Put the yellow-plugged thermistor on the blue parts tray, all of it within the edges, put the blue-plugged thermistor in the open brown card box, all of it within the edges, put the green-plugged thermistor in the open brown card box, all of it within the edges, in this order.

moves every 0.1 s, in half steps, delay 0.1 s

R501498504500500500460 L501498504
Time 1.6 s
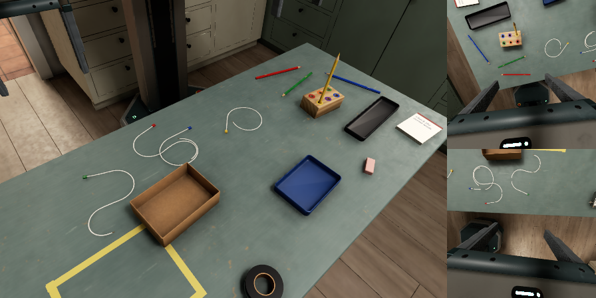C549 R423586362500600500418500443128e350533405 L550574429500600500418500443128e597517499

R518502509500500500460 L506498511
R544506516500500500460 L519498523
R576512525500502500460 L534498539
R599518530500502500460 L546500552
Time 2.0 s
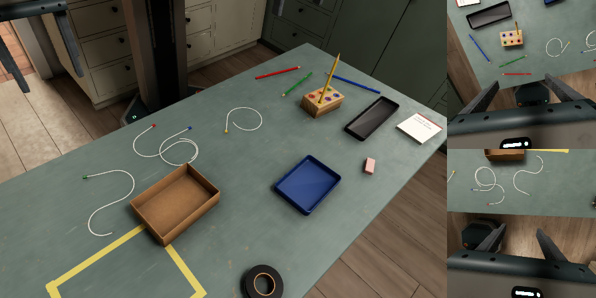C549 R427587363500600500417500444071e352534403 L551574431500600500418500443128e598517500

R614520536500502500460 L554500563
R619522539500502500500 L558498571
R621524539e594502456 L558498569
R621524539500504498500 L552498563e533504569
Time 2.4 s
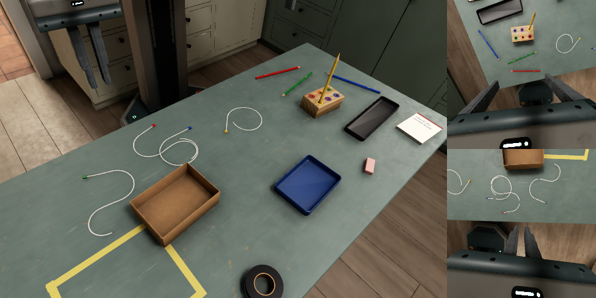C549 R447591369500600500417500445016e365535396 L561574441500600500418500443128e605518511

R621524539 L544498553
R621524539 L534496542
R621526539500502500500 L522500531
R623524538 L511500516
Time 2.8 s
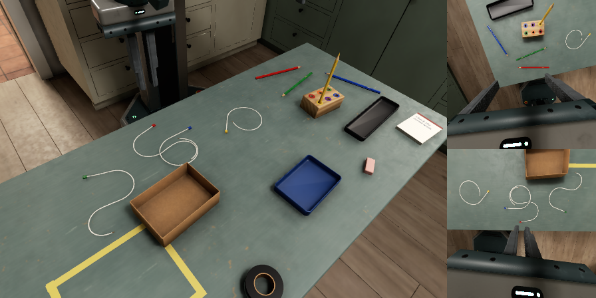C549 R469596375500600500416500446016e382535389 L569574450500600500418500443128e610519522

R623524540498504500500
R621524539
R621524539
R621524539500502498500
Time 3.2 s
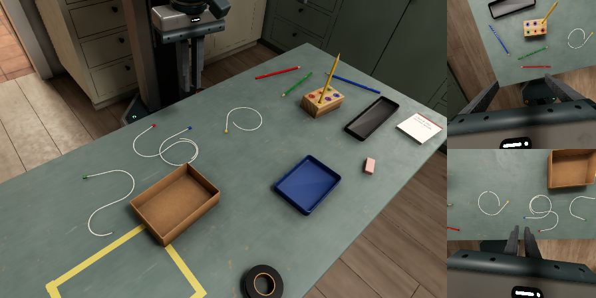C549 R491601382499600500415499448016e404537385 L570574451500600500418500443128e611519524

R621524539
R621524539500504498500
R619528537
R617536537
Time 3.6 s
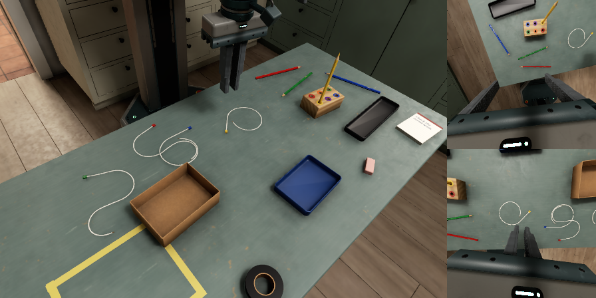C549 R513606389499600500414499449016e426540385 L570574451500600500418500443128e611519524

R599552530500502498500
R576568525
R546574516
R526568507
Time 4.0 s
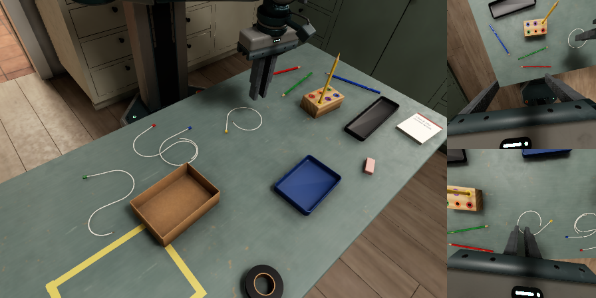C549 R530616394499600501413499450016e444545390 L570574451500600500418500443128e611519524

R509548504498502498500
R502524502
hold
hold
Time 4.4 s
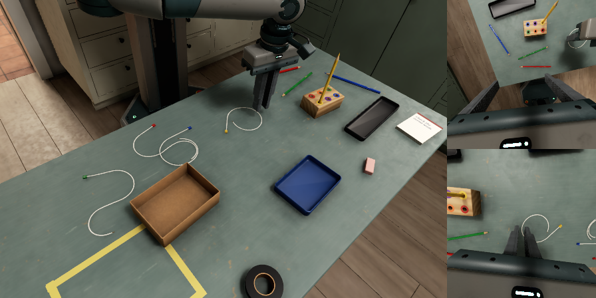C549 R533624394499600500413499451016e448551392 L570574451500600500418500443128e611519524

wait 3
R496496503 L496496503
hold
hold
R498496500
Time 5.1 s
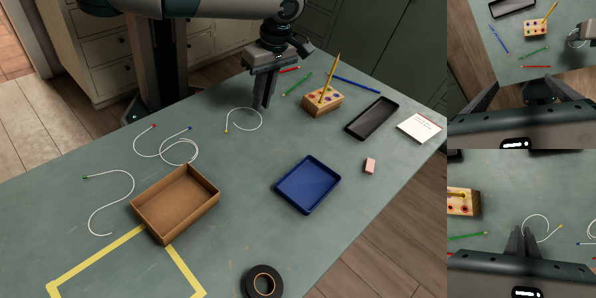C549 R532624394500600500413500451016e448550391 L570574452500600500418500443128e611519524

hold
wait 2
R496502503500498500500
R496506503
R496510503
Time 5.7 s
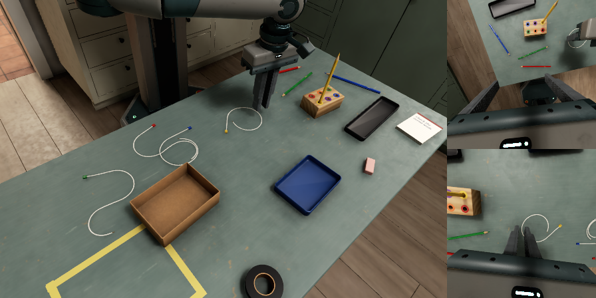C549 R532624394500600500413499451016e447550391 L570574452500600500418500443128e611519525

R498512500500498498500
R498512500
R496510501500496500500
R496510503 L496498501
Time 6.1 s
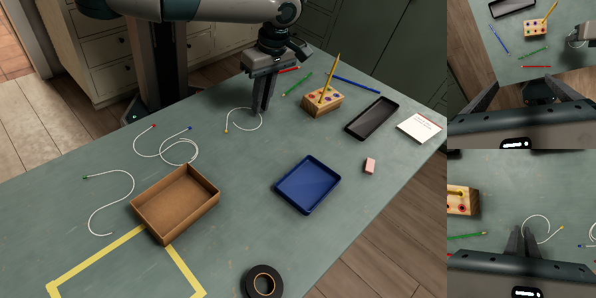C549 R532626394500600500414500450016e447552391 L570574452500600500418500443128e611519525

R496510503
R498510502500498500500
R498510500
R498510500500498500500
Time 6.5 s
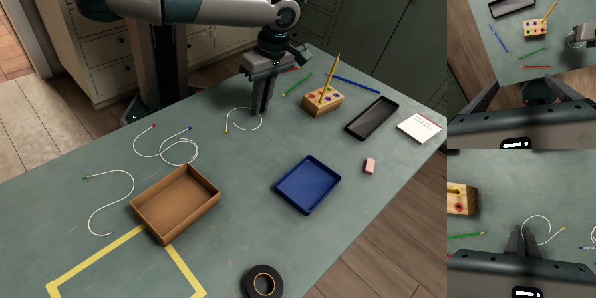C549 R532628395500600500414500448016e447553392 L569574451500600500418500443128e611519524

R498510500500498500500
R498510500500496498500
R498498500500500500500
hold
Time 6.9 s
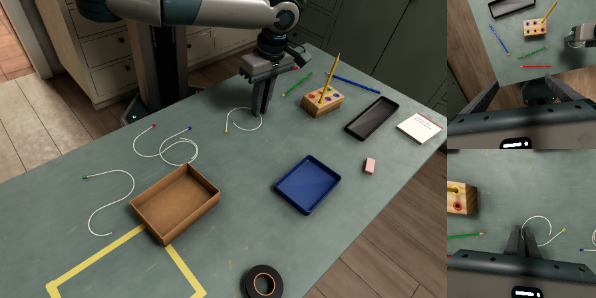C549 R532629395500600500415500447015e447553392 L569574452500600500418500443128e611519524

hold
hold
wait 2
R498498502500498498484
hold
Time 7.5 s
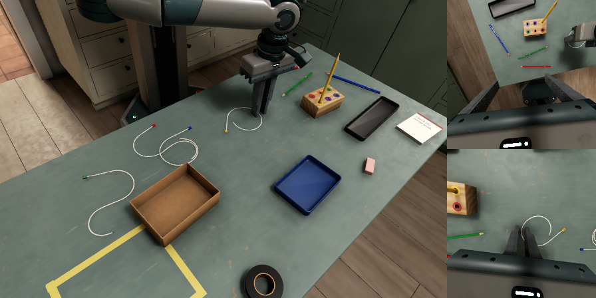C549 R532629394500600500415500448016e447553392 L569574451500600500418500443128e611519524

hold
R496498501500500500500
R496486501
R498466500
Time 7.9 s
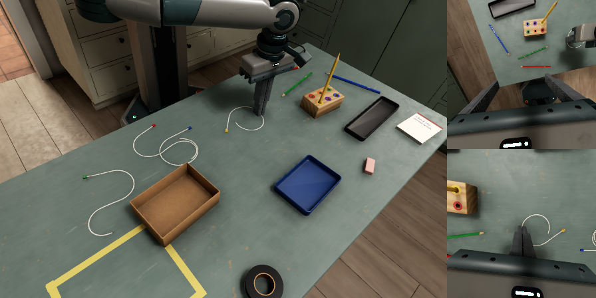C549 R532629395500600500415500447001e447553392 L569574451500600500418500443128e611519524

R498440502500504498500
R498418502498510498500
R498398500495518495500
R496382501490524492500
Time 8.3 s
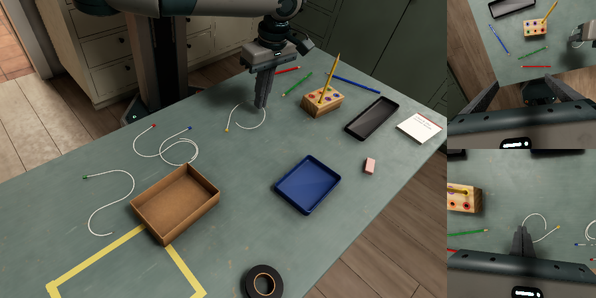C549 R532621395501600499414500449001e446549391 L569574451500600500418500443128e611519524

R497372496490530488500
R499368492489534486500
R501378473491534485500
R506392444491534485500
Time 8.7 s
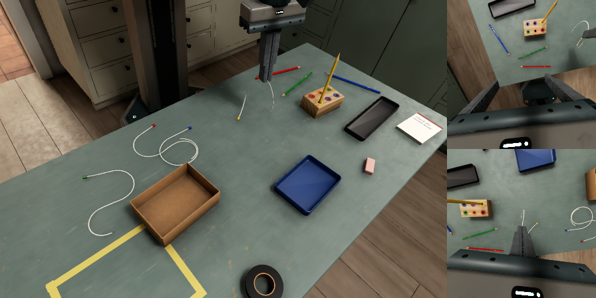C549 R532599394507599493407504464001e443537389 L569574452500600500418500443128e611519524

R511420415491534485500
R514450392491534483500
R514476377492534481500
R515488371492534481500
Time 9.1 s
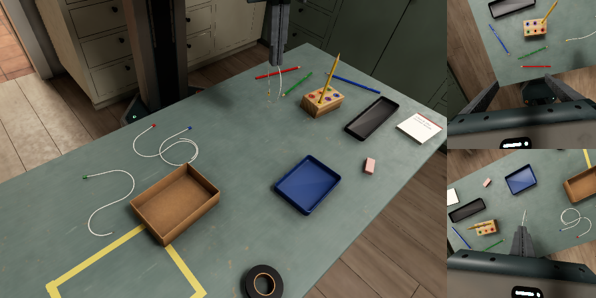C549 R534583381514598485402511484001e440529388 L569574452500600500418500443128e611519524

R516494369492534479500
R517496371492532479500
R517496371492532479500
R515496373492532479500
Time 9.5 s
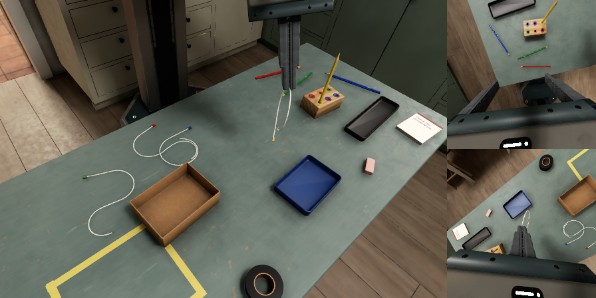C549 R537582358521595478403523505001e440530388 L569574451500600500418500443128e611519524

R515496383492530479500
R513498396494526481500
R511498417495520485500
R506498436496514489500
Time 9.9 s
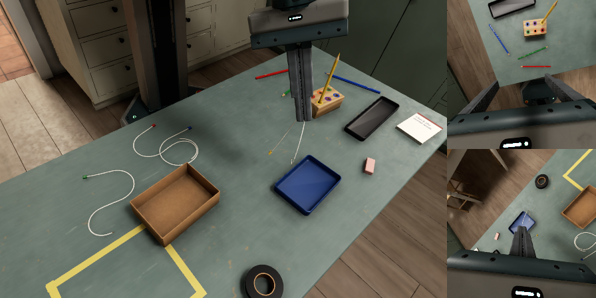C549 R540581336528592471409535521001e443532389 L569574451500600500418500443128e611519524

R504498458497510493500
R502498479
hold
R498498500498500498500
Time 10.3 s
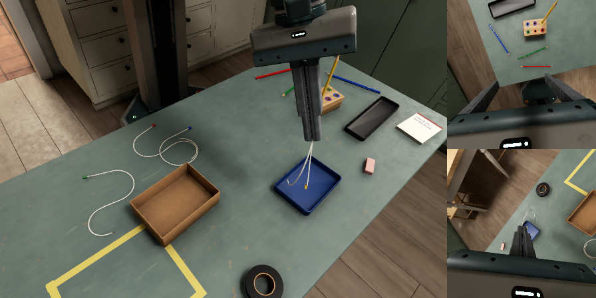C549 R541581327530590468412539528001e447532390 L569574451500600500418500443128e611519524

R498498502
hold
hold
hold
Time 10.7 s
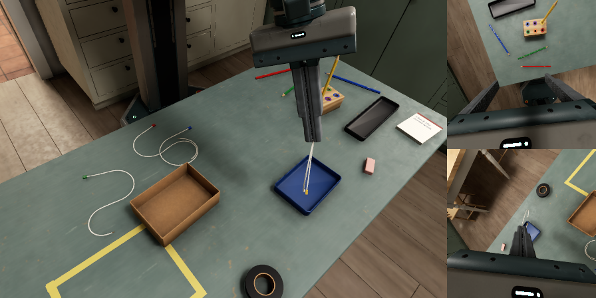C549 R541581327531589467413540527001e446532390 L569574451500600500418500443128e611519524

hold
R499498504
hold
hold
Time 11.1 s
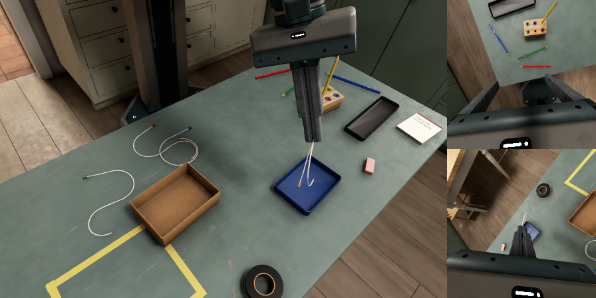C549 R541581327531589467413540527001e446532390 L569574451500600500418500443128e611519524

hold
hold
hold
hold
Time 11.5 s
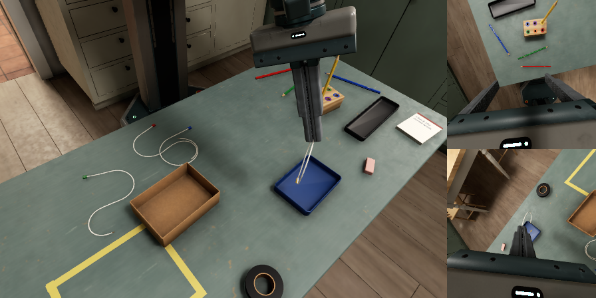C549 R541581327531589467413540527001e446533390 L569574451500600500418500443128e611519524

hold
hold
hold
hold
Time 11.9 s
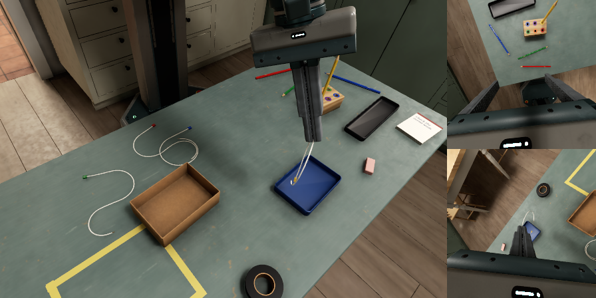C549 R541581327531589467413540527001e446533390 L569574451500600500418500443128e611519524

hold
hold
hold
hold
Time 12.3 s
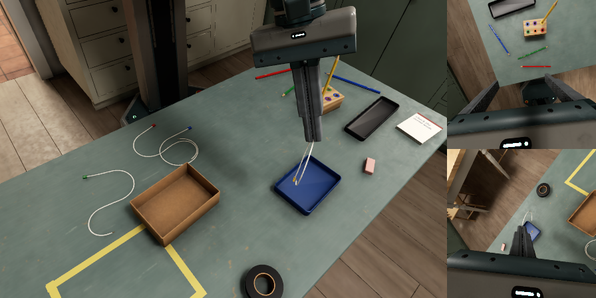C549 R541581327531589467413540527001e446532390 L569574451500600500418500443128e611519524

hold
hold
hold
R492514510502504498500
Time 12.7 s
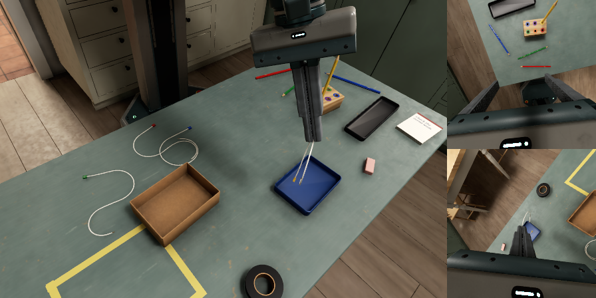C549 R541581327531589467413540527001e446532390 L569574451500600500418500443128e611519524

R487532519504508497500
R487550527505514495500
R494556532505516495500
R503558536505518493500
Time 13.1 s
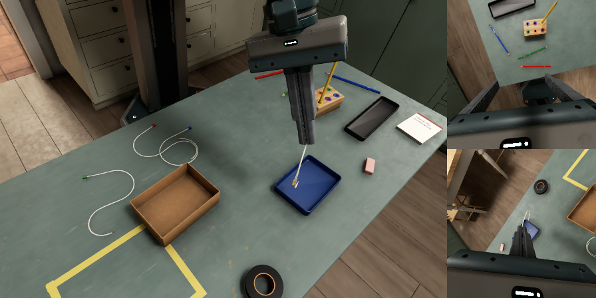C549 R540586329531589467415541532001e443535389 L569574451500600500418500443128e611519524

R511556537507518493500
R521554535507518493500
R527552534507518493500
R534552530507518493500
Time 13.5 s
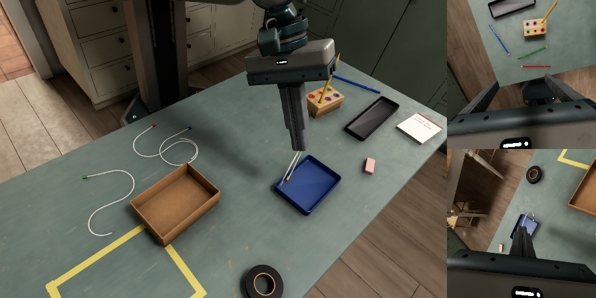C549 R541595334531589467420543541001e441542389 L569574451500600500418500443128e611519524

R537550524507518493500
R539550515507518493500
R541550511505518493500
R539550501505518493500
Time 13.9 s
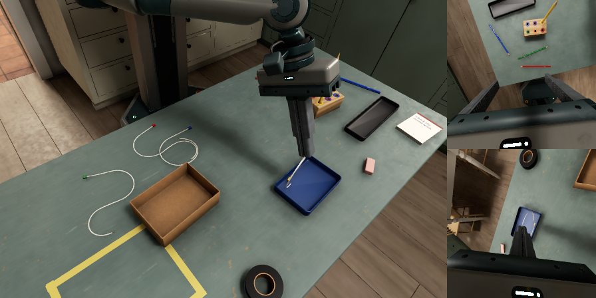C549 R549606339531589467428544553001e447547391 L569574451500600500418500443128e611519524

R540552495505518493500
R536550483505516493500
R532548476505516493500
R523544471503514495500
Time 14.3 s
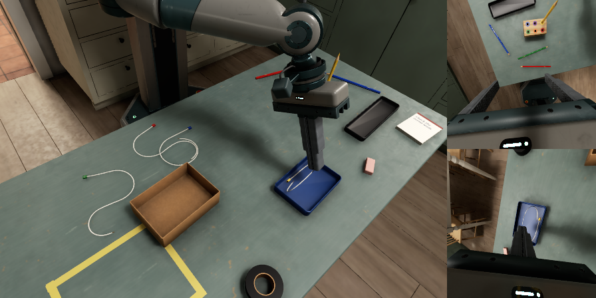C549 R556616338531589467436545562001e457552395 L569574451500600500418500443128e611519524

R517536472503512495500
R510526476501508496500
R505518483502506498500
R500510490500504498500
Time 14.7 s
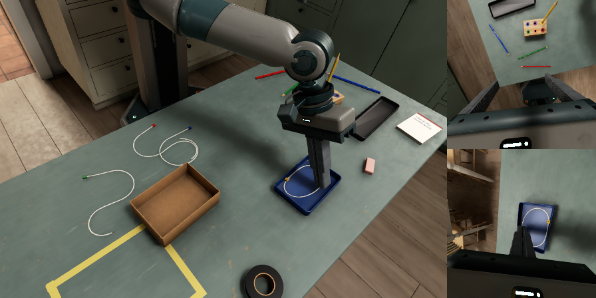C549 R560623333531590468442544568001e468555402 L570574451500600500418500443128e611519524

hold
hold
hold
hold
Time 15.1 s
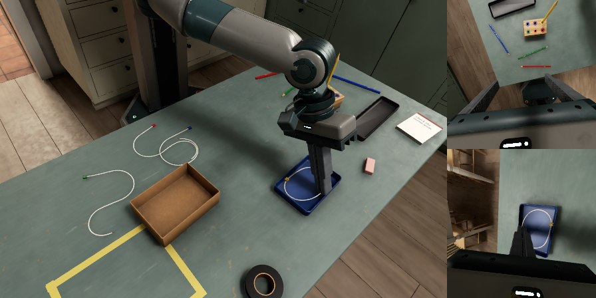C549 R561625331531589467444545569001e471555404 L570574452500600500418500443128e611519524

hold
R495496505
hold
hold
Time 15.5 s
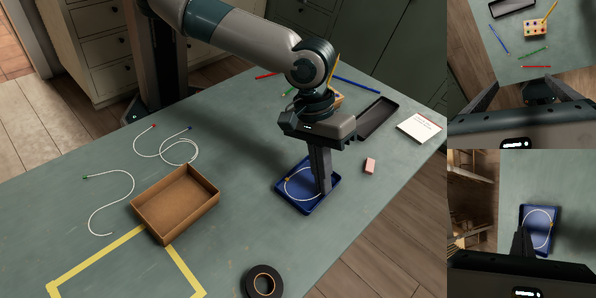C549 R561625331531589467444545569001e471555404 L570574452500600500418500443128e611519524

hold
R494496503500500500521
hold
hold
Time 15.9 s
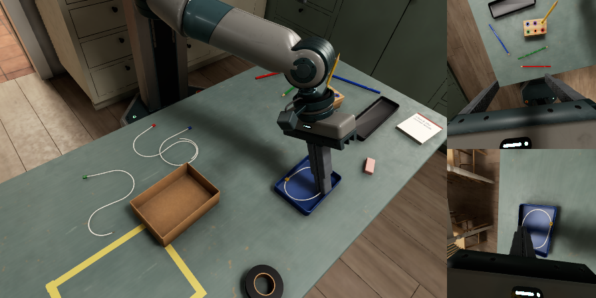C549 R561625332531589467444545569001e470555403 L570574452500600500418500443128e611519524

hold
hold
hold
R495494505
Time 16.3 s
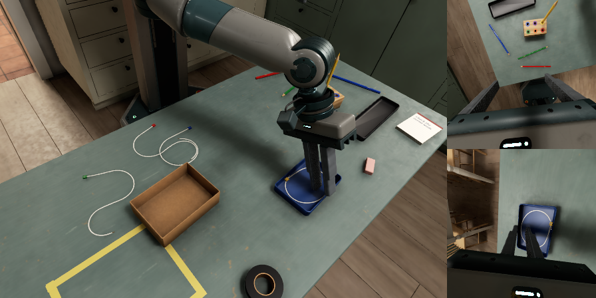C549 R560625332531589467444545569022e470555403 L569574452500600500418500443128e611519524

R488472512
R476448523500502500500
R459424530506508501500
R442416537514516499500
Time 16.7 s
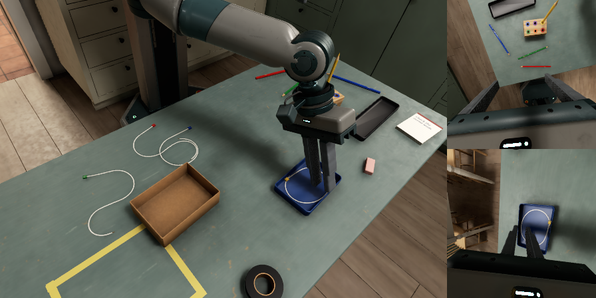C549 R559621333530589467444545570022e465554400 L570574451500600500418500443128e611519524

R419428535520526500500
R396452532523532502500
R380476524525534503500
R371492520525534503500
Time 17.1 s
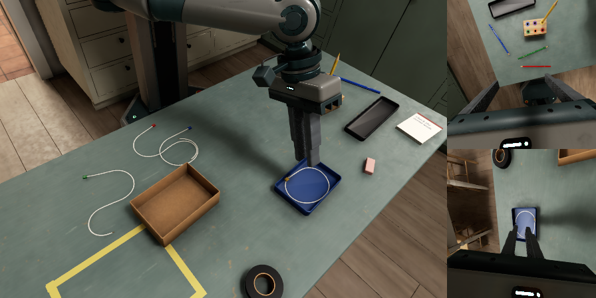C549 R547609339526592471454538580022e450548392 L569574452500600500418500443128e611519524

R369500520523534506500
R369502520523536506500
R371502520523536506500
R371502518521536506500
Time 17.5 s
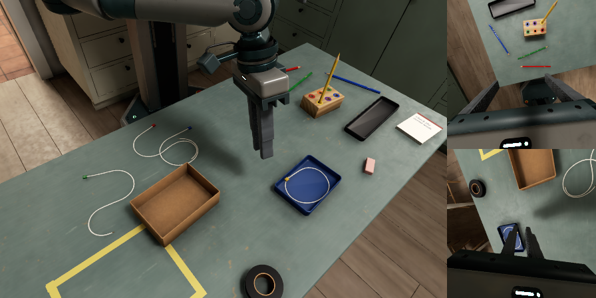C549 R524608342519596479472526592022e432548387 L569574451500600500418500443128e611519524

R371502518520536509500
R371504520520538510500
R373510519520538510500
R379522518520536510500
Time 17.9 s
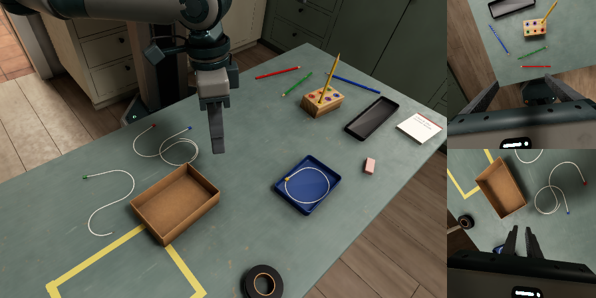C549 R502609345511599487493514599022e415549385 L569574451500600500418500443128e611519524

R401544514516534509500
R429562511514530510500
R457568508512522508500
R476558504510512508500
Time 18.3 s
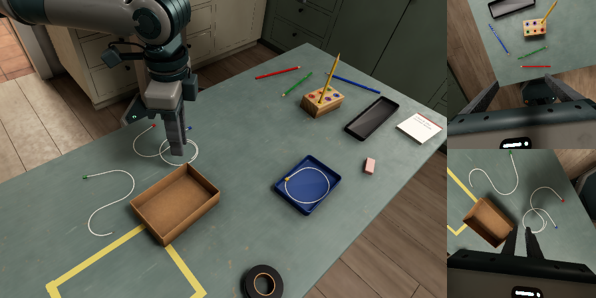C549 R483616347504600496514504599022e403552386 L569574451500600500418500443128e611519524

R489536504505506505500
R496514503
hold
hold
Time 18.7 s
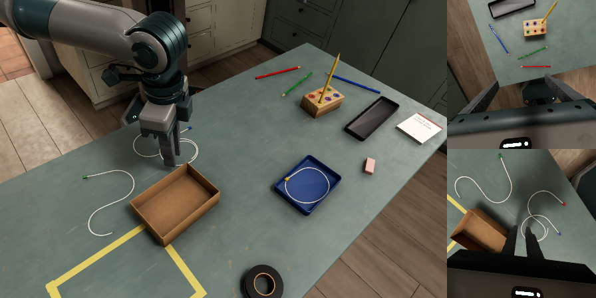C549 R480624348501600500520500598022e404555387 L569574451500600500418500443128e611519524

hold
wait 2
R502498502
R504498501
hold
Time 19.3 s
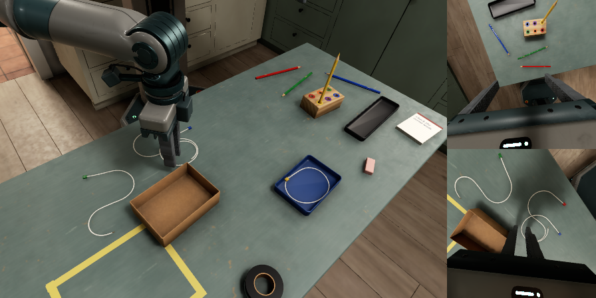C549 R480624348501600500520500598022e404555387 L569574451500600500418500443128e611519524

hold
hold
R498508500500500500493
R498518500
R498526500
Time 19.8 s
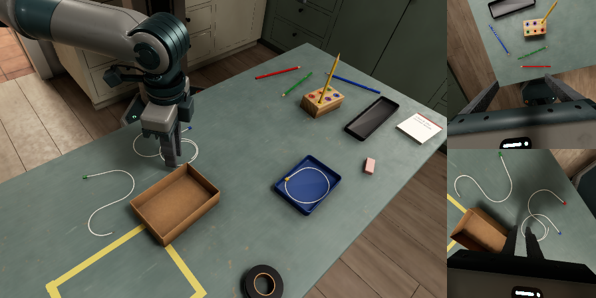C549 R481624347501600500520500598014e404555387 L569574451500600500418500443128e611519524

R500524500
R500516500
R500510502
R498504502
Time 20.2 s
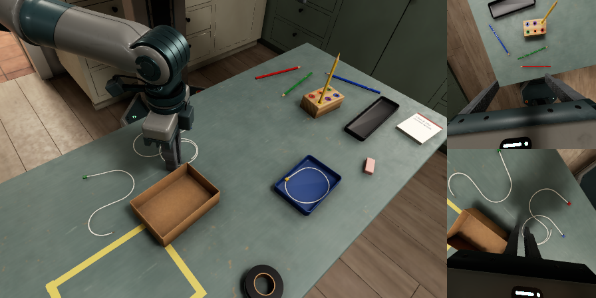C549 R481629347500600500520500598015e405557387 L569574451500600500418500443128e611519524

R498502502
hold
hold
R498502502500500500485
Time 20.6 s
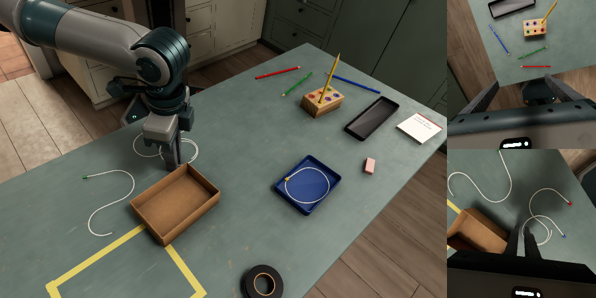C549 R481629347500600500520500598015e405558387 L569574451500600500418500443128e611519524

hold
hold
hold
R499490504
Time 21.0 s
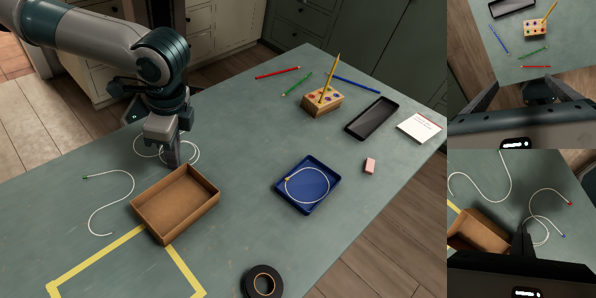C549 R481629347500600500520500598001e405558387 L569574451500600500418500443128e611519524

R500470510
R503442518
R505416526498496500500
R506398531498494500500
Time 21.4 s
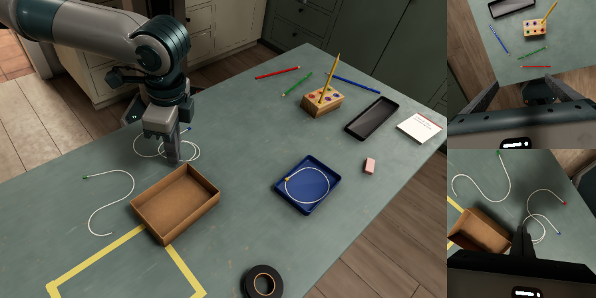C549 R481623349500600500519500598001e404556387 L569574451500600500418500443128e611519524

R507384535498490498500
R507374535500488498500
R507370535500488500500
R514372520500488500500
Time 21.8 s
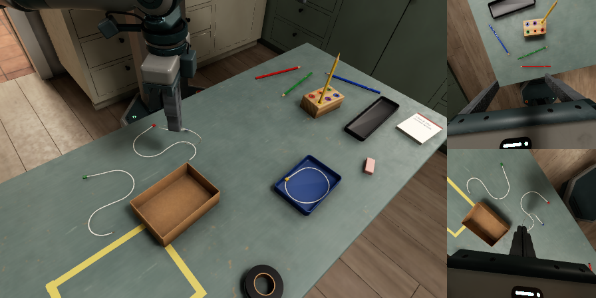C549 R482603355501600498513502599001e402548386 L569574451500600500418500443128e611519524

R527378493498486500500
R537400457498486500500e564428496 Le499504496
R547432424498486500500e583434499
R548462406498488500500
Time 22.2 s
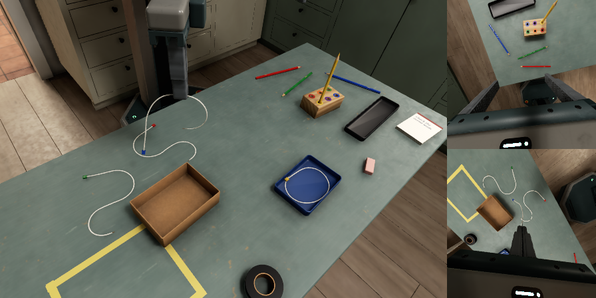C549 R487583352501600497505502600001e408536385 L569574451500600500418500443128e611519524

R542482407498490500500
R534492420498492498500
R525494438496494499500
R517496458
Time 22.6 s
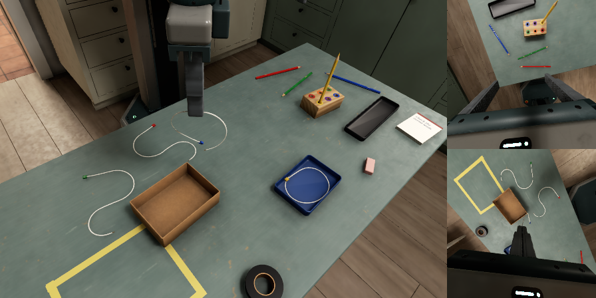C549 R495579336502600498499502600001e423529385 L569574451500600500418500443128e611519524

hold
R501500494
hold
hold
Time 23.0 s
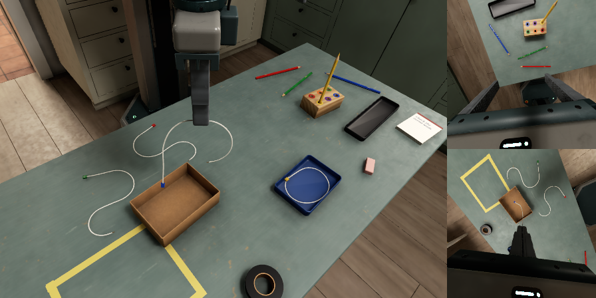C549 R496579332502600497498503600001e429528386 L569574451500600500418500443128e611519524

hold
hold
hold
hold
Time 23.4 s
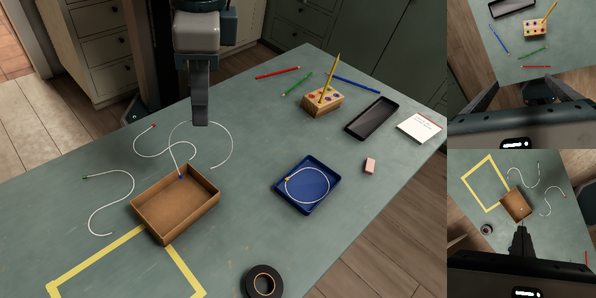C549 R496579331502600496498504600001e429528386 L569574451500600500418500443128e611519524

hold
hold
hold
hold
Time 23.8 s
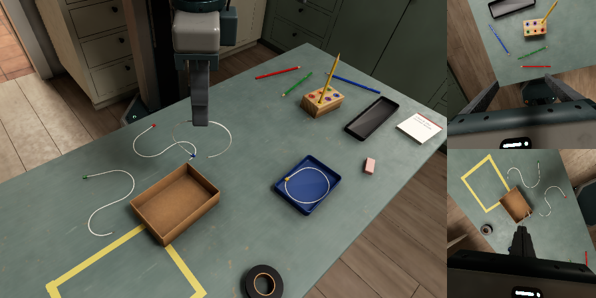C549 R496579331502600496498504600001e429528386 L569574451500600500418500443128e611519524

hold
hold
hold
hold
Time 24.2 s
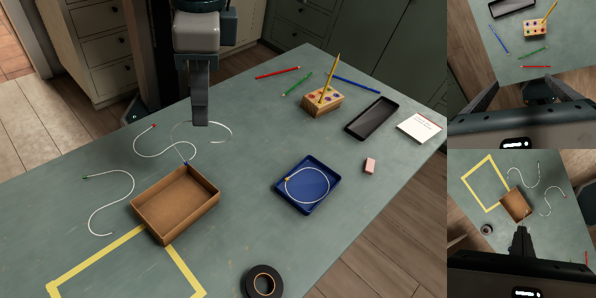C549 R496579331502600496498504600001e429528386 L569574451500600500418500443128e611519524

R498498502
hold
hold
hold
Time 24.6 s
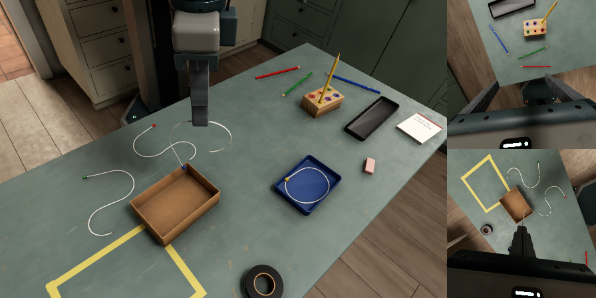C549 R496579331502600496498504600001e429528386 L569574451500600500418500443128e611519524

hold
hold
hold
hold
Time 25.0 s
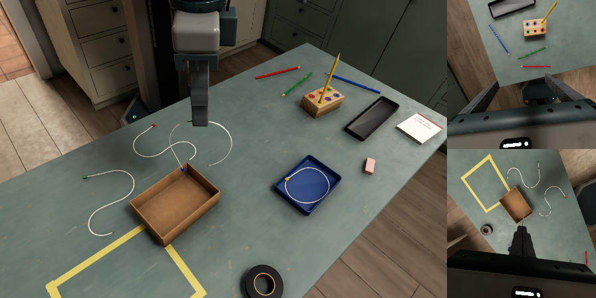C549 R496579331502600496498504600001e429528386 L569574451500600500418500443128e611519524

hold
hold
hold
hold
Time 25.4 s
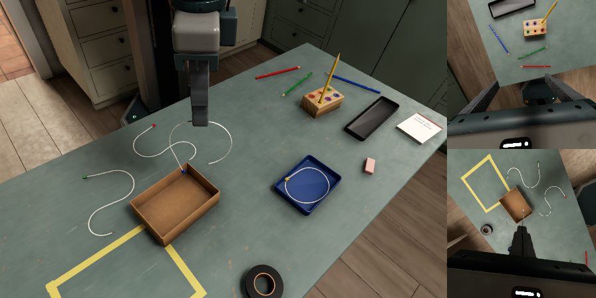C549 R496579331502600496498504600001e429528386 L569574451500600500418500443128e611519524

hold
hold
hold
hold
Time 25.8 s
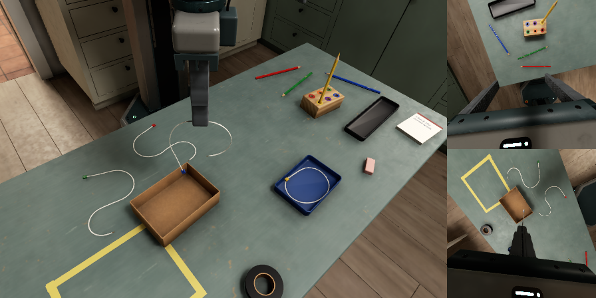C549 R496579331502600496498504600001e429528386 L569574451500600500418500443128e611519524

hold
hold
hold
hold
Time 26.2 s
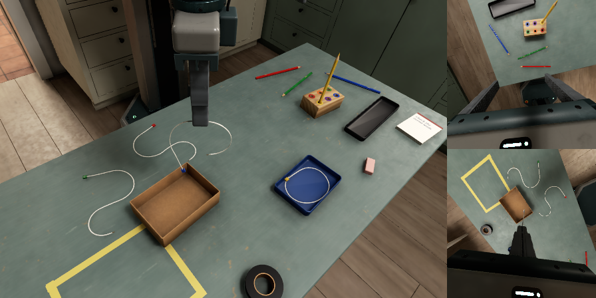C549 R496579331502600496498504600001e429528386 L569574451500600500418500443128e611519524

hold
hold
hold
hold
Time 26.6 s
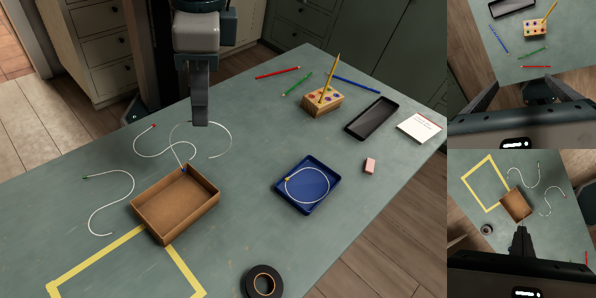C549 R496579331502600496498504600001e429528386 L569574451500600500418500443128e611519524

hold
hold
hold
R496516499500498500500
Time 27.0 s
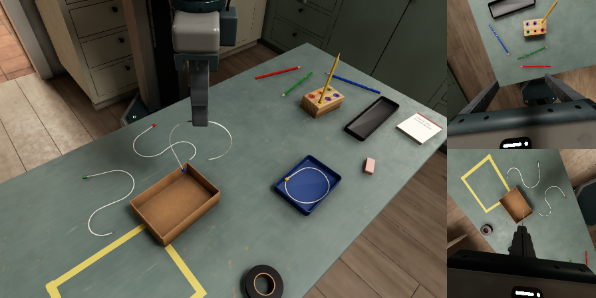C549 R496579331502600496498504600001e429528386 L569574451500600500418500443128e611519524

R493536493500496500500
R488554490500494500500
R488560488500494500500
R486560488500492500500
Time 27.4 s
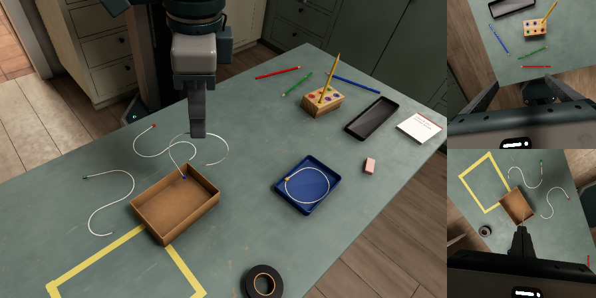C549 R495586330502600496495504600001e428531386 L569574451500600500418500443128e611519524

R484562489500492500500
R481560487498492500500
R479560486498492500500
R477558486498490500500
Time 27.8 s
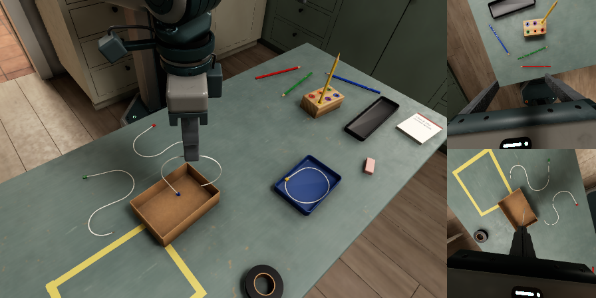C549 R492598327502600496490504599001e427537386 L569574451500600500418500443128e611519524

R475558484500490500500
R474558482500490500500
R476556480500492500500
R478556480498492500500
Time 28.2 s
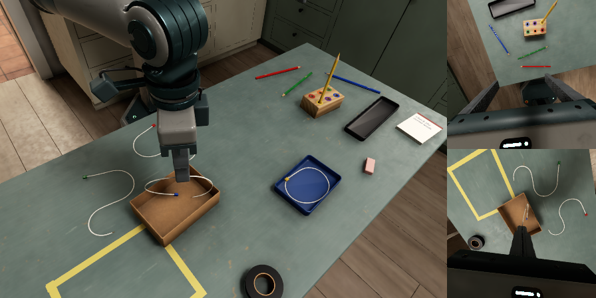C549 R488609324502600497484503599001e425542385 L569574451500600500418500443128e611519524

R480556477498492500500
R481556475498490500500
R483552473500490500500
R485548474
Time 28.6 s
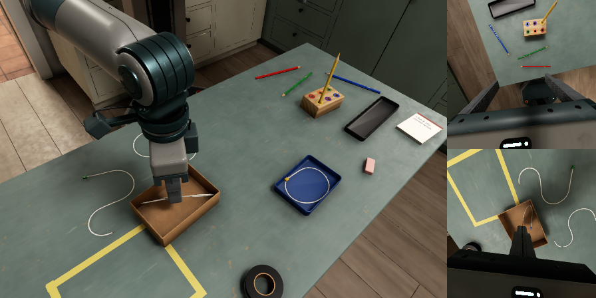C549 R485619319502600496479504598001e427547386 L569574451500600500418500443128e611519524

R487542476498494500500
R490532481
R494522487498496500500
hold
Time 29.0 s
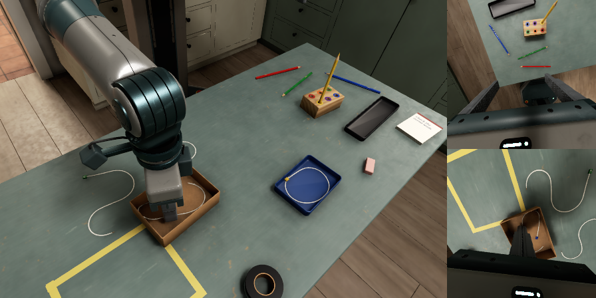C549 R483627314502600497476504597001e433550387 L569574451500600500418500443128e611519524

R498502500
hold
hold
hold
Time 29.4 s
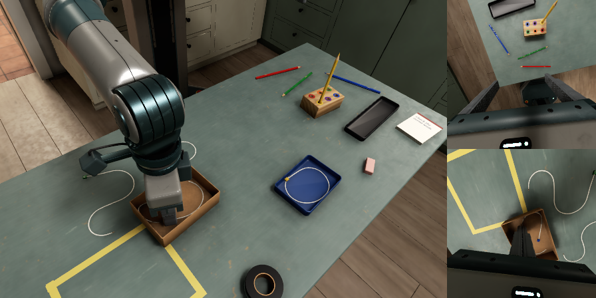C549 R483628314502600496475504597001e436551388 L569574451500600500418500443128e611519524

hold
R497496507
hold
hold
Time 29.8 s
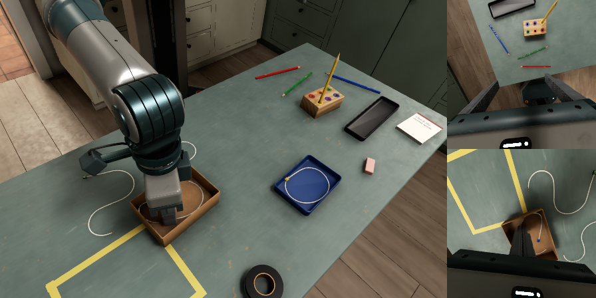C549 R482628314502600496475504597001e435551388 L569574451500600500418500443128e611519524

hold
hold
hold
hold
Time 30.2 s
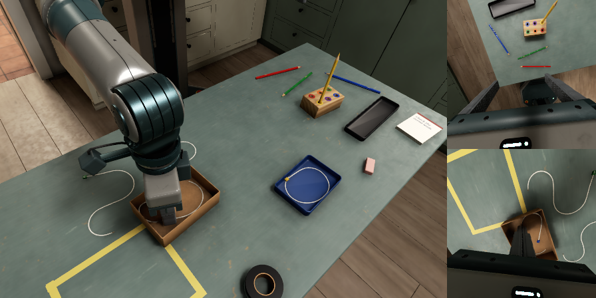C549 R482628314502600496475504597001e435551388 L569574451500600500418500443128e611519524

hold
R499496504500500500524
hold
hold
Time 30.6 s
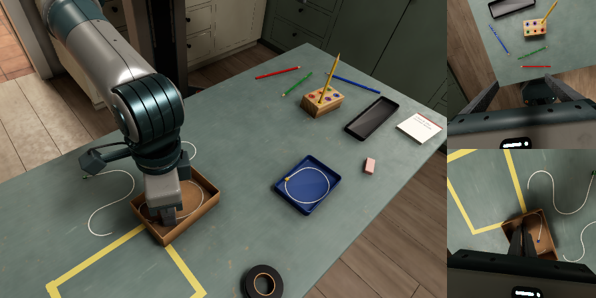C549 R482628314502600496475504597020e435551388 L569574451500600500418500443128e611519524

R497498505
hold
hold
R497490507
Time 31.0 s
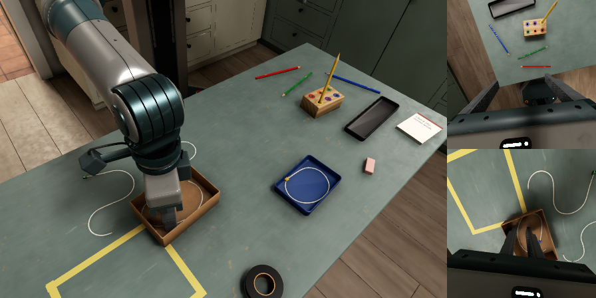C549 R482628314502600496475504597025e435551388 L569574451500600500418500443128e611519524

R497464507
R493434507500498500500
R484408511500492500500
R464402515502486500500
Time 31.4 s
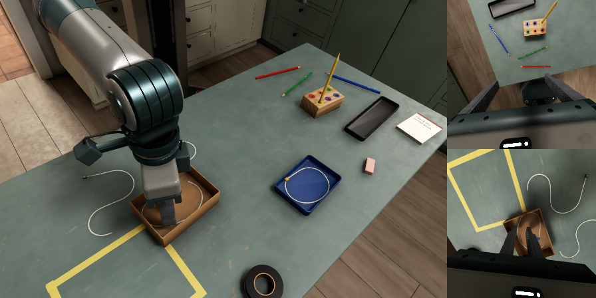C549 R482621314501600496474504597025e433549387 L569574451500600500418500443128e611519524

R431426521502480502500
R401458525504478501500
R383494528504476501500
R385520527504476501500
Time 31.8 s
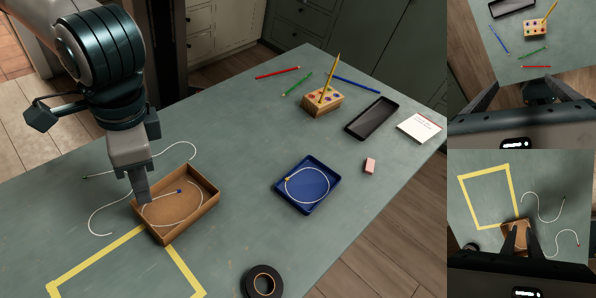C549 R469609317501600497463503593025e416543385 L569574451500600500418500443128e611519524

R407550523504478501500
R434566516504482501500
R461568511502488502500
R479554506
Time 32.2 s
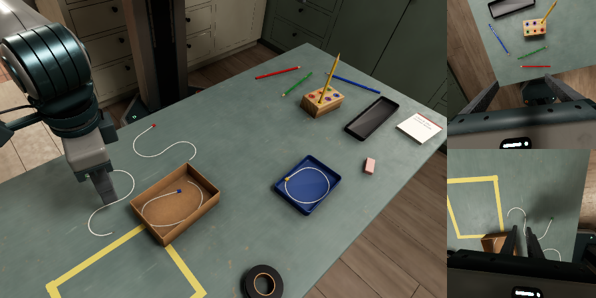C549 R454618321501600499451501587025e399546386 L569574451500600500418500443128e611519524

R491532506500496500500
hold
hold
hold
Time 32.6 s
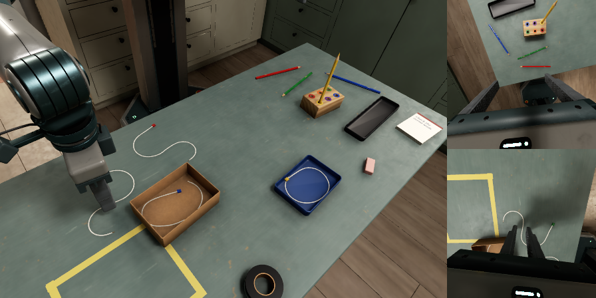C549 R452624321501600500449501586025e396550387 L569574451500600500418500443128e611519524

hold
hold
hold
R504498499
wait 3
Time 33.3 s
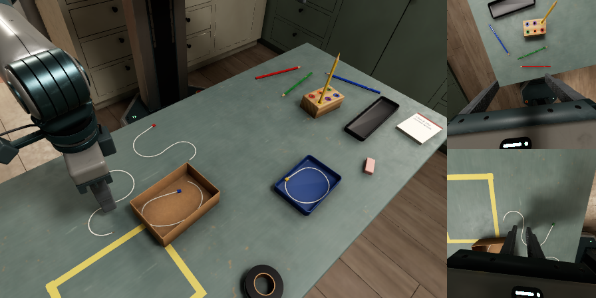C549 R452624321501600500449501586025e397550387 L569574451500600500418500443128e611519524

hold
R499506504500500500490
R497516505
R497524505
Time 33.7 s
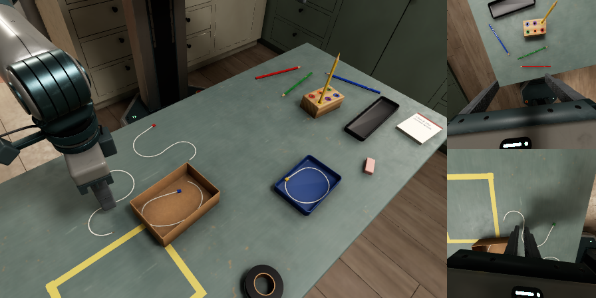C549 R452625321501600500449501586015e397550387 L569574451500600500418500443128e611519524

R498522502
R500516502
R500510502
hold
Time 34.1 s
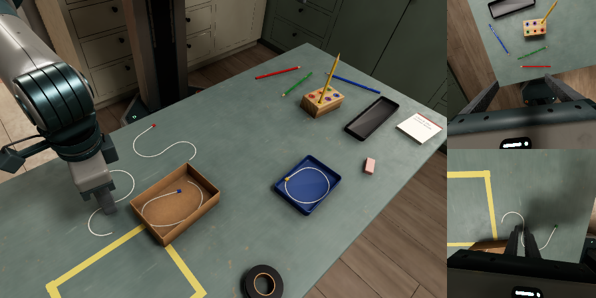C549 R452629321501600500449500586015e398552387 L569574451500600500418500443128e611519524

hold
R499500504500500500486
hold
R500500502
hold
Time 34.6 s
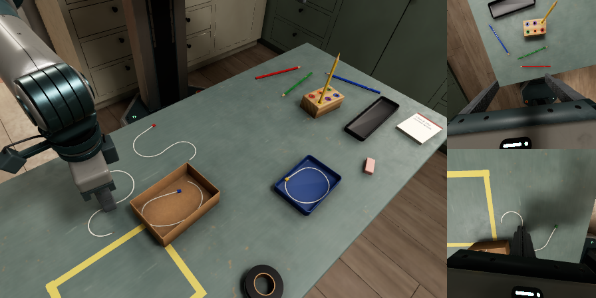C549 R452629321501600500449500586000e398552387 L569574451500600500418500443128e611519524

R500496502
R500478502
R500454502
R498424502498492498500
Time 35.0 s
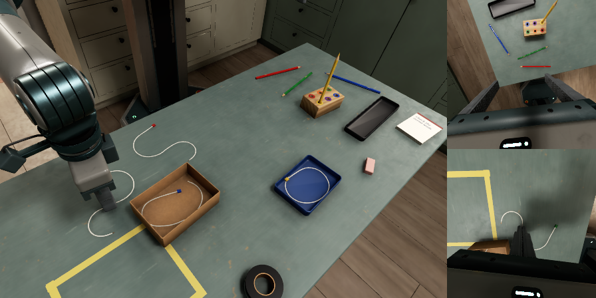C549 R452628321500600500449500586000e398552387 L569574451500600500418500443128e611519524

R499402504496484499500
R499384504494472499500
R498372502491464498500
R500364502491460498500
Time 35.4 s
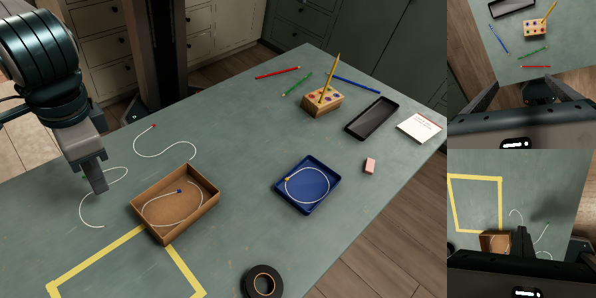C549 R452610321501600497439503579000e394545387 L569574451500600500418500443128e611519524

R502362502490458500500
R514366497490458500500
R530374488490458500500
R558396473490458502500
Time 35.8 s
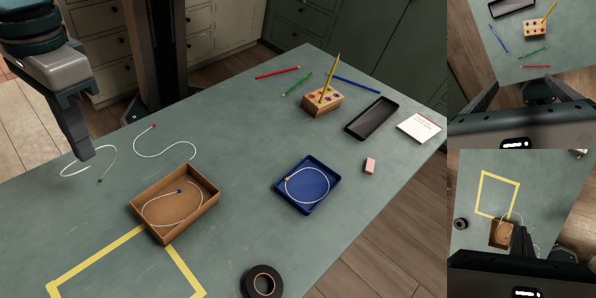C549 R453587320504600491421509561000e391535387 L569574451500600500418500443128e611519524

R586422458490458502500
R604454448488458502500
R610474445488460502500
R600488449489466504500
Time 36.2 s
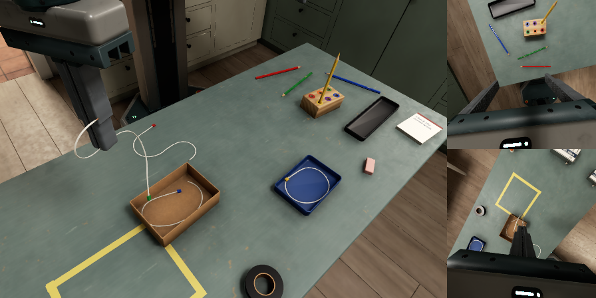C549 R468574312506599487408511537000e407526385 L569574451500600500418500443128e611519524

R589492455489470504500
R569496467490476502500
R551496476492482501500
R528498487494490501500
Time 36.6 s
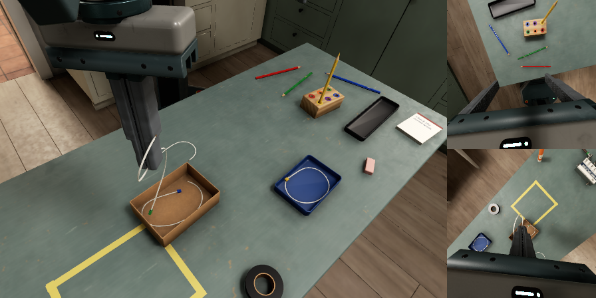C549 R483573304508598484402511519000e433522388 L569574451500600500418500443128e611519524

hold
hold
hold
hold
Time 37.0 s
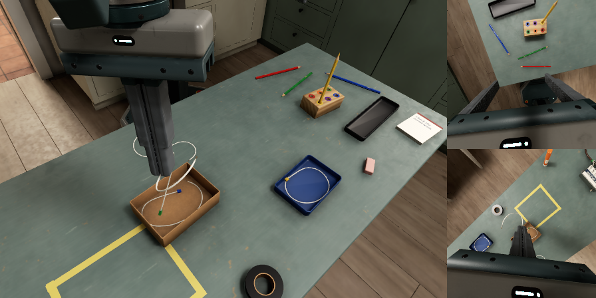C549 R486573302507598482402510516000e445520391 L569574451500600500418500443128e611519524

hold
hold
hold
hold
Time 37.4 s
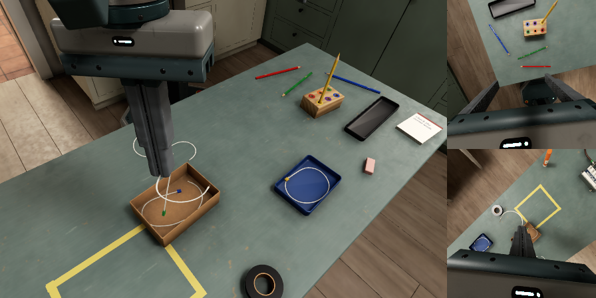C549 R486573302507598482402510516000e445520391 L569574451500600500418500443128e611519524

hold
hold
hold
hold
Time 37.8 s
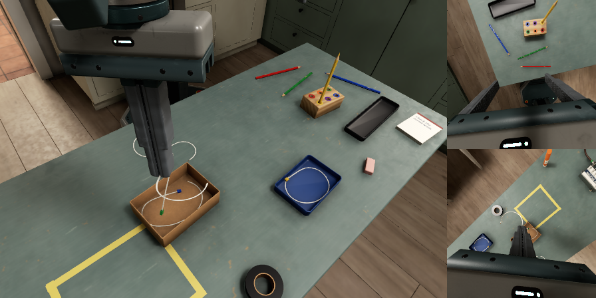C549 R486573302507598482402510516000e445520391 L569574451500600500418500443128e611519524

hold
hold
hold
hold
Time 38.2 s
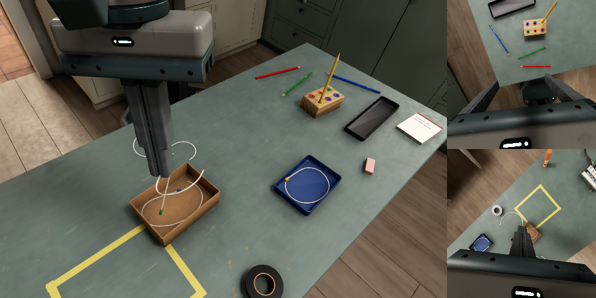C549 R486573302507598482402510516000e445520391 L569574451500600500418500443128e611519524

hold
hold
hold
hold
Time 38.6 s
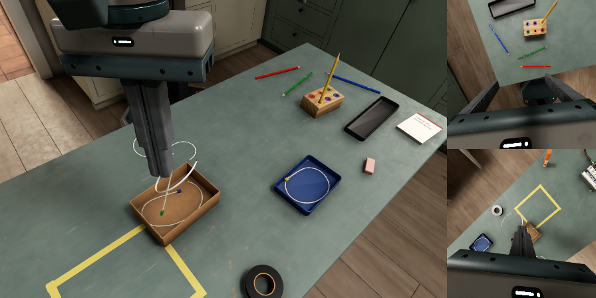C549 R486573302507598482402510516000e445520391 L569574451500600500418500443128e611519524

hold
hold
hold
hold
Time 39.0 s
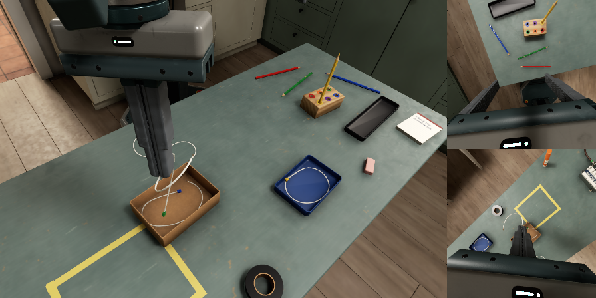C549 R486573302507598482402510516000e445520391 L569574451500600500418500443128e611519524

hold
hold
hold
hold
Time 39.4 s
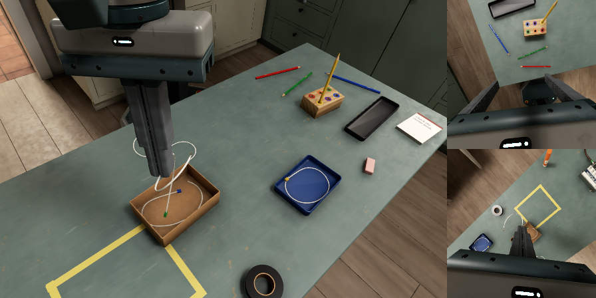C549 R486573302507598482402510516000e445520391 L569574451500600500418500443128e611519524

hold
hold
R488512514500508498500
R481526520499514496500
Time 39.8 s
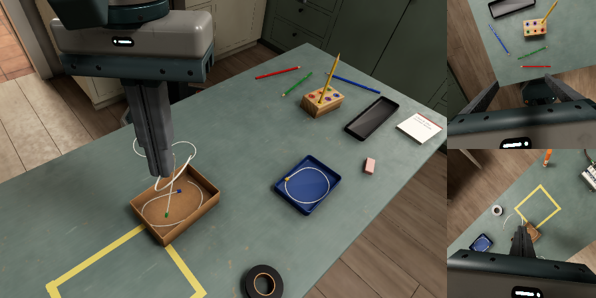C549 R486573302507598482402510517000e445520391 L569574451500600500418500443128e611519524

R470540526501522496500
R467546531501526494500
R470550534502532491500
R470552536502536491500
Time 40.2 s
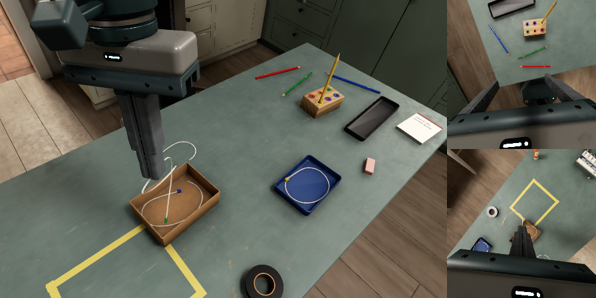C549 R482580306507598480405513530000e427526386 L569574451500600500418500443128e611519524

R472552536502538489500
R474554533502540489500
R477552531504542489500
R483550530504542491500
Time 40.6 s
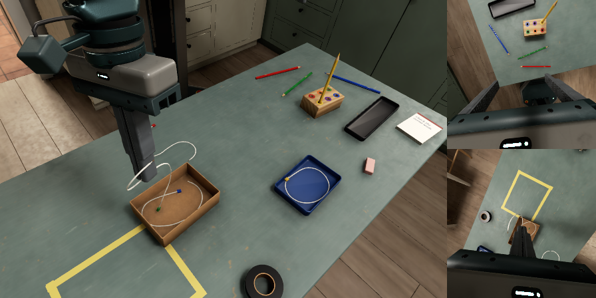C549 R477590312508598479416518552000e412534385 L569574451500600500418500443128e611519524

R489548528504542491500
R493546526502542491500
R496546523504544489500
R502544522504544489500
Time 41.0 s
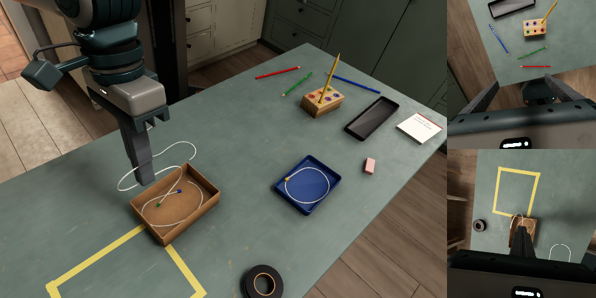C549 R475599316508597479434521572000e405540385 L569574451500600500418500443128e611519524

R508544521504544491500
R512542518504542491500
R515542516504542491500
R521542512504542489500
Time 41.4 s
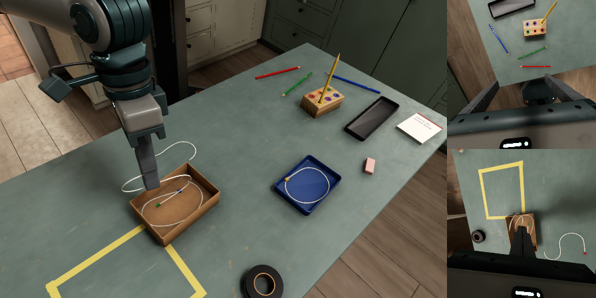C549 R476607319508598480457522588000e403544385 L569574451500600500418500443128e611519524

R525544512502544491500
R528544511502544491500
R534546510502542491500
R536546508502542489500
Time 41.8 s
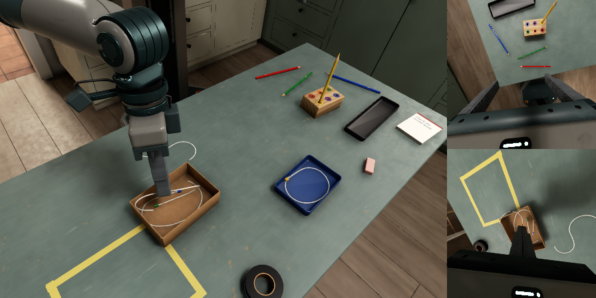C549 R481615321508598479484522596000e406549386 L569574451500600500418500443128e611519524

R538544505502540491500
R533538504503534493500
R529530503503526493500
R521522502501520496500
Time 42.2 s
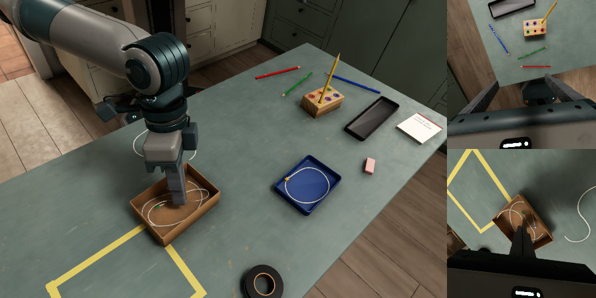C549 R488623321508598480508520598000e412554386 L569574451500600500418500443128e611519524

R513514504499512496500
R507504503
hold
R500496500500502500500
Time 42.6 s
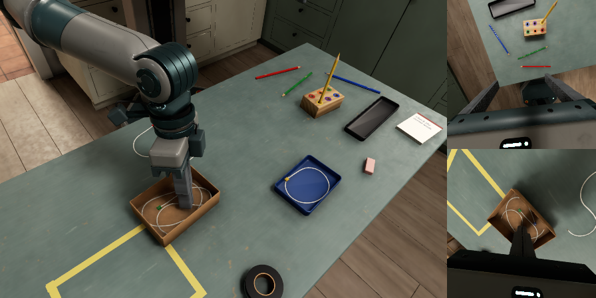C549 R490626321509597479515519597000e415556386 L569574451500600500418500443128e611519524

hold
hold
hold
R498498502500500500526
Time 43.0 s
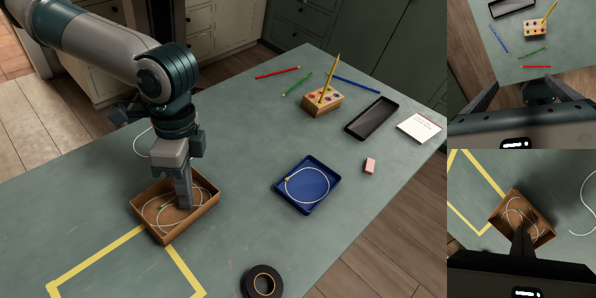C549 R490626321508597479516519597000e416556386 L569574451500600500418500443128e611519524

hold
hold
hold
hold
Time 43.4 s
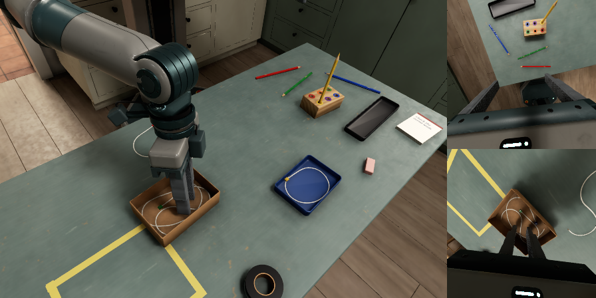C549 R490626321508598479516519597026e416556386 L569574451500600500418500443128e611519524

hold
R499484506
R496458513
R490426522
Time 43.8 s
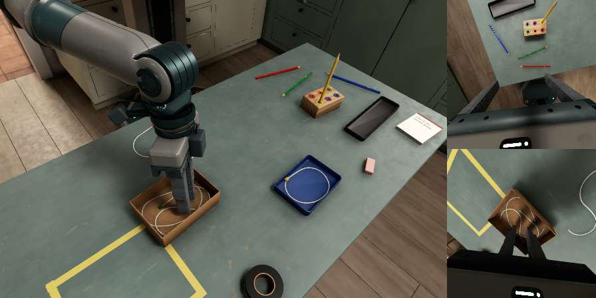C549 R490625321508598479516519597026e416555386 L569574451500600500418500443128e611519524

R484402534
R479392542
R479394549
R479408549
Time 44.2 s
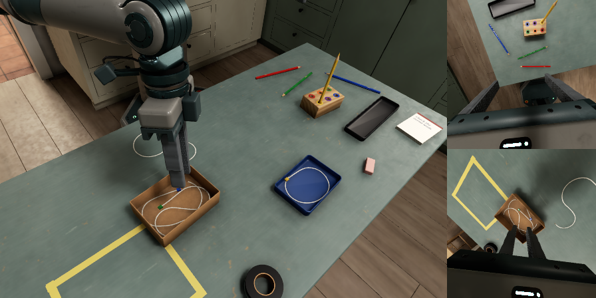C549 R487608327509597479516520597026e409549385 L569574451500600500418500443128e611519524

R480426544
R484446534
hold
hold
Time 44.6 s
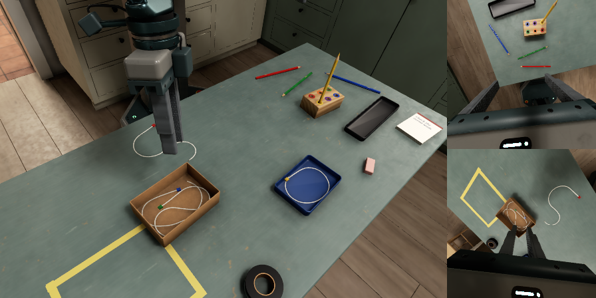C549 R484596334509597479516520597026e403543385 L569574451500600500418500443128e611519524

hold
R500496502
hold
hold
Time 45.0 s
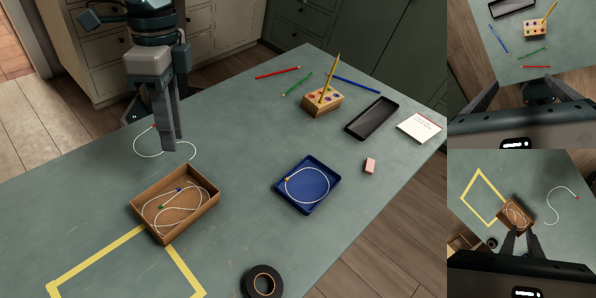C549 R484596334509597479516519597026e402542385 L569574451500600500418500443128e611519524

hold
hold
hold
hold
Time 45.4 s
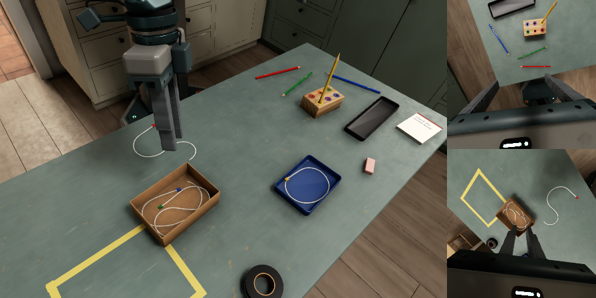C549 R484595334509598479516519597026e402542385 L569574451500600500418500443128e611519524

hold
hold
hold
hold
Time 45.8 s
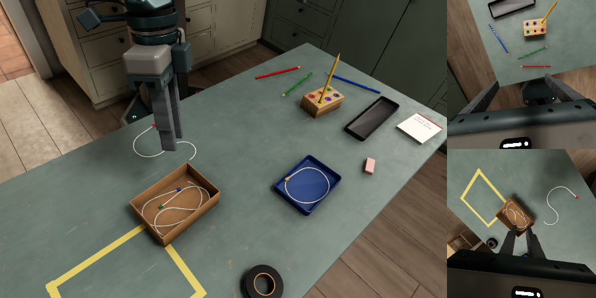C549 R484595334509598479516519597026e402542385 L569574451500600500418500443128e611519524

hold
hold
hold
hold
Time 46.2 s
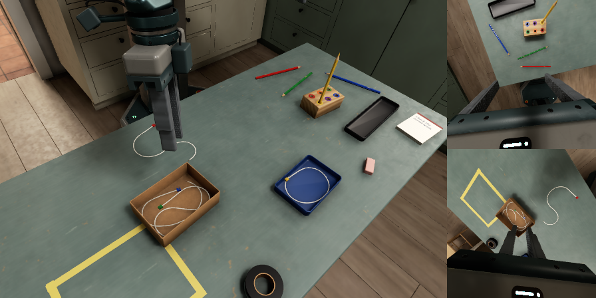C549 R484595334509598479516519597026e402542385 L569574451500600500418500443128e611519524

done
